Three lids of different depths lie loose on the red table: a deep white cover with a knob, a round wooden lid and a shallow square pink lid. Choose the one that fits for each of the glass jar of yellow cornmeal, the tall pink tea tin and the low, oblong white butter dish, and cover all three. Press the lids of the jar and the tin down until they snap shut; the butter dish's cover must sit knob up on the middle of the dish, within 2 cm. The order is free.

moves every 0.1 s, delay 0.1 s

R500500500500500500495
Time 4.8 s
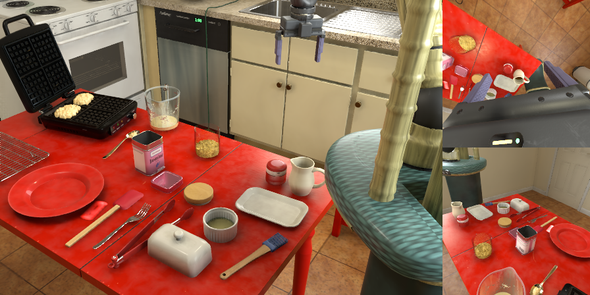C531 R556614562500600500598500519110e593518505

R495504496501499500500
R487511490501497501500
R478518483502495501500
R471524478503494502500
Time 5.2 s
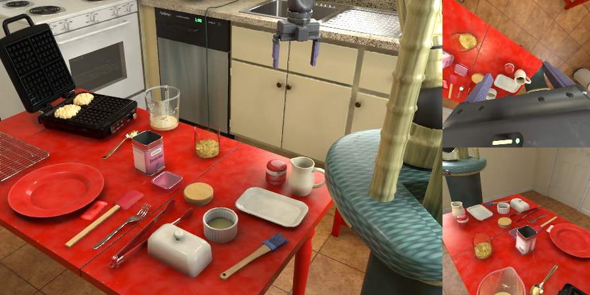C531 R553618560499600501598500522105e592518505

R467528475504493502500
R465530473504492502500
R464530472504492502500
R464530472504492502500
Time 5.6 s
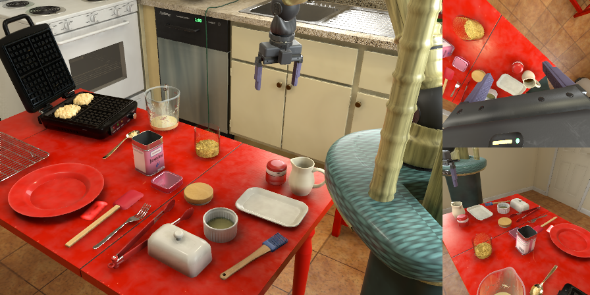C531 R538630548496600507595501532105e584520504

R464530473504492503500
R464531473504492503500
R464531473504492502500
R465531472504492502500
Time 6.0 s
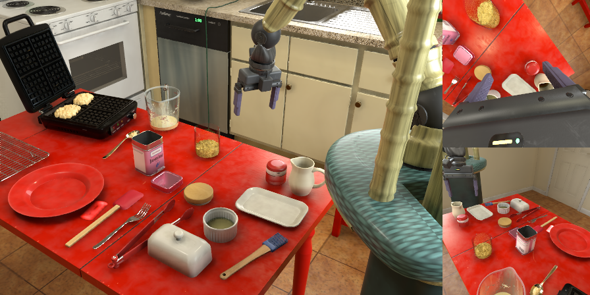C531 R523644537492599512590502544105e571524503

R465531473504492502500
R465531473504492502500
R465531474504492503500
R465532473504492503500
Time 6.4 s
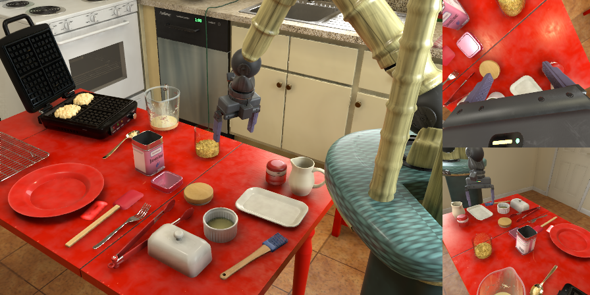C531 R507658525487598516584502554105e552532497

R466532473504493502500
R466533474504493502500
R469531477504493502500
R474528480504493502500
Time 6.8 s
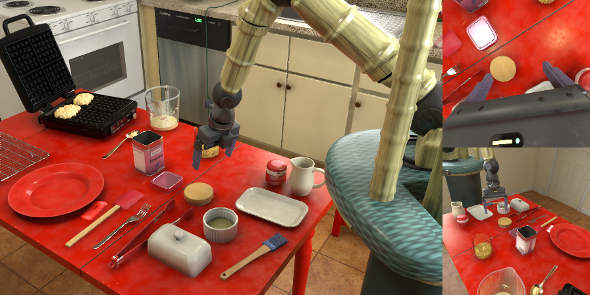C531 R492672514482596520577501564105e534544486

R481523485503495502500
R487519489502496501500
R493512494
R498505498
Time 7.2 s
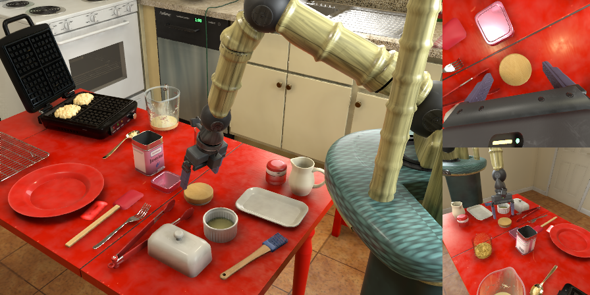C531 R484682508479595522572500569105e524554476

hold
hold
hold
hold
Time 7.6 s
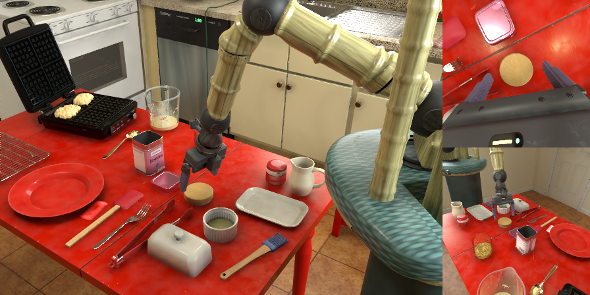C531 R484682507479595522572500569105e523556475

R499512498
R498524497
R499527498
R500522499
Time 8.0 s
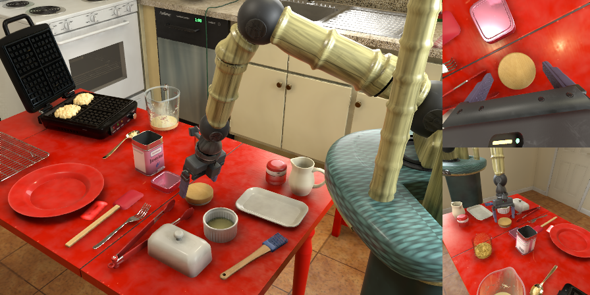C531 R484689507479595522572500569105e521560475

R500512499
hold
R501500500
hold
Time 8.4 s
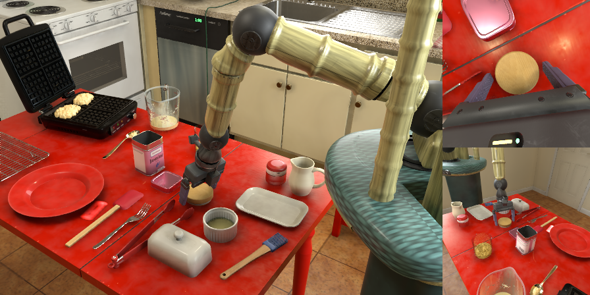C531 R484693507479595522572500569105e519565474

hold
hold
R500499500500499500460
R500499500500499500460
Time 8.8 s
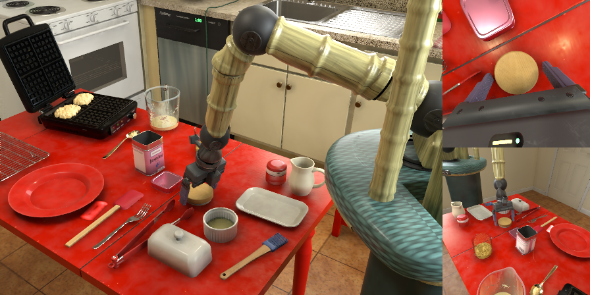C531 R484693507479595522572500569105e519566474

R500500500500500500460
R500500500500500500460
R500500500500500500490
R500500500500500500490
R500494500500500500490
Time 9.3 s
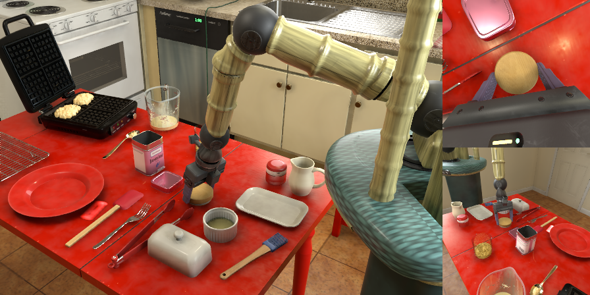C531 R484693507479595522572500570082e519565474

R500482501
R501469507
R501461517
R502461529
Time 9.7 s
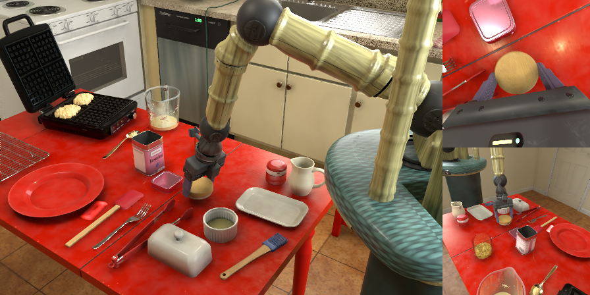C531 R484686508479595522572500570082e522559476

R503465539
R504470545
R504473549e531489545
R505477551e531495545
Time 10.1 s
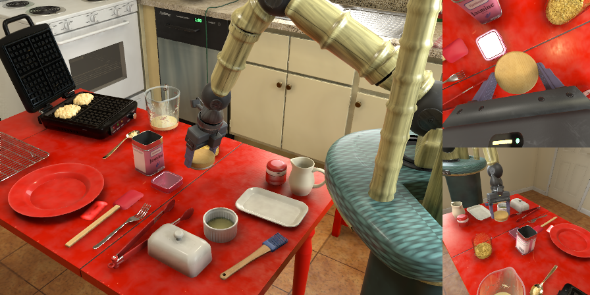C531 R485671523479595522572500570082e533549490

R504481551500501501500e529500541
R504482552
R505484551
R504487548
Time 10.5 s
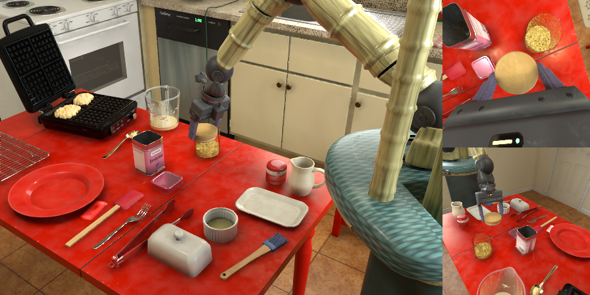C531 R487662546479595522572500569082e546548509

R504490542
R503492535
R502494526
R501496516
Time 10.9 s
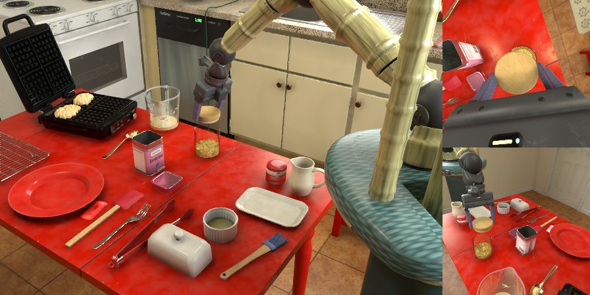C531 R488657564479595522572500569082e554553520

R501498507
R500499501
hold
hold
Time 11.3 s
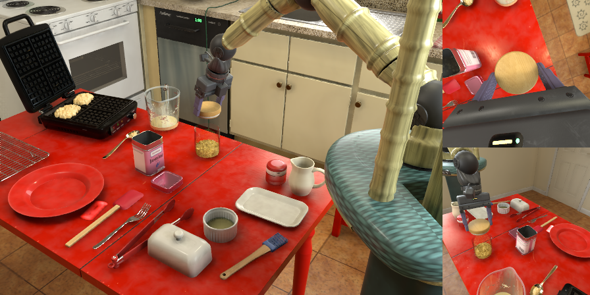C531 R489656569478595522572500569082e555555522

R499509499502500502500
R498518498505500504500
R498523498506500505500
R499522500506500506500
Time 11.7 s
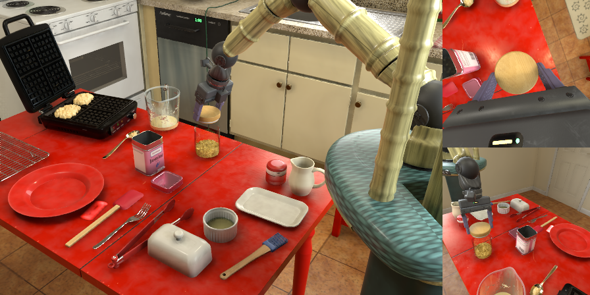C531 R488662568475593526572500569082e553555521

R500518500504500504500
R501512499
R502508498500500499500
R503505497499500498500
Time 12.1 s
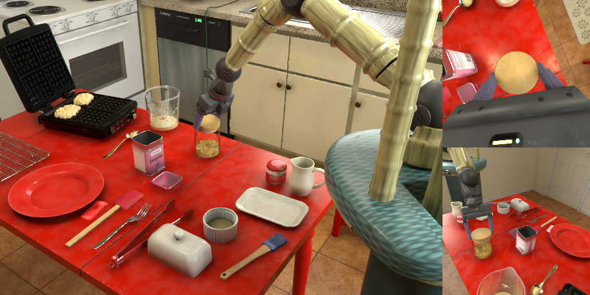C531 R488669568471591530572500569082e548558519

R501504498496500496500
R500504500494500495500
R500504501494500495500
R500502501496500497500
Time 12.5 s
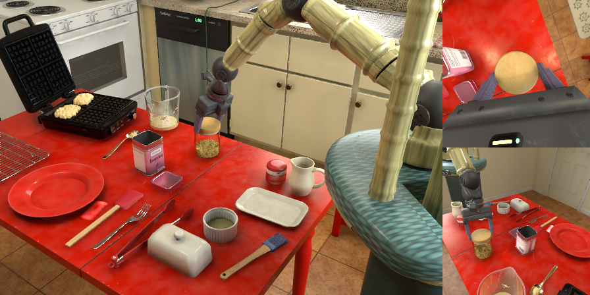C531 R488671568476594525572500569082e549561522

hold
hold
R499500500
hold
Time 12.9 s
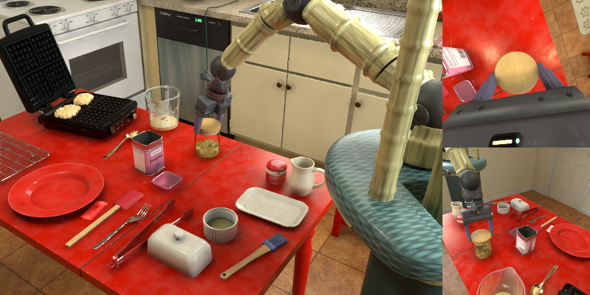C531 R488671568478595523572500569082e551563524

R500500500
R501502500
R501505500
R500506500
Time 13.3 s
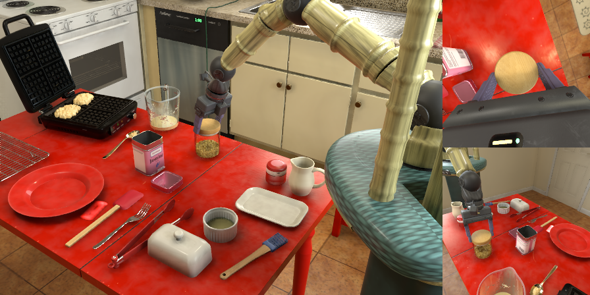C531 R488672568478595523572500569082e550564524

R500509500
R500512500
R501515500
hold
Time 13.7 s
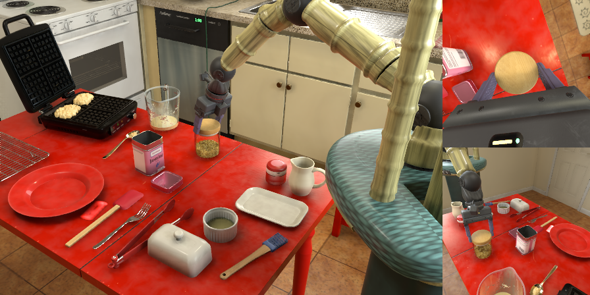C531 R488672568478595523572500569083e550564524

hold
R501516499
R501518499
R501520500498500499500
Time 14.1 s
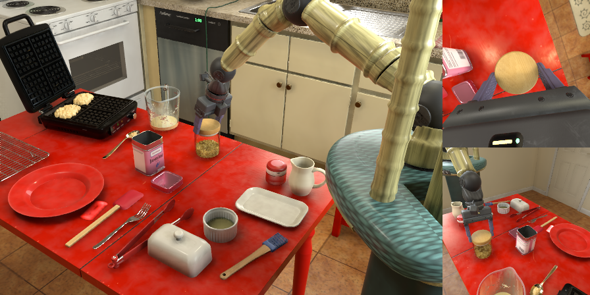C531 R488672568478594524572499569083e549564523

hold
R501521500
hold
hold
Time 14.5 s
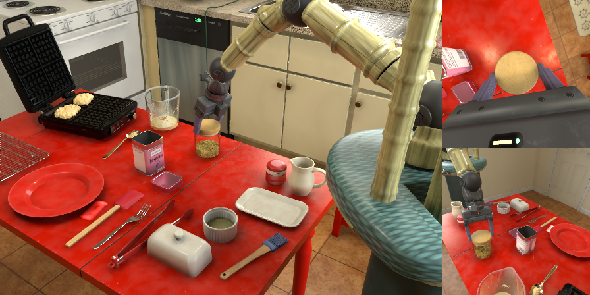C531 R488672568478595524572499569083e549565523

hold
R499502501
R500503500498500500517
R501503500
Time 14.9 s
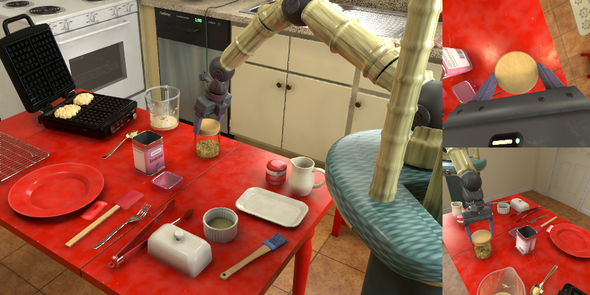C531 R488672568479595523572499569083e549564523

hold
hold
R500498500
R500489499
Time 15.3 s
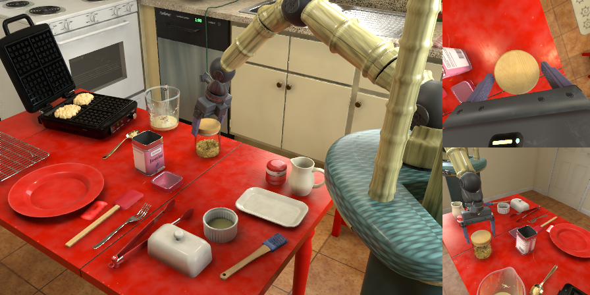C531 R488673568478595523572500569100e550565524

R499481500
R497483503
R495490505500500500460
R496497503500500500460
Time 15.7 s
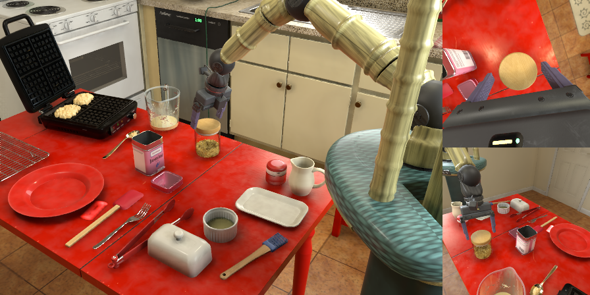C531 R487666569478595523572500569100e551561523

R499500501500500500460
hold
R500500500500500500460
R500500500500500500466
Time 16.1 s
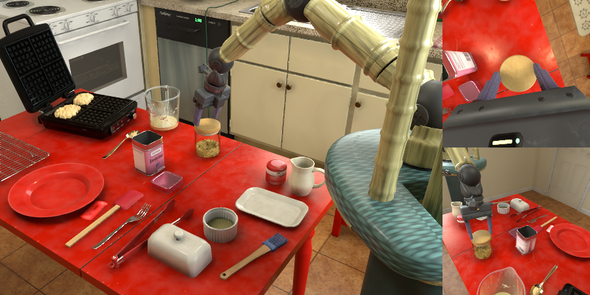C531 R487666570478595523572500569059e551562524

hold
R499500499
hold
hold
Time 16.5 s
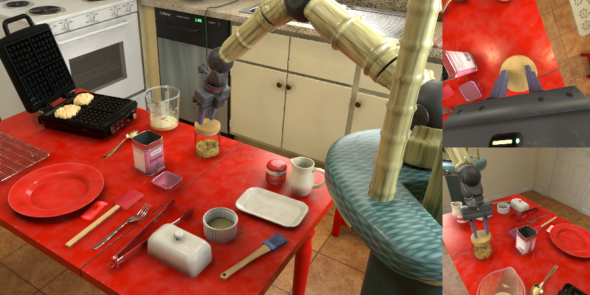C531 R487666570478595522572500569036e551562524

hold
R501501500
R501503500
R501505500
R500506500
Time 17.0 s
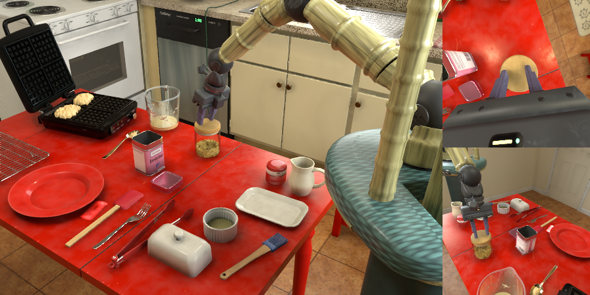C531 R487667569478595522572500569036e551562524

R500507500
R500509500
R500512500
R500514500
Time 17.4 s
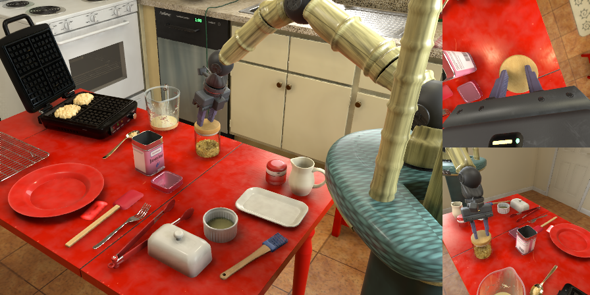C531 R487668569478595523572500569036e550563524

R500517500
R501520500
R501521500
hold
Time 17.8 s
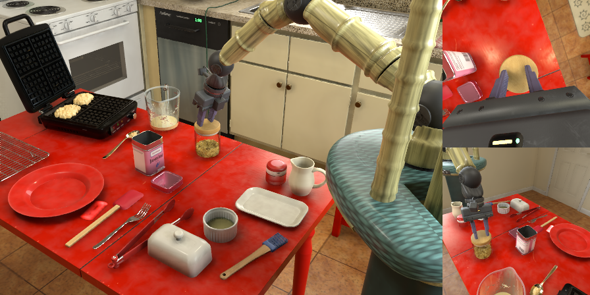C531 R487668569477594524572500569036e550563524

hold
R499498501
R500492500
R497485496500499500500
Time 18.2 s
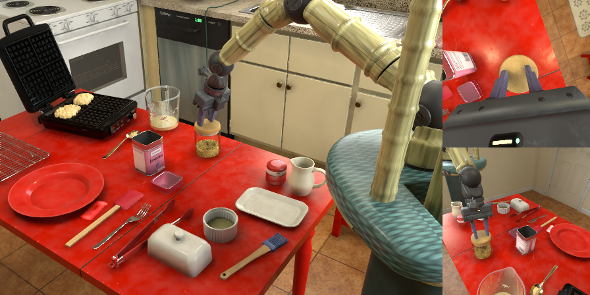C531 R487668569478595523572500569036e550563523

R495482487
R485488475500497500500
R477499464500496500500
R474506457500495501500
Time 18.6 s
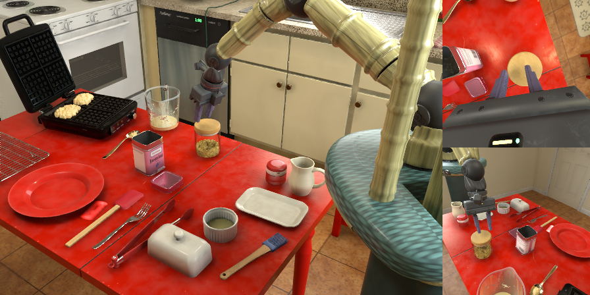C531 R483662564478595522571500571036e549558520

R473509456501495501540
R474513457501494501540
R474517456500494500540
R475520459500495500537
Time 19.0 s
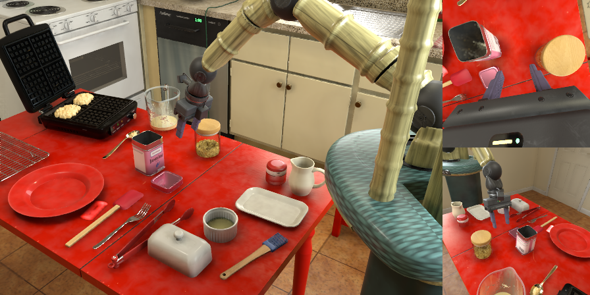C531 R472666545475594521565500576066e540558510

R476523462501495501500
R480525467501495501500
R486524475500496501500
R492522485500497501500
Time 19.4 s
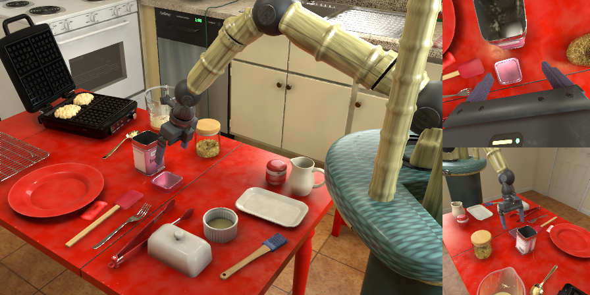C531 R462676529473594520559500581103e529564500

R496518493
R498510497500499500500
R499503498
R500500500
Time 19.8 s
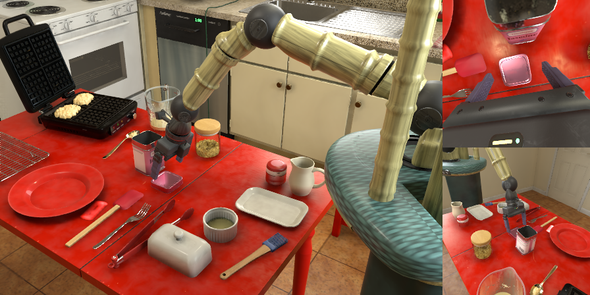C531 R459684524472594519556500583103e526570498

hold
hold
R500499499
hold
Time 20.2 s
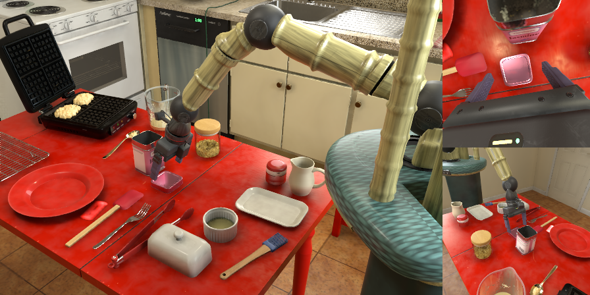C531 R459684524472594519556500583103e526570497

R501499502
hold
hold
R500500500
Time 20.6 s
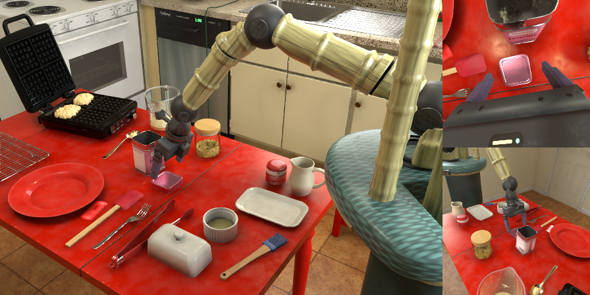C531 R460683525472594519556500583103e526570498

hold
R500506498
R498518495
R498526495
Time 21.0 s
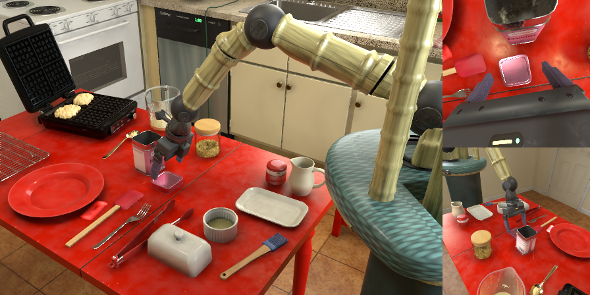C531 R460684525472594519556500583103e526571498

R499525498
R501516500
R501507500
hold
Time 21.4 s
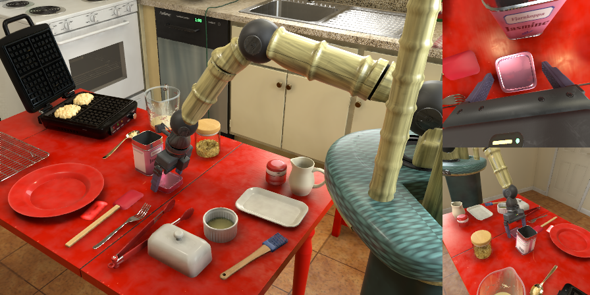C531 R459694523472594519556500583103e523578497

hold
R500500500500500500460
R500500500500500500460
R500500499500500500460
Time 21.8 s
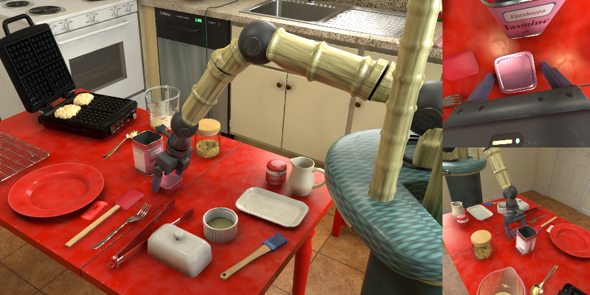C531 R459695523472594519556500583088e523579497

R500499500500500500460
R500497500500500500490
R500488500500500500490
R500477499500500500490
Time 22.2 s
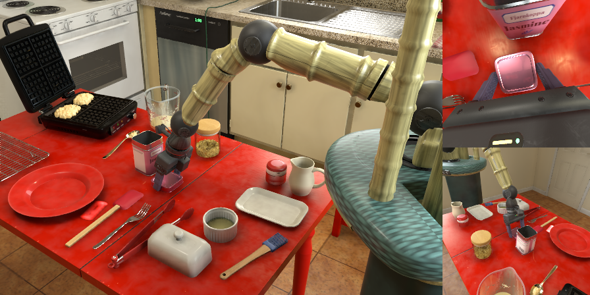C531 R459694524472594519556500583081e523579497

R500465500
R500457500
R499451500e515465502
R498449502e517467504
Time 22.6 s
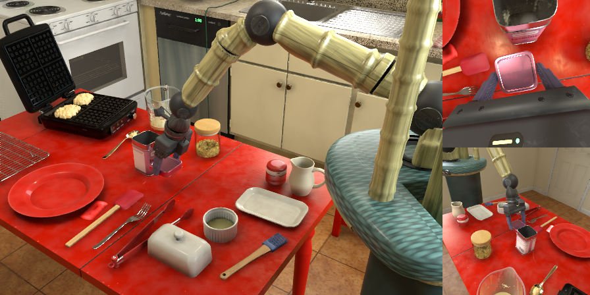C531 R459678523471594519556500583082e526568496

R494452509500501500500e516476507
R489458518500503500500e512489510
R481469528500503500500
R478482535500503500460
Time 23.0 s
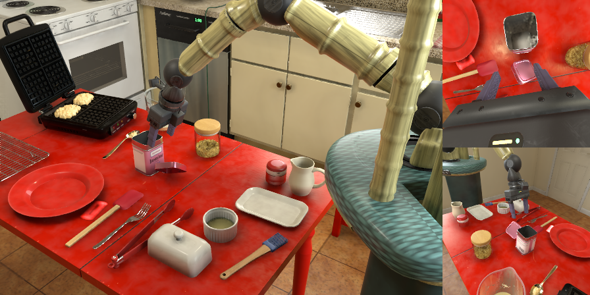C531 R455658529472594520558500581071e533557499

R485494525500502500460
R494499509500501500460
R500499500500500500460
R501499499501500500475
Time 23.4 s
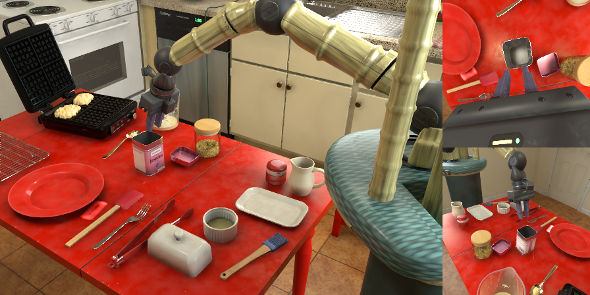C531 R450655537473594520560500580015e532564504

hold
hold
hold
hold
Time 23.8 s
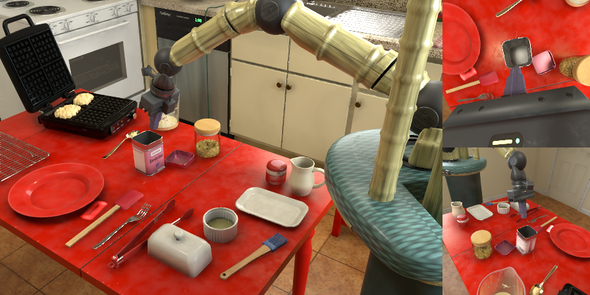C531 R450655537473594521560500580000e532563503

R509504502503504502500
R518510505506508505500
R522517507508511507500
R520522509509512508500
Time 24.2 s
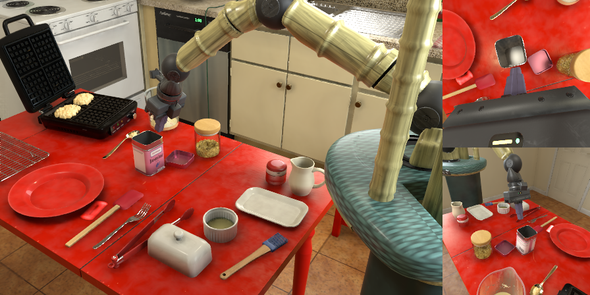C531 R455658538470591529566498575000e532560500

R518526511510512508500
R516527511510512508500
R514527512510512508500
R512528512510513508500
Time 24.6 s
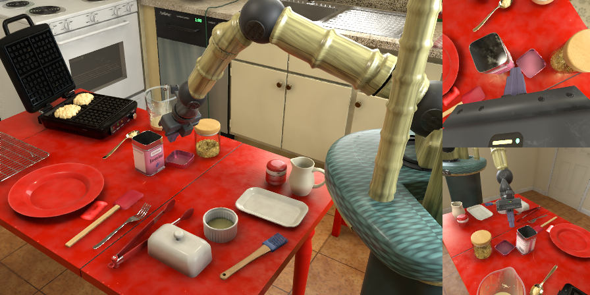C531 R463670543466582546579498561000e523562483

R511529512510512508500
R510529512509510507500
R507531511506506504500
R505532508
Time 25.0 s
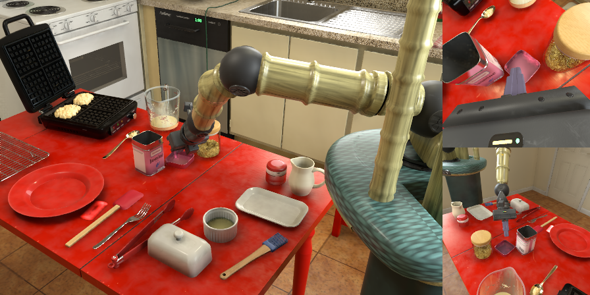C531 R467682548467572561588500548000e512583463

R503528504501501500500
R501519501
R501510500
R501503499
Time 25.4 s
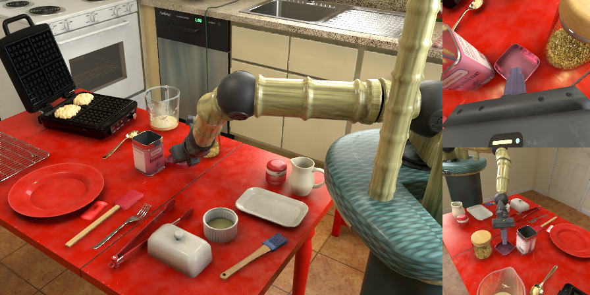C531 R468692550467571563589500546000e511596462

hold
R500500500
R501500502
R502500500499499499500
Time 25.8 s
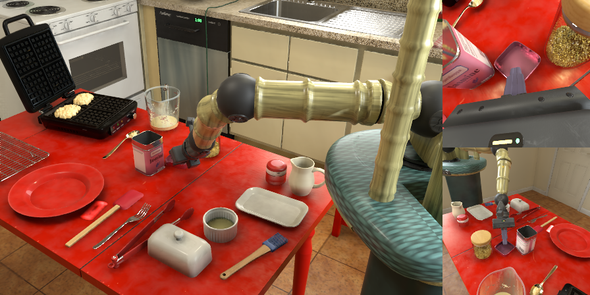C531 R468693550467571563589500546000e510597462

R505501494494496496500
R508501487488492494500
R513500478486490492500
R517501468485490491500
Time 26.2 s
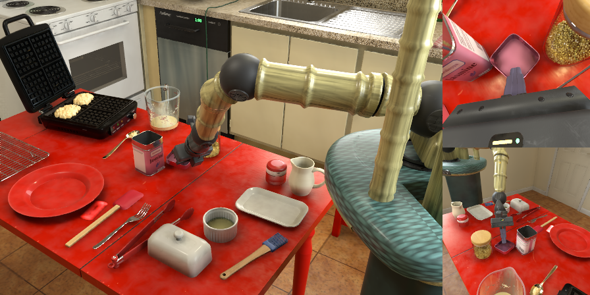C531 R470693547468579552585500553000e512589470

R522501462485490490500
R527501460486489489500
R531500459486489489500
R532500458487490489500
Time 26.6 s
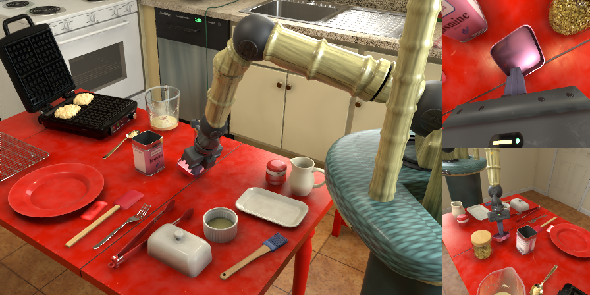C531 R481694531474592530575500566000e519572484

R533501459487490488500
R532502460487490487500
R530502465488490487500e525496540
R526501470489490487500e523504539
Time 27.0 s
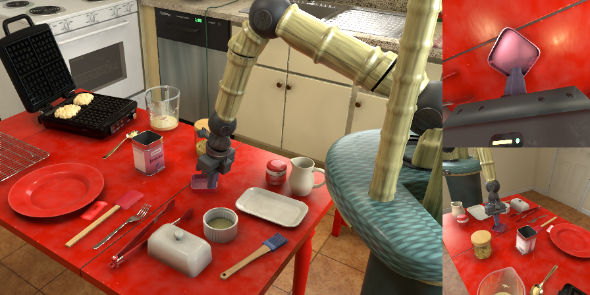C531 R495694514489599510565500576000e528564497

R520500477489490486500e520511536
R514499484489490485500e516518532
R505496495490490485500e513521527
R498491504491491486500e508523520
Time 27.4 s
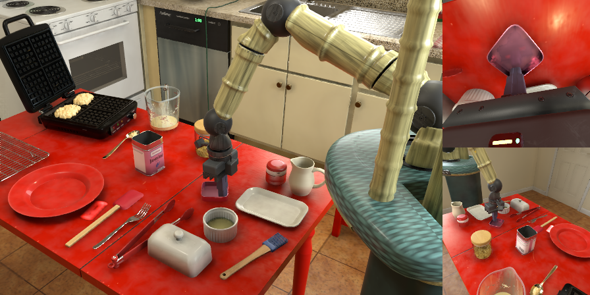C531 R502694505509599495552500585000e536567512

R494486509492491485500e503523513
R493483511492490485540e496523505
R494485511493490484540
R495489509494490484540
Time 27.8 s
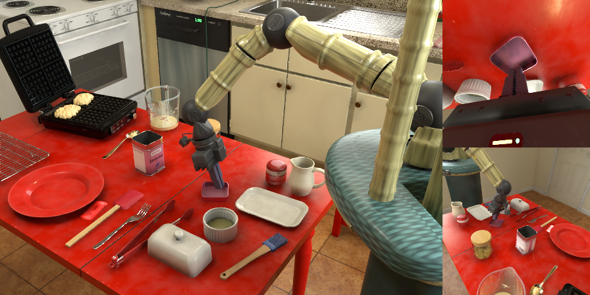C531 R499687509532594486539500592014e538577517

R496493506494490484540
R497496504495490483540
R500499502496490483540
R501501500497490484522
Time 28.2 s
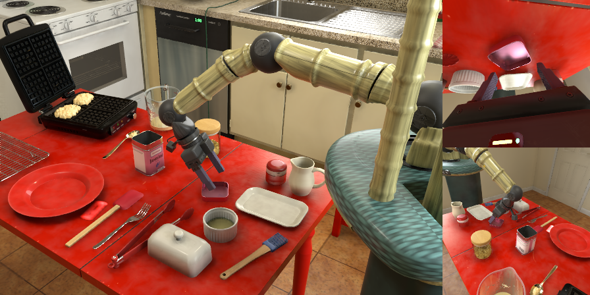C531 R497684512555582485525501597094e530590512

R501501499499493490500
hold
R501500500
hold
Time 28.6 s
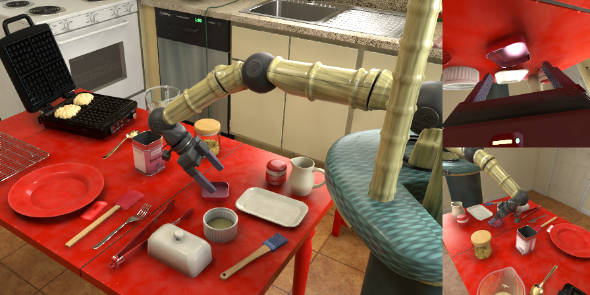C531 R498684512566574488518500598106e525600506

hold
hold
R500500499
hold
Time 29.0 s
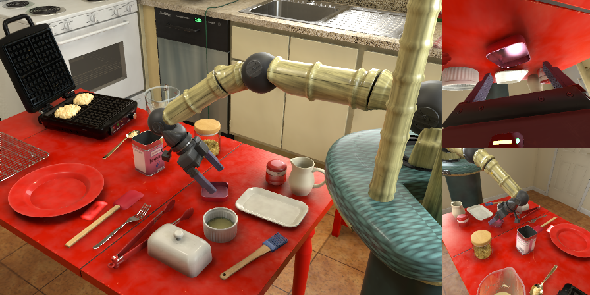C531 R498685512566574488517500598106e525600505

hold
R500500500500501500500
hold
hold
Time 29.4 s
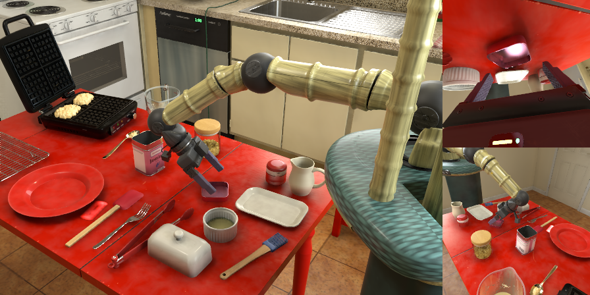C531 R498685511566574488518500598106e525601505

R498505499500495499500
R496511497500490498500
R496514497500489497500
R497515499500490498500
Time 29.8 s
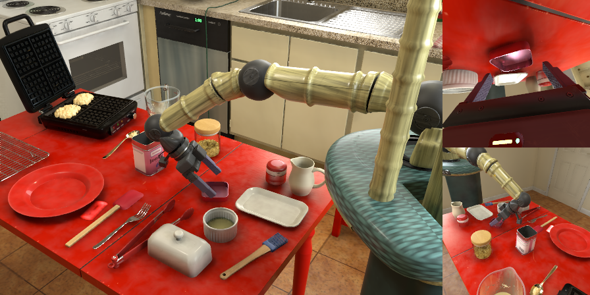C531 R496688511568573494509500600106e523604502

R499514500500494499500
R500511500
R501507500
hold
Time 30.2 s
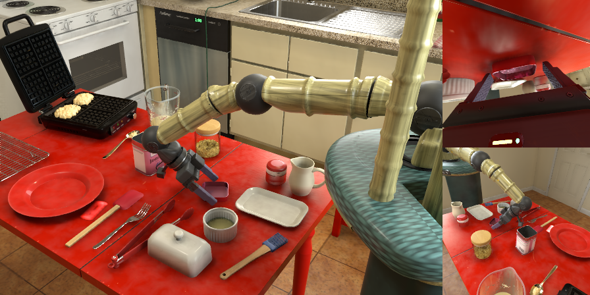C531 R496693511570572499502500600106e521611498

hold
hold
R500500500500500500460
R500500500500500500460
R500500500500500500460
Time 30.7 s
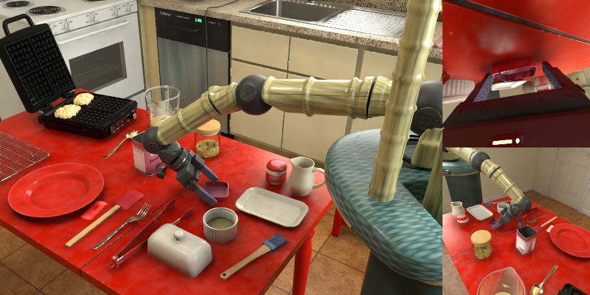C531 R496694511569572499502500600093e522612498

R500499500500500500490
R500498500500500501490
R500494499500500506490
R500489498500500512500
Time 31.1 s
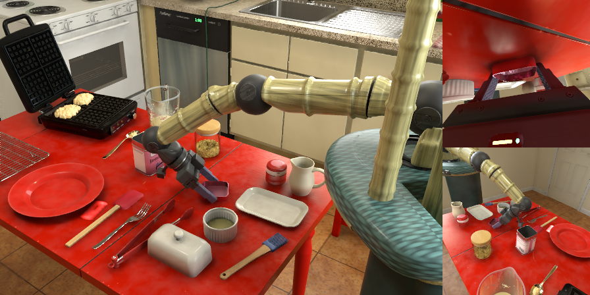C531 R496694511569572499502500600081e522611498

R500487500500500516500
R501489501500500517500e519452526
R500489501500500518500
R500490500500500519500
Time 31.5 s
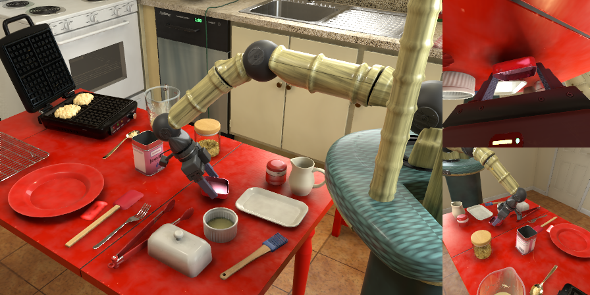C531 R496689510552585500501500600081e527591507

R500491499500500520500
R500493499500500519500
R499494499500500519500
R499495499500500519500
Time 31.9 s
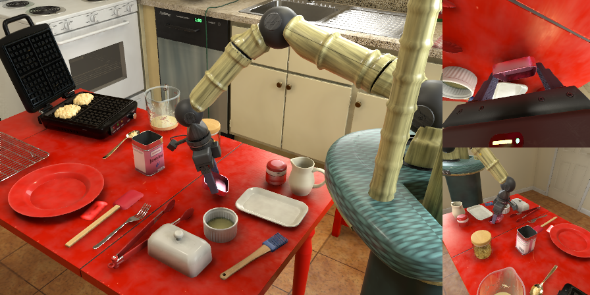C531 R496686510526597500501500600081e536574515

R500496499500500519500
R500496499500500519500
R499497499500500519500
R499498500501500519500e500478485
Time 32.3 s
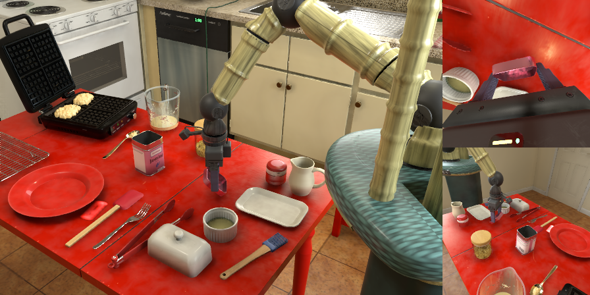C531 R496684510498600500501500600081e543562517

R500500498500500517500
R501499497499499512500
R500498497499499508500
R499498499500500507500
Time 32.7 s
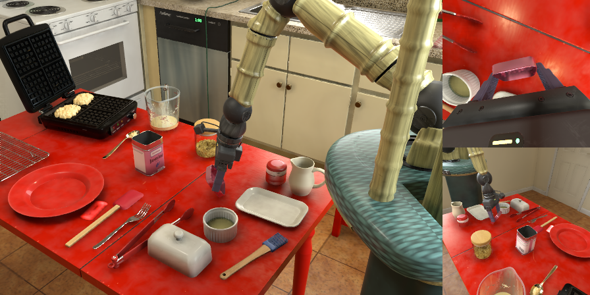C531 R497684510474597500501500600081e538554504

R499499502501500508500
R499500501501500511500
R500501500501500515500
R500502500501500518500
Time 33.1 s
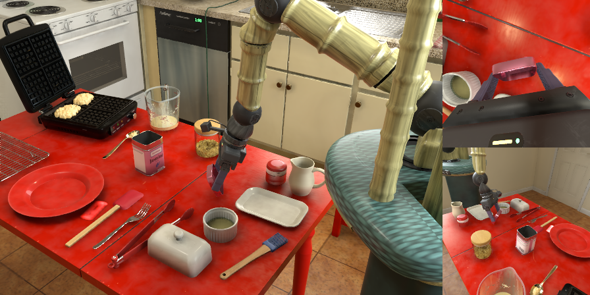C531 R496684510462592500500501600081e530554491

R500502500500500519500
R500503500500500519500
R500503500500500520500
R500504500500500516500
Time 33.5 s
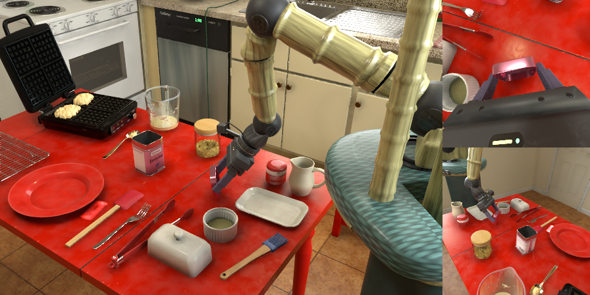C531 R496685510439579500500500600081e526563491

R500505500
R500505499
hold
R500502499500500500500
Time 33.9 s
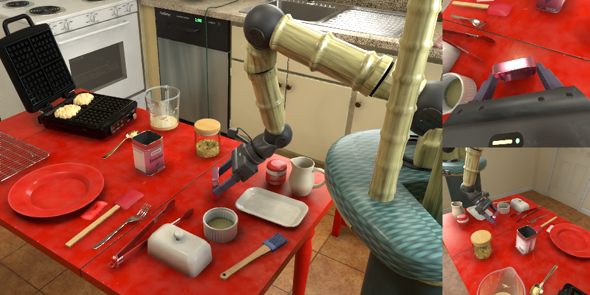C531 R496686510428569500500500600081e525570496

hold
hold
R500501500
R500501500500500499529
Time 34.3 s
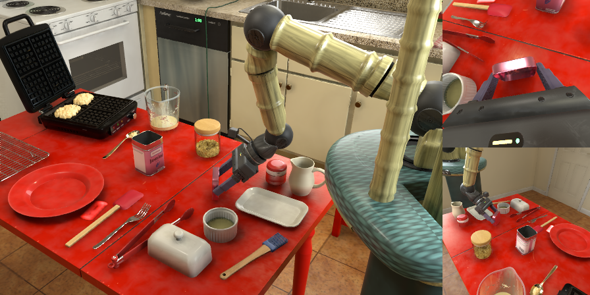C531 R496686510427569500501500600081e525570497

hold
hold
hold
R500499500500500499500
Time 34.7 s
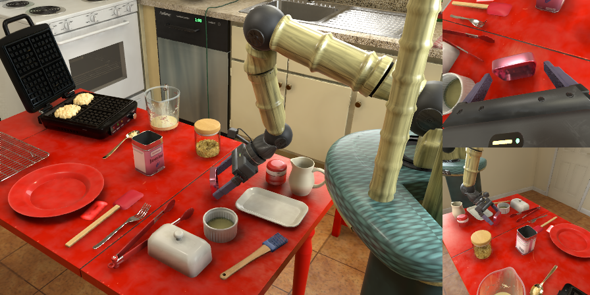C531 R496687510428569500501500600110e525570496

R500499500500500492500
R500500500500500485500
R500499499499500482500
R501499499499500481500
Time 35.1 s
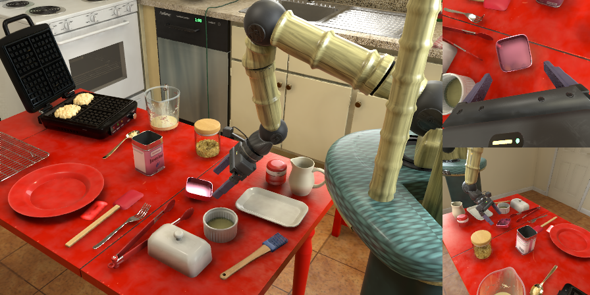C531 R496687510436577500500500600110e525566493

R500499500500500481500
R500500500500500482500e507485499
R501500500500500485500
R502500500500500487500
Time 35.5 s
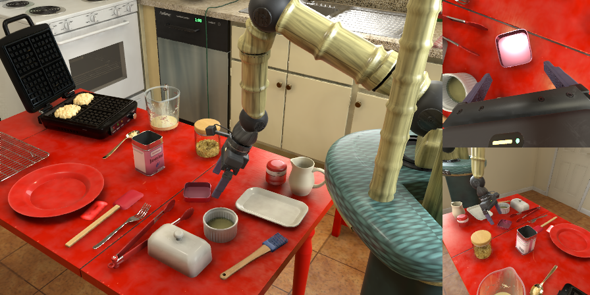C531 R496687510459591500500501600110e528558491

R502502498499500488500e523497538
R500501500500500490500
R500500502501500492500e535512557
R499497503501500493500e532517548
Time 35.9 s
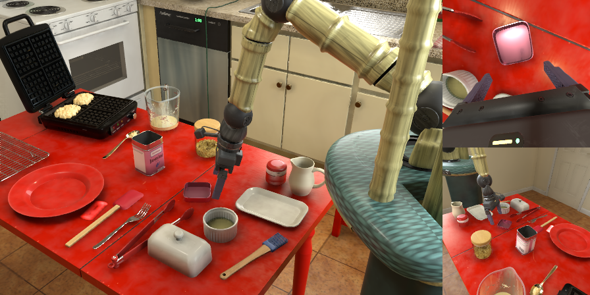C531 R496687509476597500501500600110e537557506

R498497501500500492500
R499498500499500491500
R500499499499500488500
R501500500500500484500
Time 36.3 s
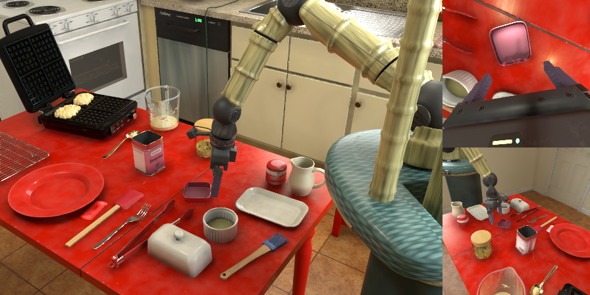C531 R496686510488599500500500600110e546564520

R501501500500500482500
R500501500500500481500
R500500500500500481500
R500500499500500481500
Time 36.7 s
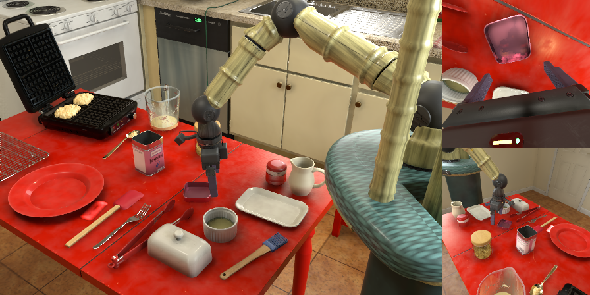C531 R496686510514599500501500600110e542572520

R500500499500500482500
R501500500500500482500
R501500500500500481500
R500501499500500481500
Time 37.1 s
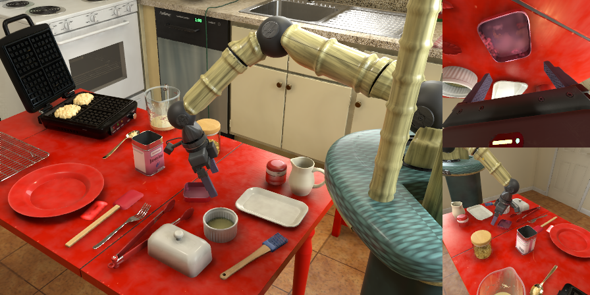C531 R496686510540592499501500600110e533583514

R500501499500500481500
R501500500500500481500
R501500501500499483500
R500501501500499485500
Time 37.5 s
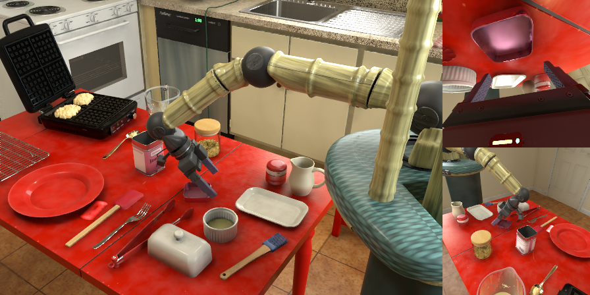C531 R496686510564577499501501600110e524599504

R501501500501500488500
R501500499501500493500
hold
hold
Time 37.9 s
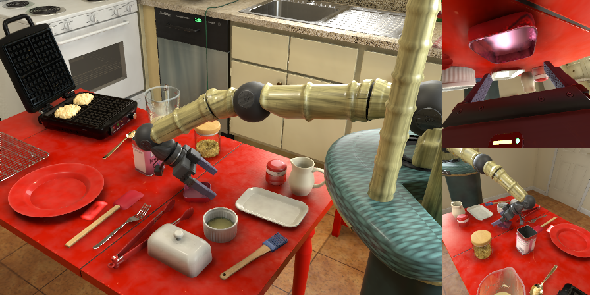C531 R496686510576565499501500600110e520615494

hold
R500501500
R499500500500500501494
R491501499500500506500
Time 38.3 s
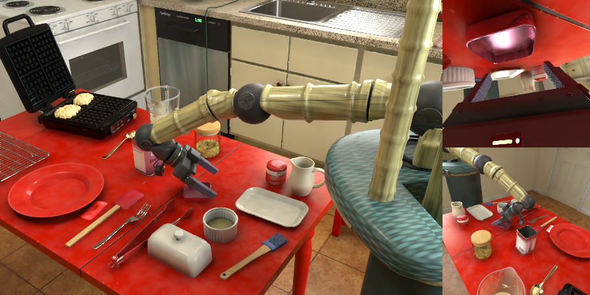C531 R496686510577564499501500600110e520616494

R480503499500499512500
R475507500500499515500
R475510500500499516500
R482514500500500512500
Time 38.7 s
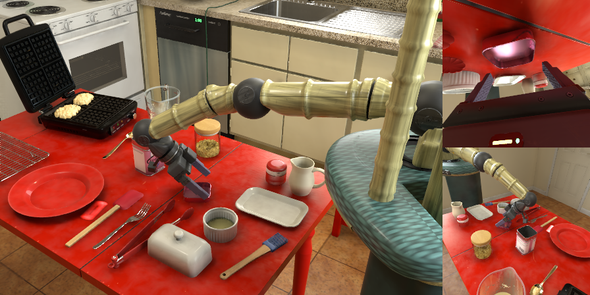C531 R489688510566575500500500600104e520612494

R492515501500500506500
R498512500
R499504500500500501500
hold
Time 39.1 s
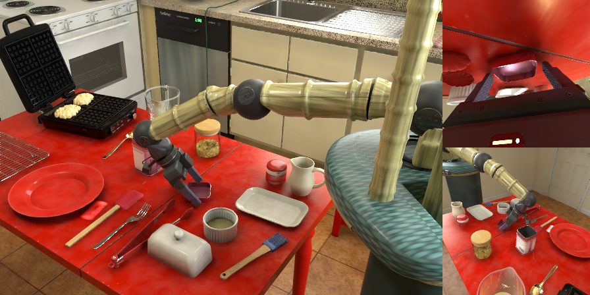C531 R484694510558582500499500600104e520613494

hold
R501500500500500500460
R501500500500500500460
R500499500500500500460
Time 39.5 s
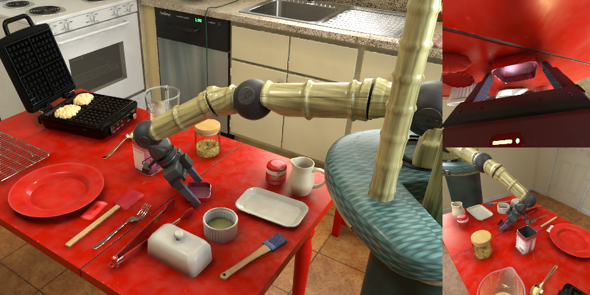C531 R484694510557582500499500600101e520613494

R500499500500500500490
R500499500500500500490
R499496499501501504490
R499492500501502509500e511463526
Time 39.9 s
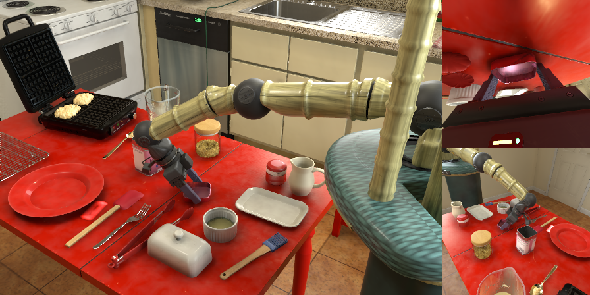C531 R484694509557582500499501600081e520613494

R501489502500502513500
R500488502499503515500
R499489500500504517500
R499491500500504519500
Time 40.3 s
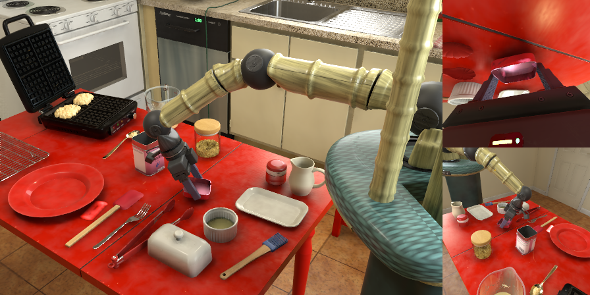C531 R484690510542591499502500600081e526596506

R500491501501504519500
R500492501501504519500
R499493500501503519500
R499495501502503519500
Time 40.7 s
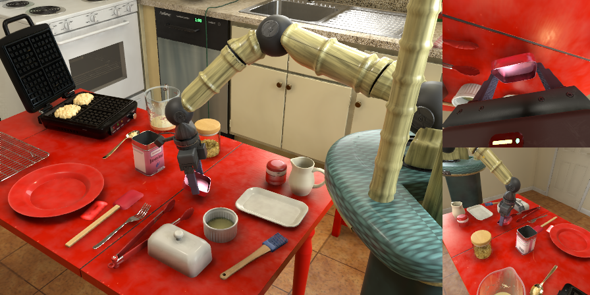C531 R484687510515599499508500600081e535578515

R499496502502504519500e515474505
R499496501502504519500e509475498
R499497502503503519500
R499498501502502515500
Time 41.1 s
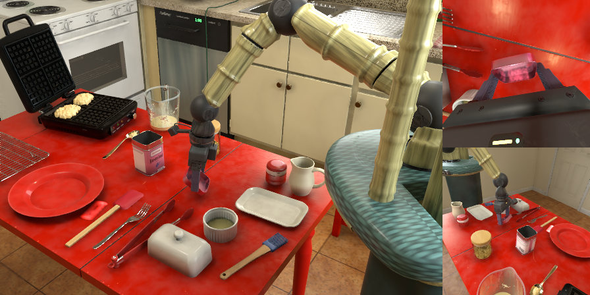C531 R484685511487599502514500599081e541566516

R499498500501502510500
R501501499500502505500
R502503498500501504500
R500500501501501505500e469496443
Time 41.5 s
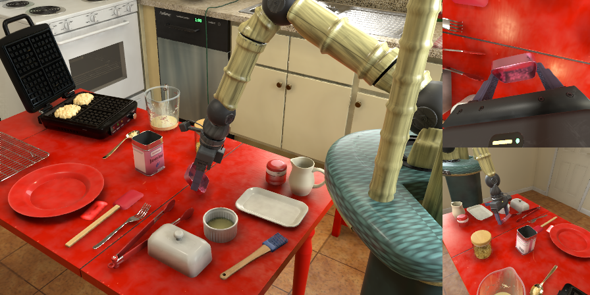C531 R484685511471596505517500599081e535559505

R497496501502501506500
R498496501502501506500
R500498504502502508500
R500499503503503513500
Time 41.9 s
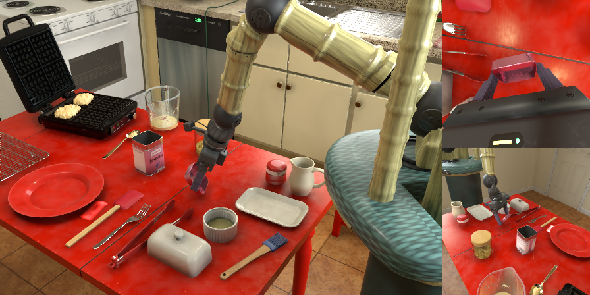C531 R483684512463593506519501598081e525558485

R498501503505503517500
R498501505506503519500
R499502506505504519500
R499503505505504519500
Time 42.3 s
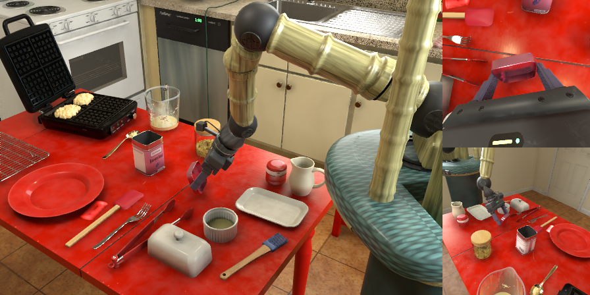C531 R483684513443581513523500597081e519565475

R499503505505504519500
R499503506506504519500
R500504505504503515500
R501505502
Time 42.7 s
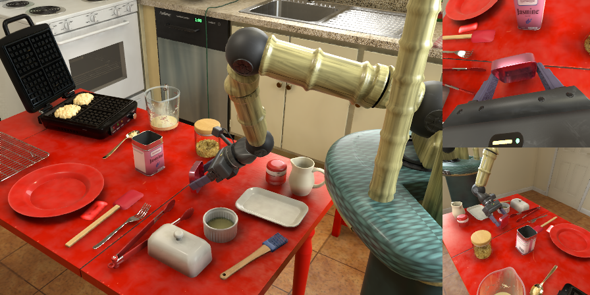C531 R482686516424561523528500596081e515578474

R501504500
R500501500500500500500
R500500498
R500500499
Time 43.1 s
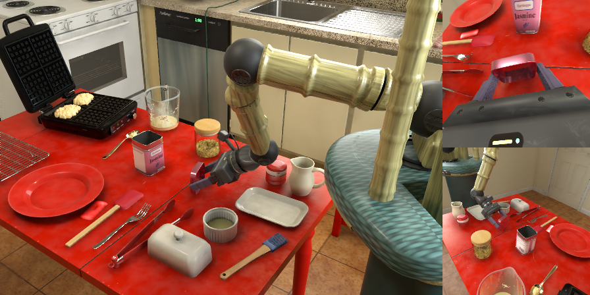C531 R482687517421556524529500596081e514583475

hold
hold
R504501500500500500507
R507502499500500499500
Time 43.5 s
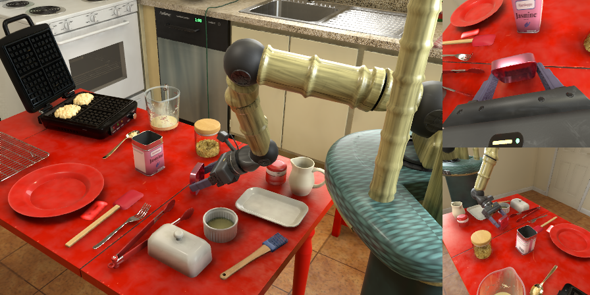C531 R482687516421556524530500596081e514583475

R510504497499500497500
R512505496498500494500
R514507495497500491500
R514509495496500488500
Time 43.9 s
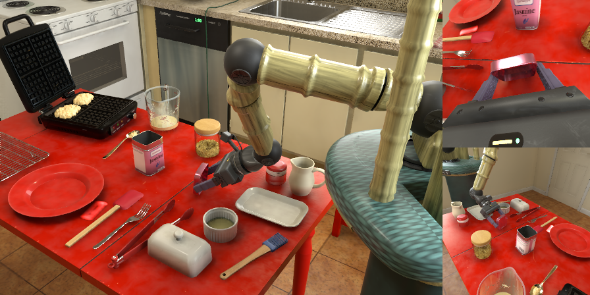C531 R486688516422558524529500596082e514582475

R512510495496500486500
R511510495495500484500e502485495
R510509496494500483500
R508508497494500483500
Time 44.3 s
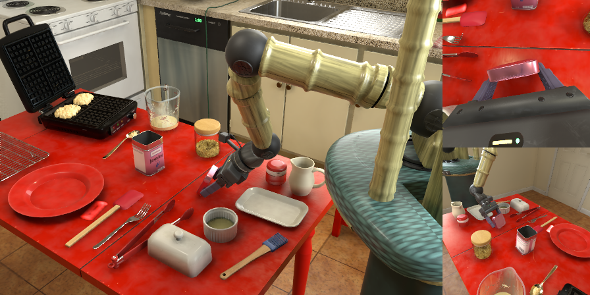C531 R491691514435573520530500595081e515577474

R504505499496500489500
R500500500499500496497
hold
R499499499
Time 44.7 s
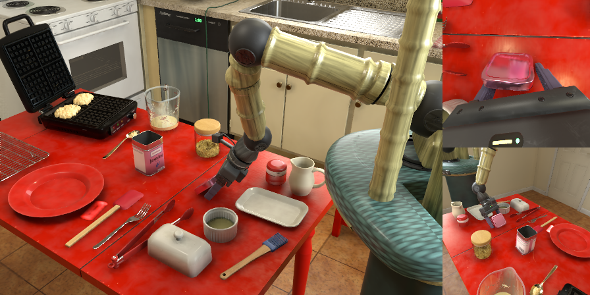C531 R493694513448584516530500595078e517572476

hold
R500500500500500500497
hold
R501500500500500500497
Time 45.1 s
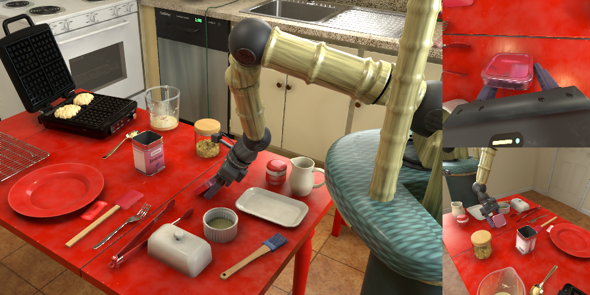C531 R493694513448584516530500595072e517572475

R501499501
R501499501500500500497
hold
R500500500500500500497
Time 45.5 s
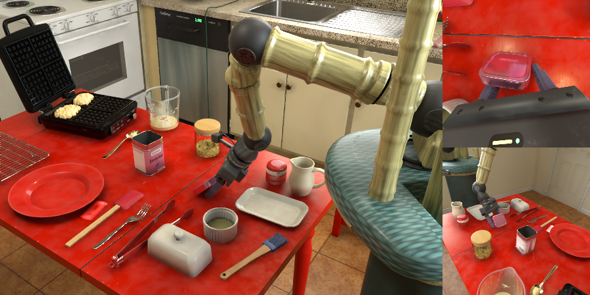C531 R493693513448584516530500595066e517572476

hold
R500500500500500500497
R500499498
R500500499500500500497
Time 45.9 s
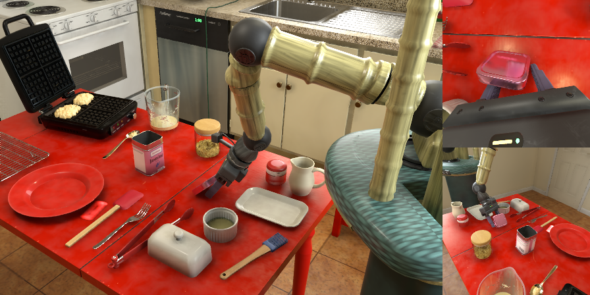C531 R493694513448584516530500596060e517572475

R500500501
R501500502500500500497
hold
R500499501500500500497
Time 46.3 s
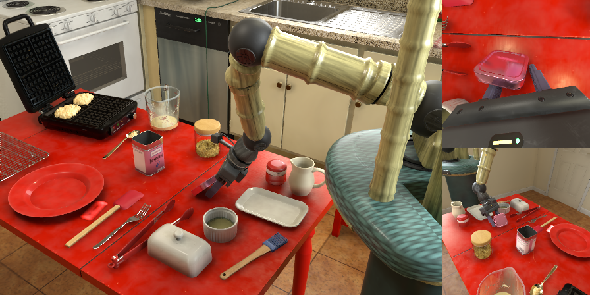C531 R493694513448584516530500596054e517572476

R500499500
R500500499500500500497
hold
R499500499500500500497
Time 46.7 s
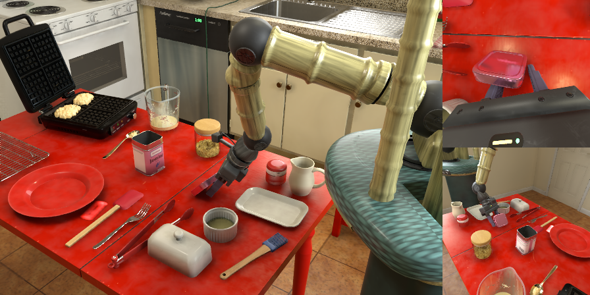C531 R493693513448584516530500595048e517572476

hold
R500499499500500500497
hold
R501499499500500500497
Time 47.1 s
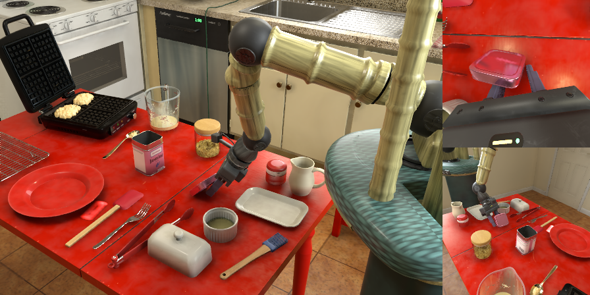C531 R493694513448584516530500595042e517572476

R500500500
R499500500500500500497
hold
R500500499500500500497
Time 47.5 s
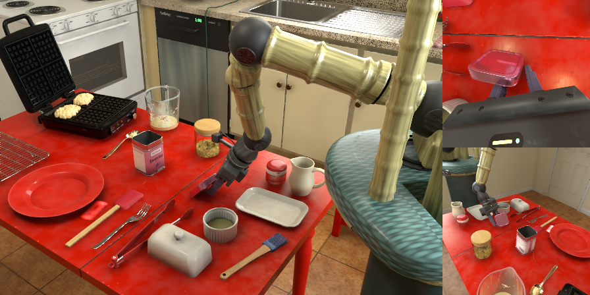C531 R493693513448584516530500595036e517572476

hold
R500500500500500500497
hold
R501500500500500500497
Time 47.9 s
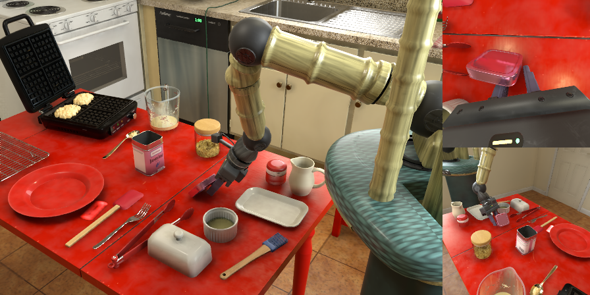C531 R493694513448584516530500595030e517572476

R501499501
R501499501500500500497
hold
R500500500500500500497
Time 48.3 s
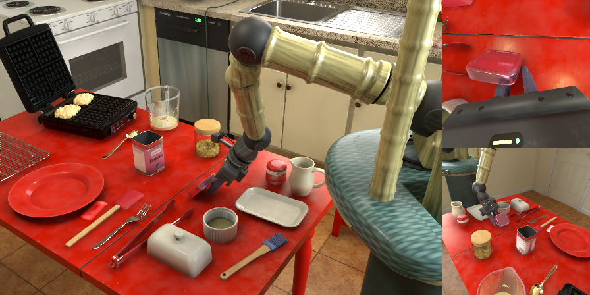C531 R493693513448584516530500595024e517572476

R500500498
R500500499500500500497
R500500501
R500499502500500500497
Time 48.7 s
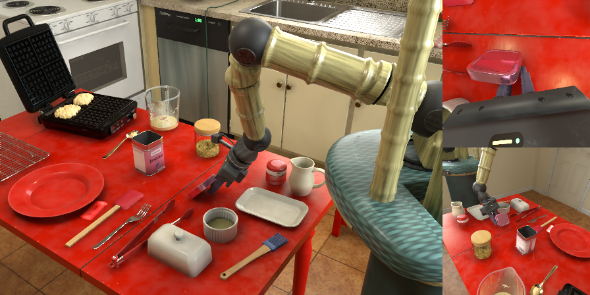C531 R493694512448584516530500596018e517572475

R501499501
R501500500500500500497
R500500500
R500500500500500500497
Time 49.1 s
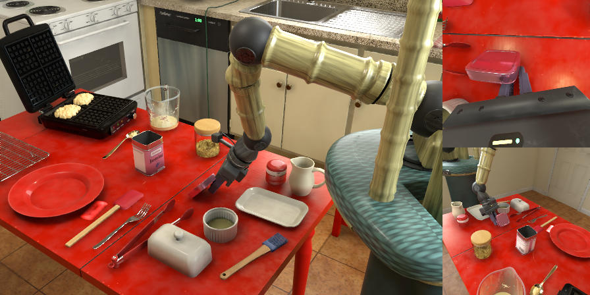C531 R494694513448584516530500596012e517572476

R500499499
R500500499500500500497
hold
hold
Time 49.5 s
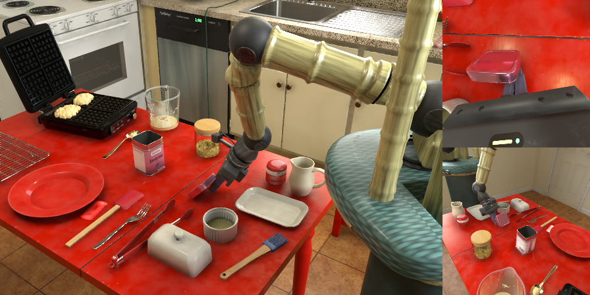C531 R493693513448584516530500595000e517572476

R508499496
R516499491
R521499488
R523499487e497504491
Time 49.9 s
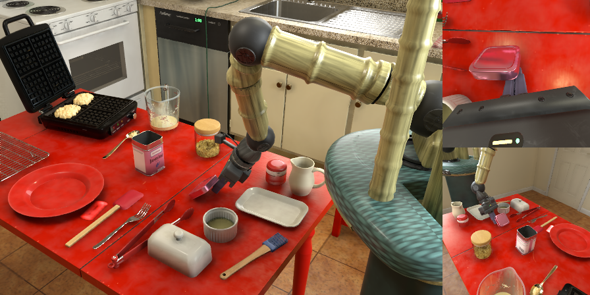C531 R497694512448584516530500596000e517572475

R522500488
R519499490
R510491494500501499500
R500483497499503498540
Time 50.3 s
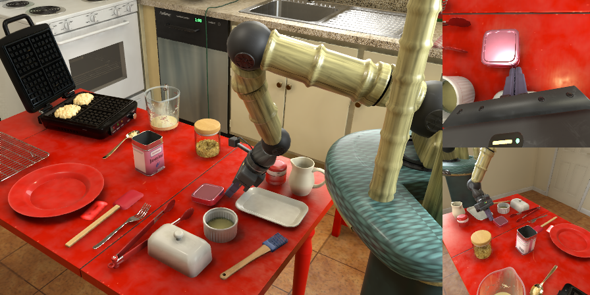C531 R506693507448584516530500595000e516573473

R486481499497505494540
R477483500496507490540
R472487500496508490540
R474491499496508491540
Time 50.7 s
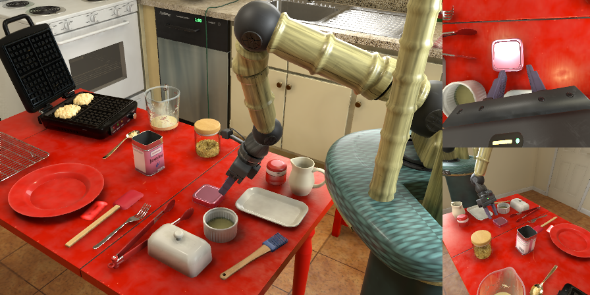C531 R501686506457589516536501593051e520561471

R478495500497506492532
R483497501498505494500
R491498500
hold
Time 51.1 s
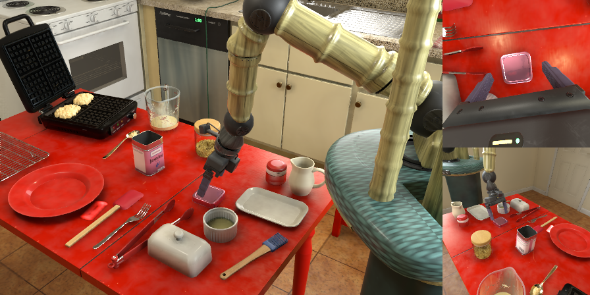C531 R492684506469594516546500589103e524555476

hold
hold
R500513500500502500500
R500525502500504500500
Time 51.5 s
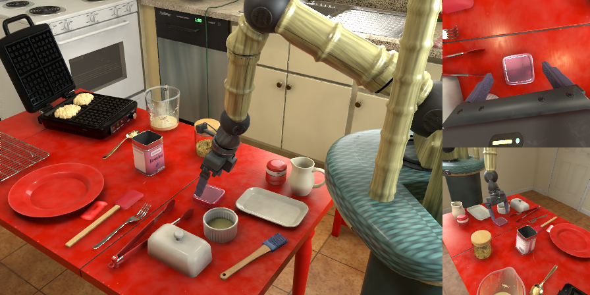C531 R491683505469594516546500589103e524554476

R500527503500504500500
R501521501
R501512500
hold
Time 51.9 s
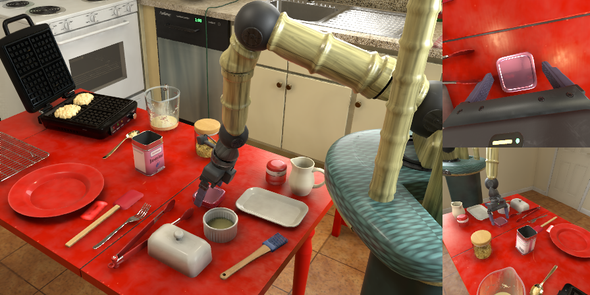C531 R491694506470594517550500587103e519564475

hold
hold
R500499499500500500460
R499499499500500500460
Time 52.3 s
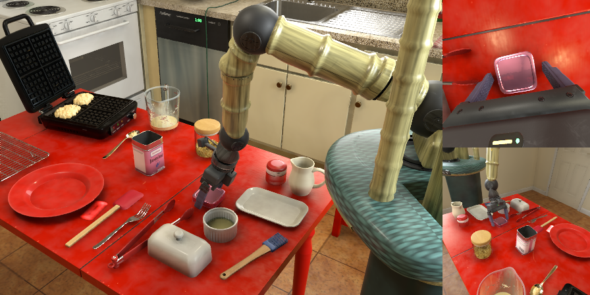C531 R491695506470594517550500587103e519565475

R500500499500500500460
R500500500500500500460
R501498500500500500490
R500487500500500500490
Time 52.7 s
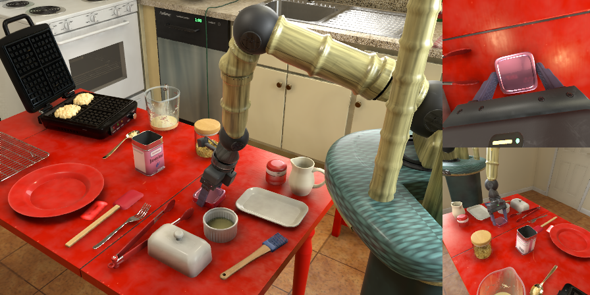C531 R491695506470594517550500587081e519565475

R498474501500500500490
R492462505500501500500
R485457511499503500500
R476458519499504500500
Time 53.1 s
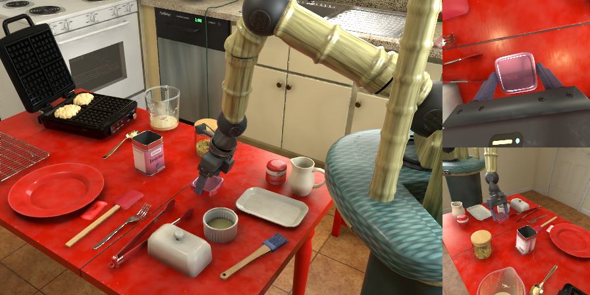C531 R489682508470594518551500586081e523556477

R470462525500503500500
R465468529500503500500
R462473531500504500500
R460478534500504500500e509515534
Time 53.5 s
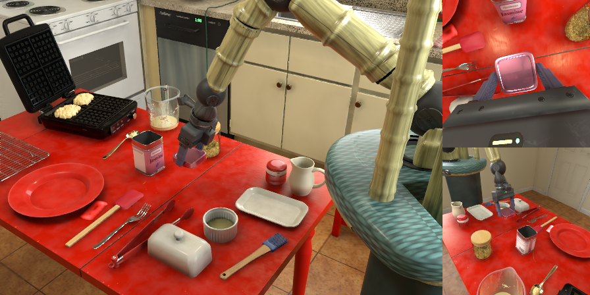C531 R475667518472594519556500583081e534548490

R459482534500503500500
R459485535500503501500
R459488533500503501500
R462491531501503501500
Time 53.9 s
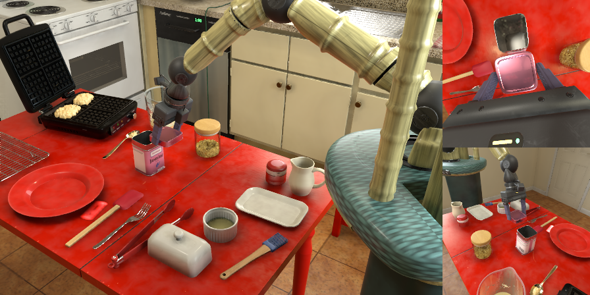C531 R457659533473594520560500580081e535557503

R467494527501503501500
R474495518
R482496514501502500500
R491498510
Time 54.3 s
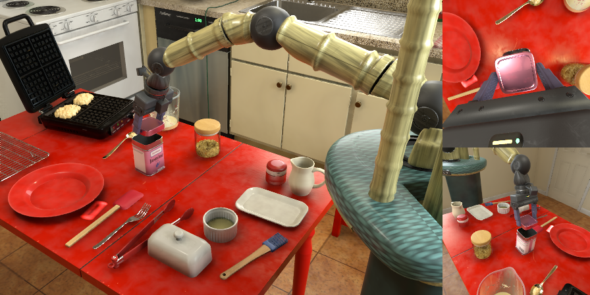C531 R444657542473594521562500578081e530573506

hold
R500499501
hold
R500501501500500501500
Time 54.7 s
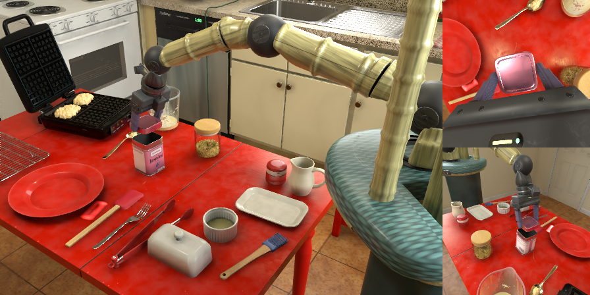C531 R443657545474594522563500578081e528578505

R501505500499500506500
R503510500499499512500
R504513500499499514500
R504514499498500513500
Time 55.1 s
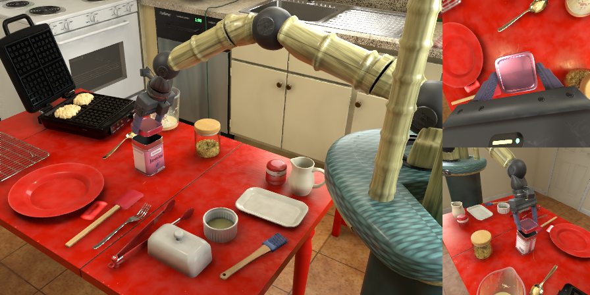C531 R444660545463591521562508578081e531574508

R502513498499500508500
R501510499
R497506499
R494502499
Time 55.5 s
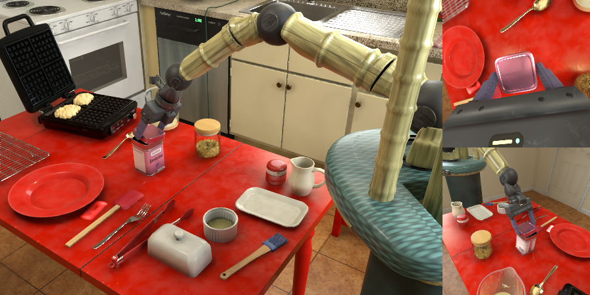C531 R444665545454587520561515578081e534572511

R493501499
R493501499
R496503499500500498500
R498505500500500495500
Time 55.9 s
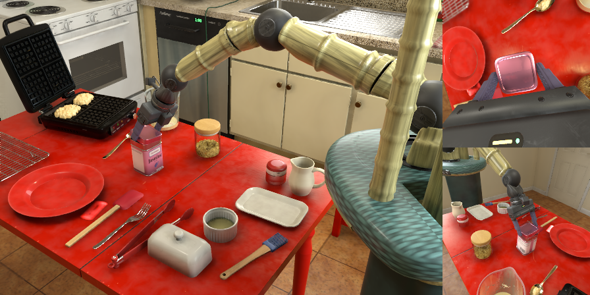C531 R442666545455587520561514578081e532575510

R499507500501500491500
R499506499502500488500
R500505499501500489500
R500505499501500492500
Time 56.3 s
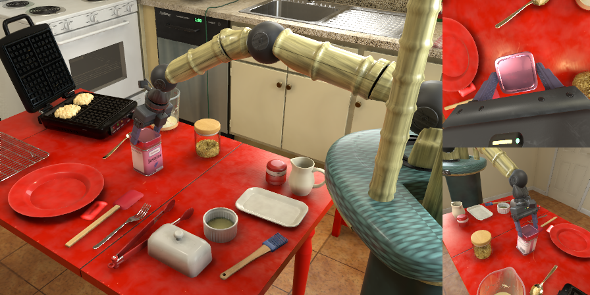C531 R441669544468592521563504578081e528582507

R500503500501500496500
R500501500
hold
R501500501
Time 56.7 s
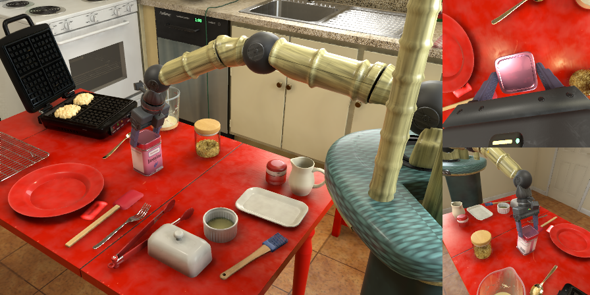C531 R441670544473594522563500578081e526588505

hold
hold
R500503500
R500506500
R500509500
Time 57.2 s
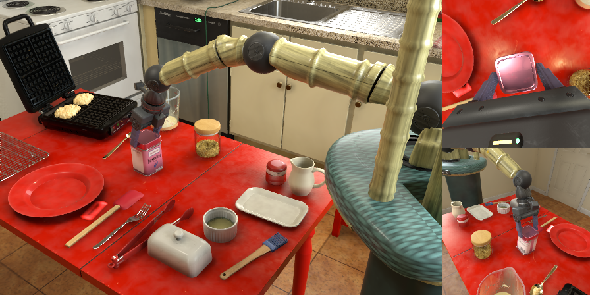C531 R441670545473594522563500578081e526588505

R500511500
R501514500
R501516501
hold
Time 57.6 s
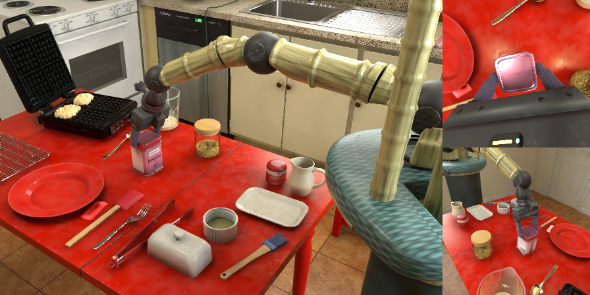C531 R441670544472593522563500578081e526588505

R500516498
R501516499
hold
R498502501500500499500
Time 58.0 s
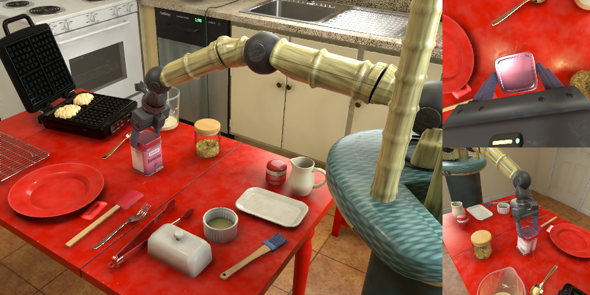C531 R441670545471593523563500578081e525588505

R500502500498500498500
R501502500498500499522
R503502499
R501501499
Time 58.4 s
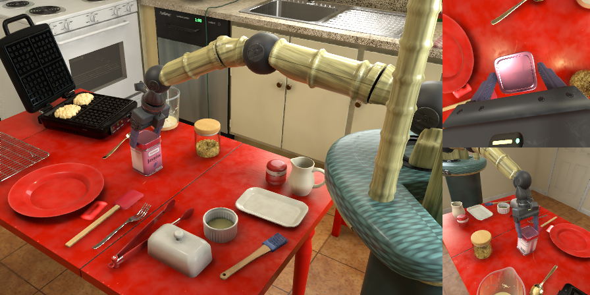C531 R441670545472594521563501578098e526588505

hold
R500497499
R500488499
R501478496500499499500
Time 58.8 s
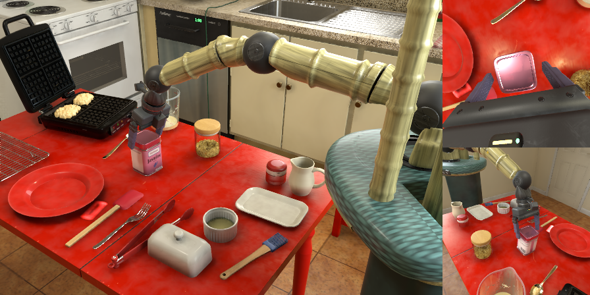C531 R441670544473594521563501578103e526588505

R506474483500496498500
R511477467499493497500
R515484456498491496500
R517491451498490495460
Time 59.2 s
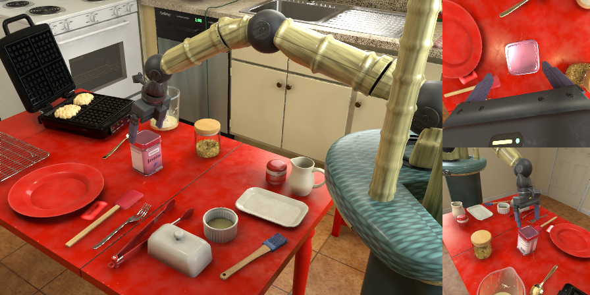C531 R445660535474595519557499582103e528575503

R517496449498490494460
R517498449498490494461
R518500448498489494500
R518502449498489495500
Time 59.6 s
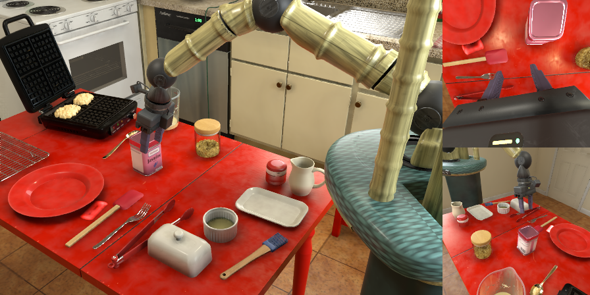C531 R452658513480597513543497590052e529560497

R518503448498489495500e501486487
R517503448498490494500
R517504449498490494500
R517505449498489495500
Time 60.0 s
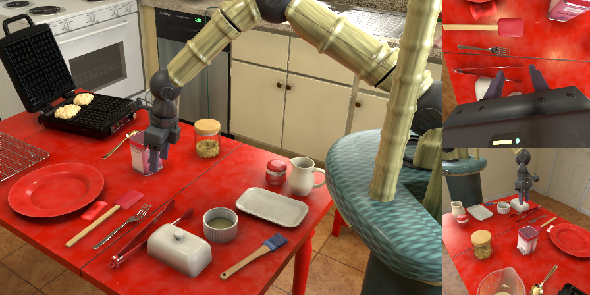C531 R460660491486599508529497596052e530553490

R518506449498489495500
R518507449498490494500
R517509451498490494500
R517510453498490495500
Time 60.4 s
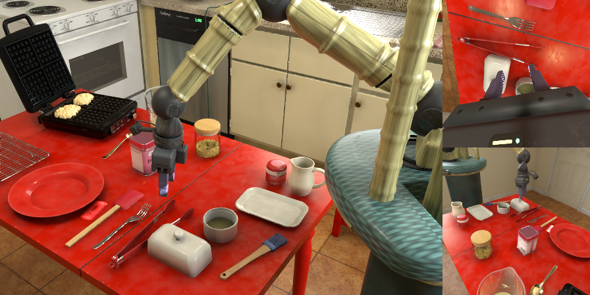C531 R468663469493600504513497599052e528550481

R516510458498491496500
R513510465498493496500
R509511475498494497500
R506511484499496498500
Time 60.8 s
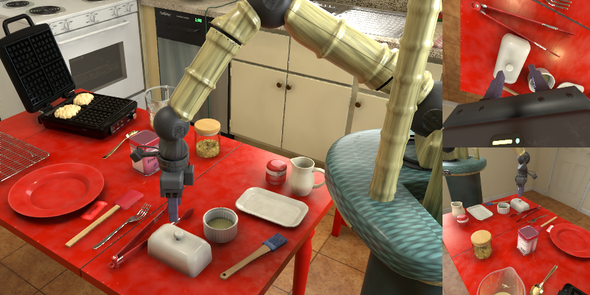C531 R474667452499600500500500600052e525551473

R503506492500498499500
R501502497
hold
hold
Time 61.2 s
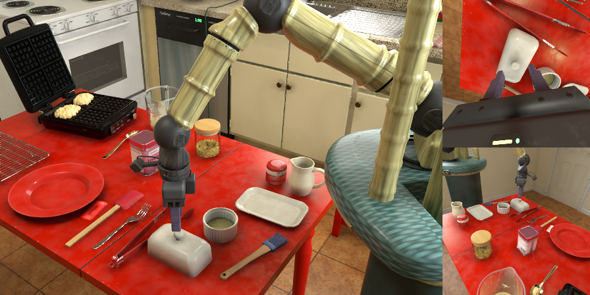C531 R475670449500600500497500600052e524553471

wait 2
R501508499
R501518498
R501522497
R500521498
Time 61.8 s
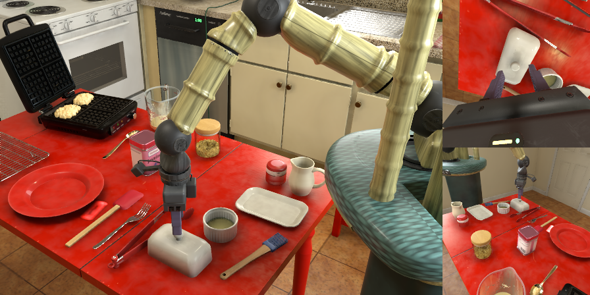C531 R476674448500600500497500600052e522556470

R500518500e494514502
R500513500e495512503
R500507500e498505501
Re499502499
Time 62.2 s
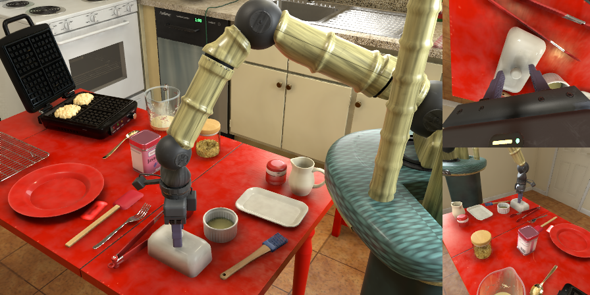C531 R476682448500600500497500600052e519562470

hold
hold
R501500500500500500460
R501500500500500500460
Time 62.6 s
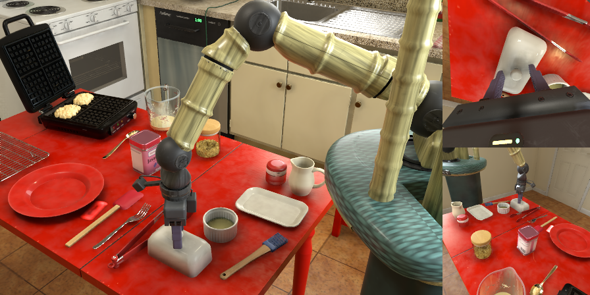C531 R476682448500600500497500600052e519562470

R500500500500500500460
R500500500500500500471
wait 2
R500498500
R500488500
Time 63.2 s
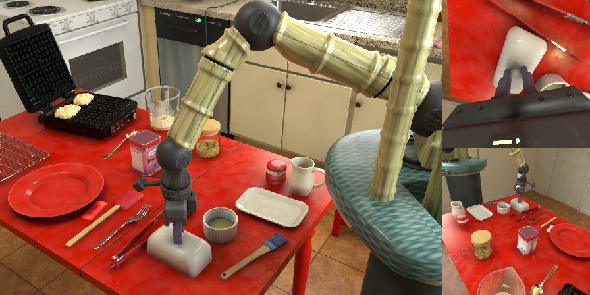C531 R476682448500600500497500600023e519562470

R501476501
R505465503500499500500
R510457507
R518458514
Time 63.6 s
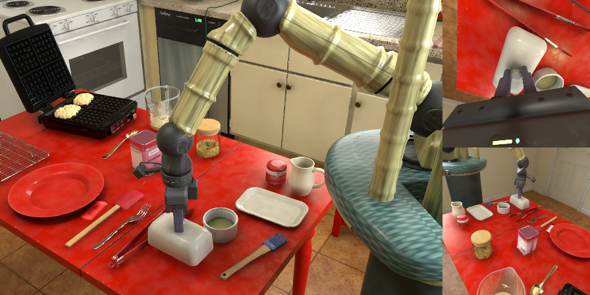C531 R477671449500600500496500600023e522555471

R527464520500499500500
R534473526
R539482529500499499500
R540490530
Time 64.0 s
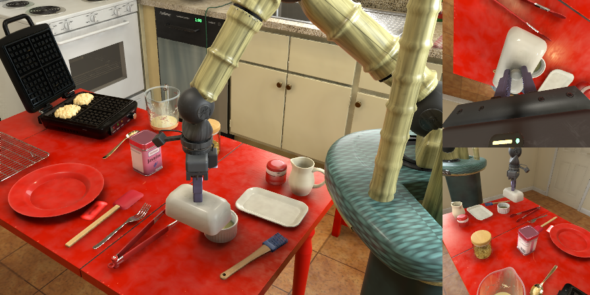C531 R490657458499600500495500600023e534540477

R541495531500499500500
R541500530500499500500
R542503531500499499500
R541507530500499499500
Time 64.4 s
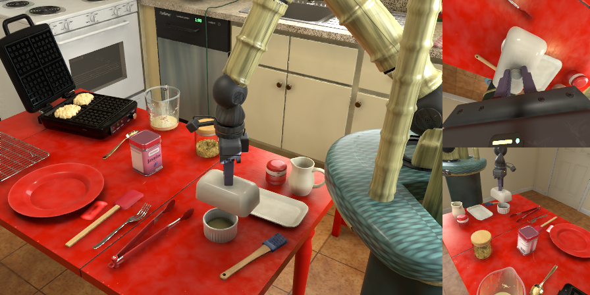C531 R507656472500600500493500600023e545531484

R541510530500499500500
R539512529500499500500
R538513528
R533515524500499499500
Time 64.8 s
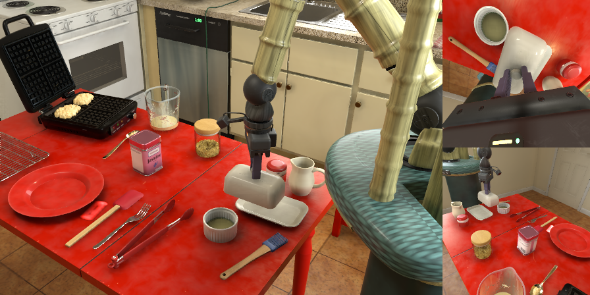C531 R524661485500600500492500600023e551529490

R526515519
R519514514500499500500
R512512509
R507507504
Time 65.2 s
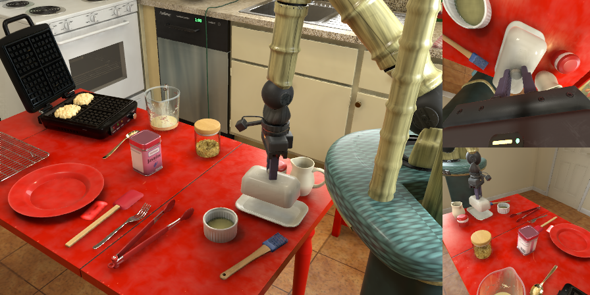C531 R535668493500600499491501600023e549532492

hold
hold
R500499501
R500501501
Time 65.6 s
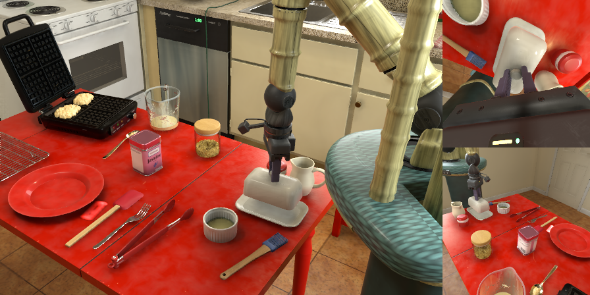C531 R536669493500600500490500600023e547533491

R500508500
R500516499
R500520498
R499520498
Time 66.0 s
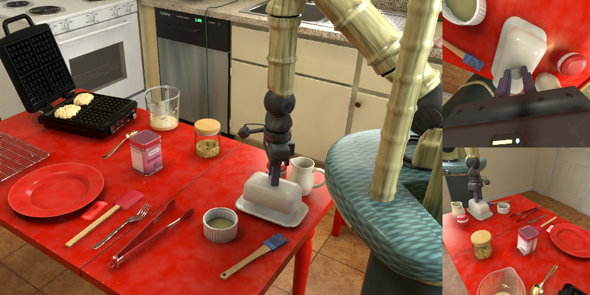C531 R536674493500600499491501600023e543536490

R500515499e479517485
R500510499e485513488
R500504499e493506494
R500501500e498502499
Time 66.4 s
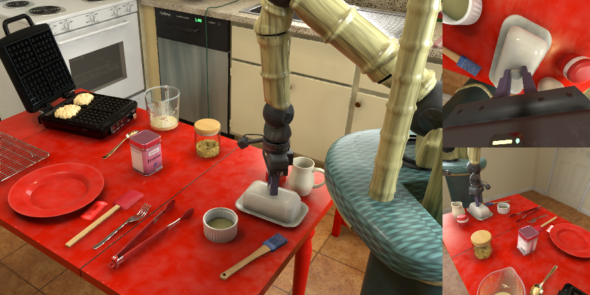C531 R535680493500600499491501600023e534544484

hold
hold
R501500499
R501501499500500500529
hold
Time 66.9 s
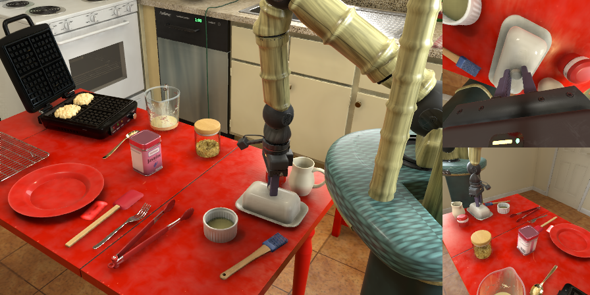C531 R535681493500600500491500600023e533544483

hold
hold
R500498500
R500490500
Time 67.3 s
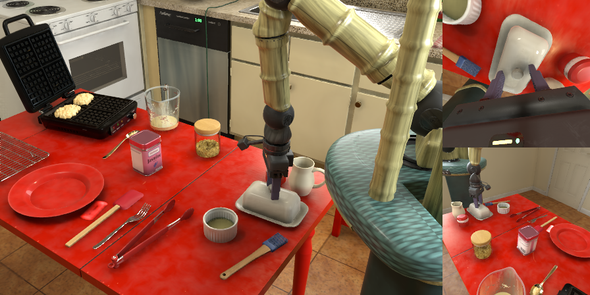C531 R535681493500600500491500600052e532545483

R500479500
R500467500
R500458500
R500457501
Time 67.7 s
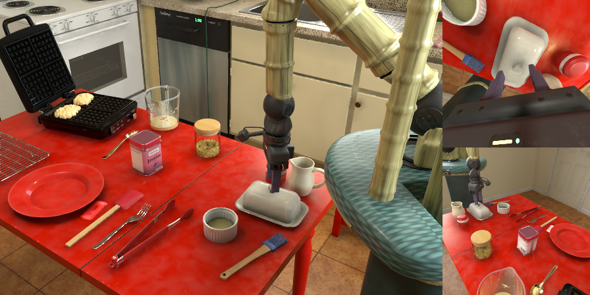C531 R535672493500600500490500600052e542536488

R501459500
R500466500
R499473499
R499485499
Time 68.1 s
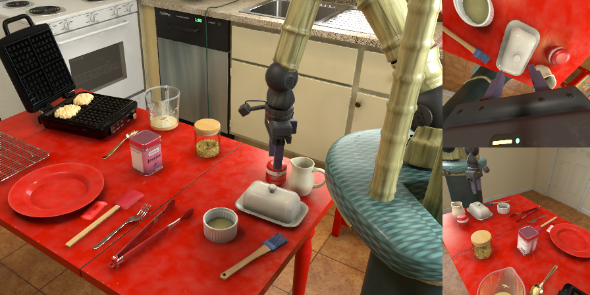C531 R536655493500600500491500600052e564524497

hold
hold
hold
hold
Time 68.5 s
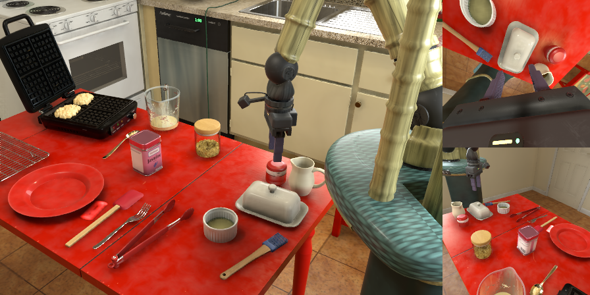C531 R535651493500600500490500600052e568522498

R501500500
hold
hold
hold
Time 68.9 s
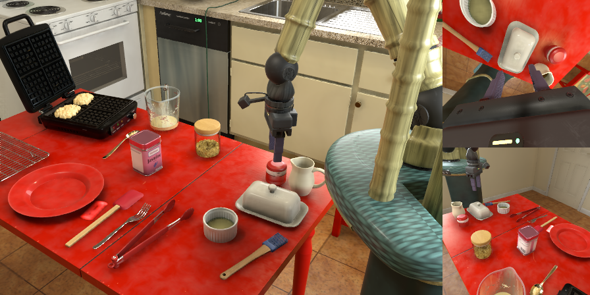C531 R535651493500600500490500600052e568522498

hold
hold
hold
hold
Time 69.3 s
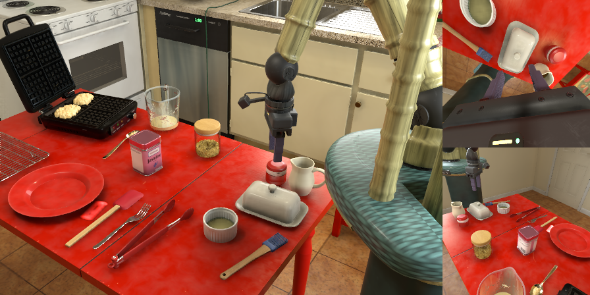C531 R535651493500600500490500600052e568522498

done
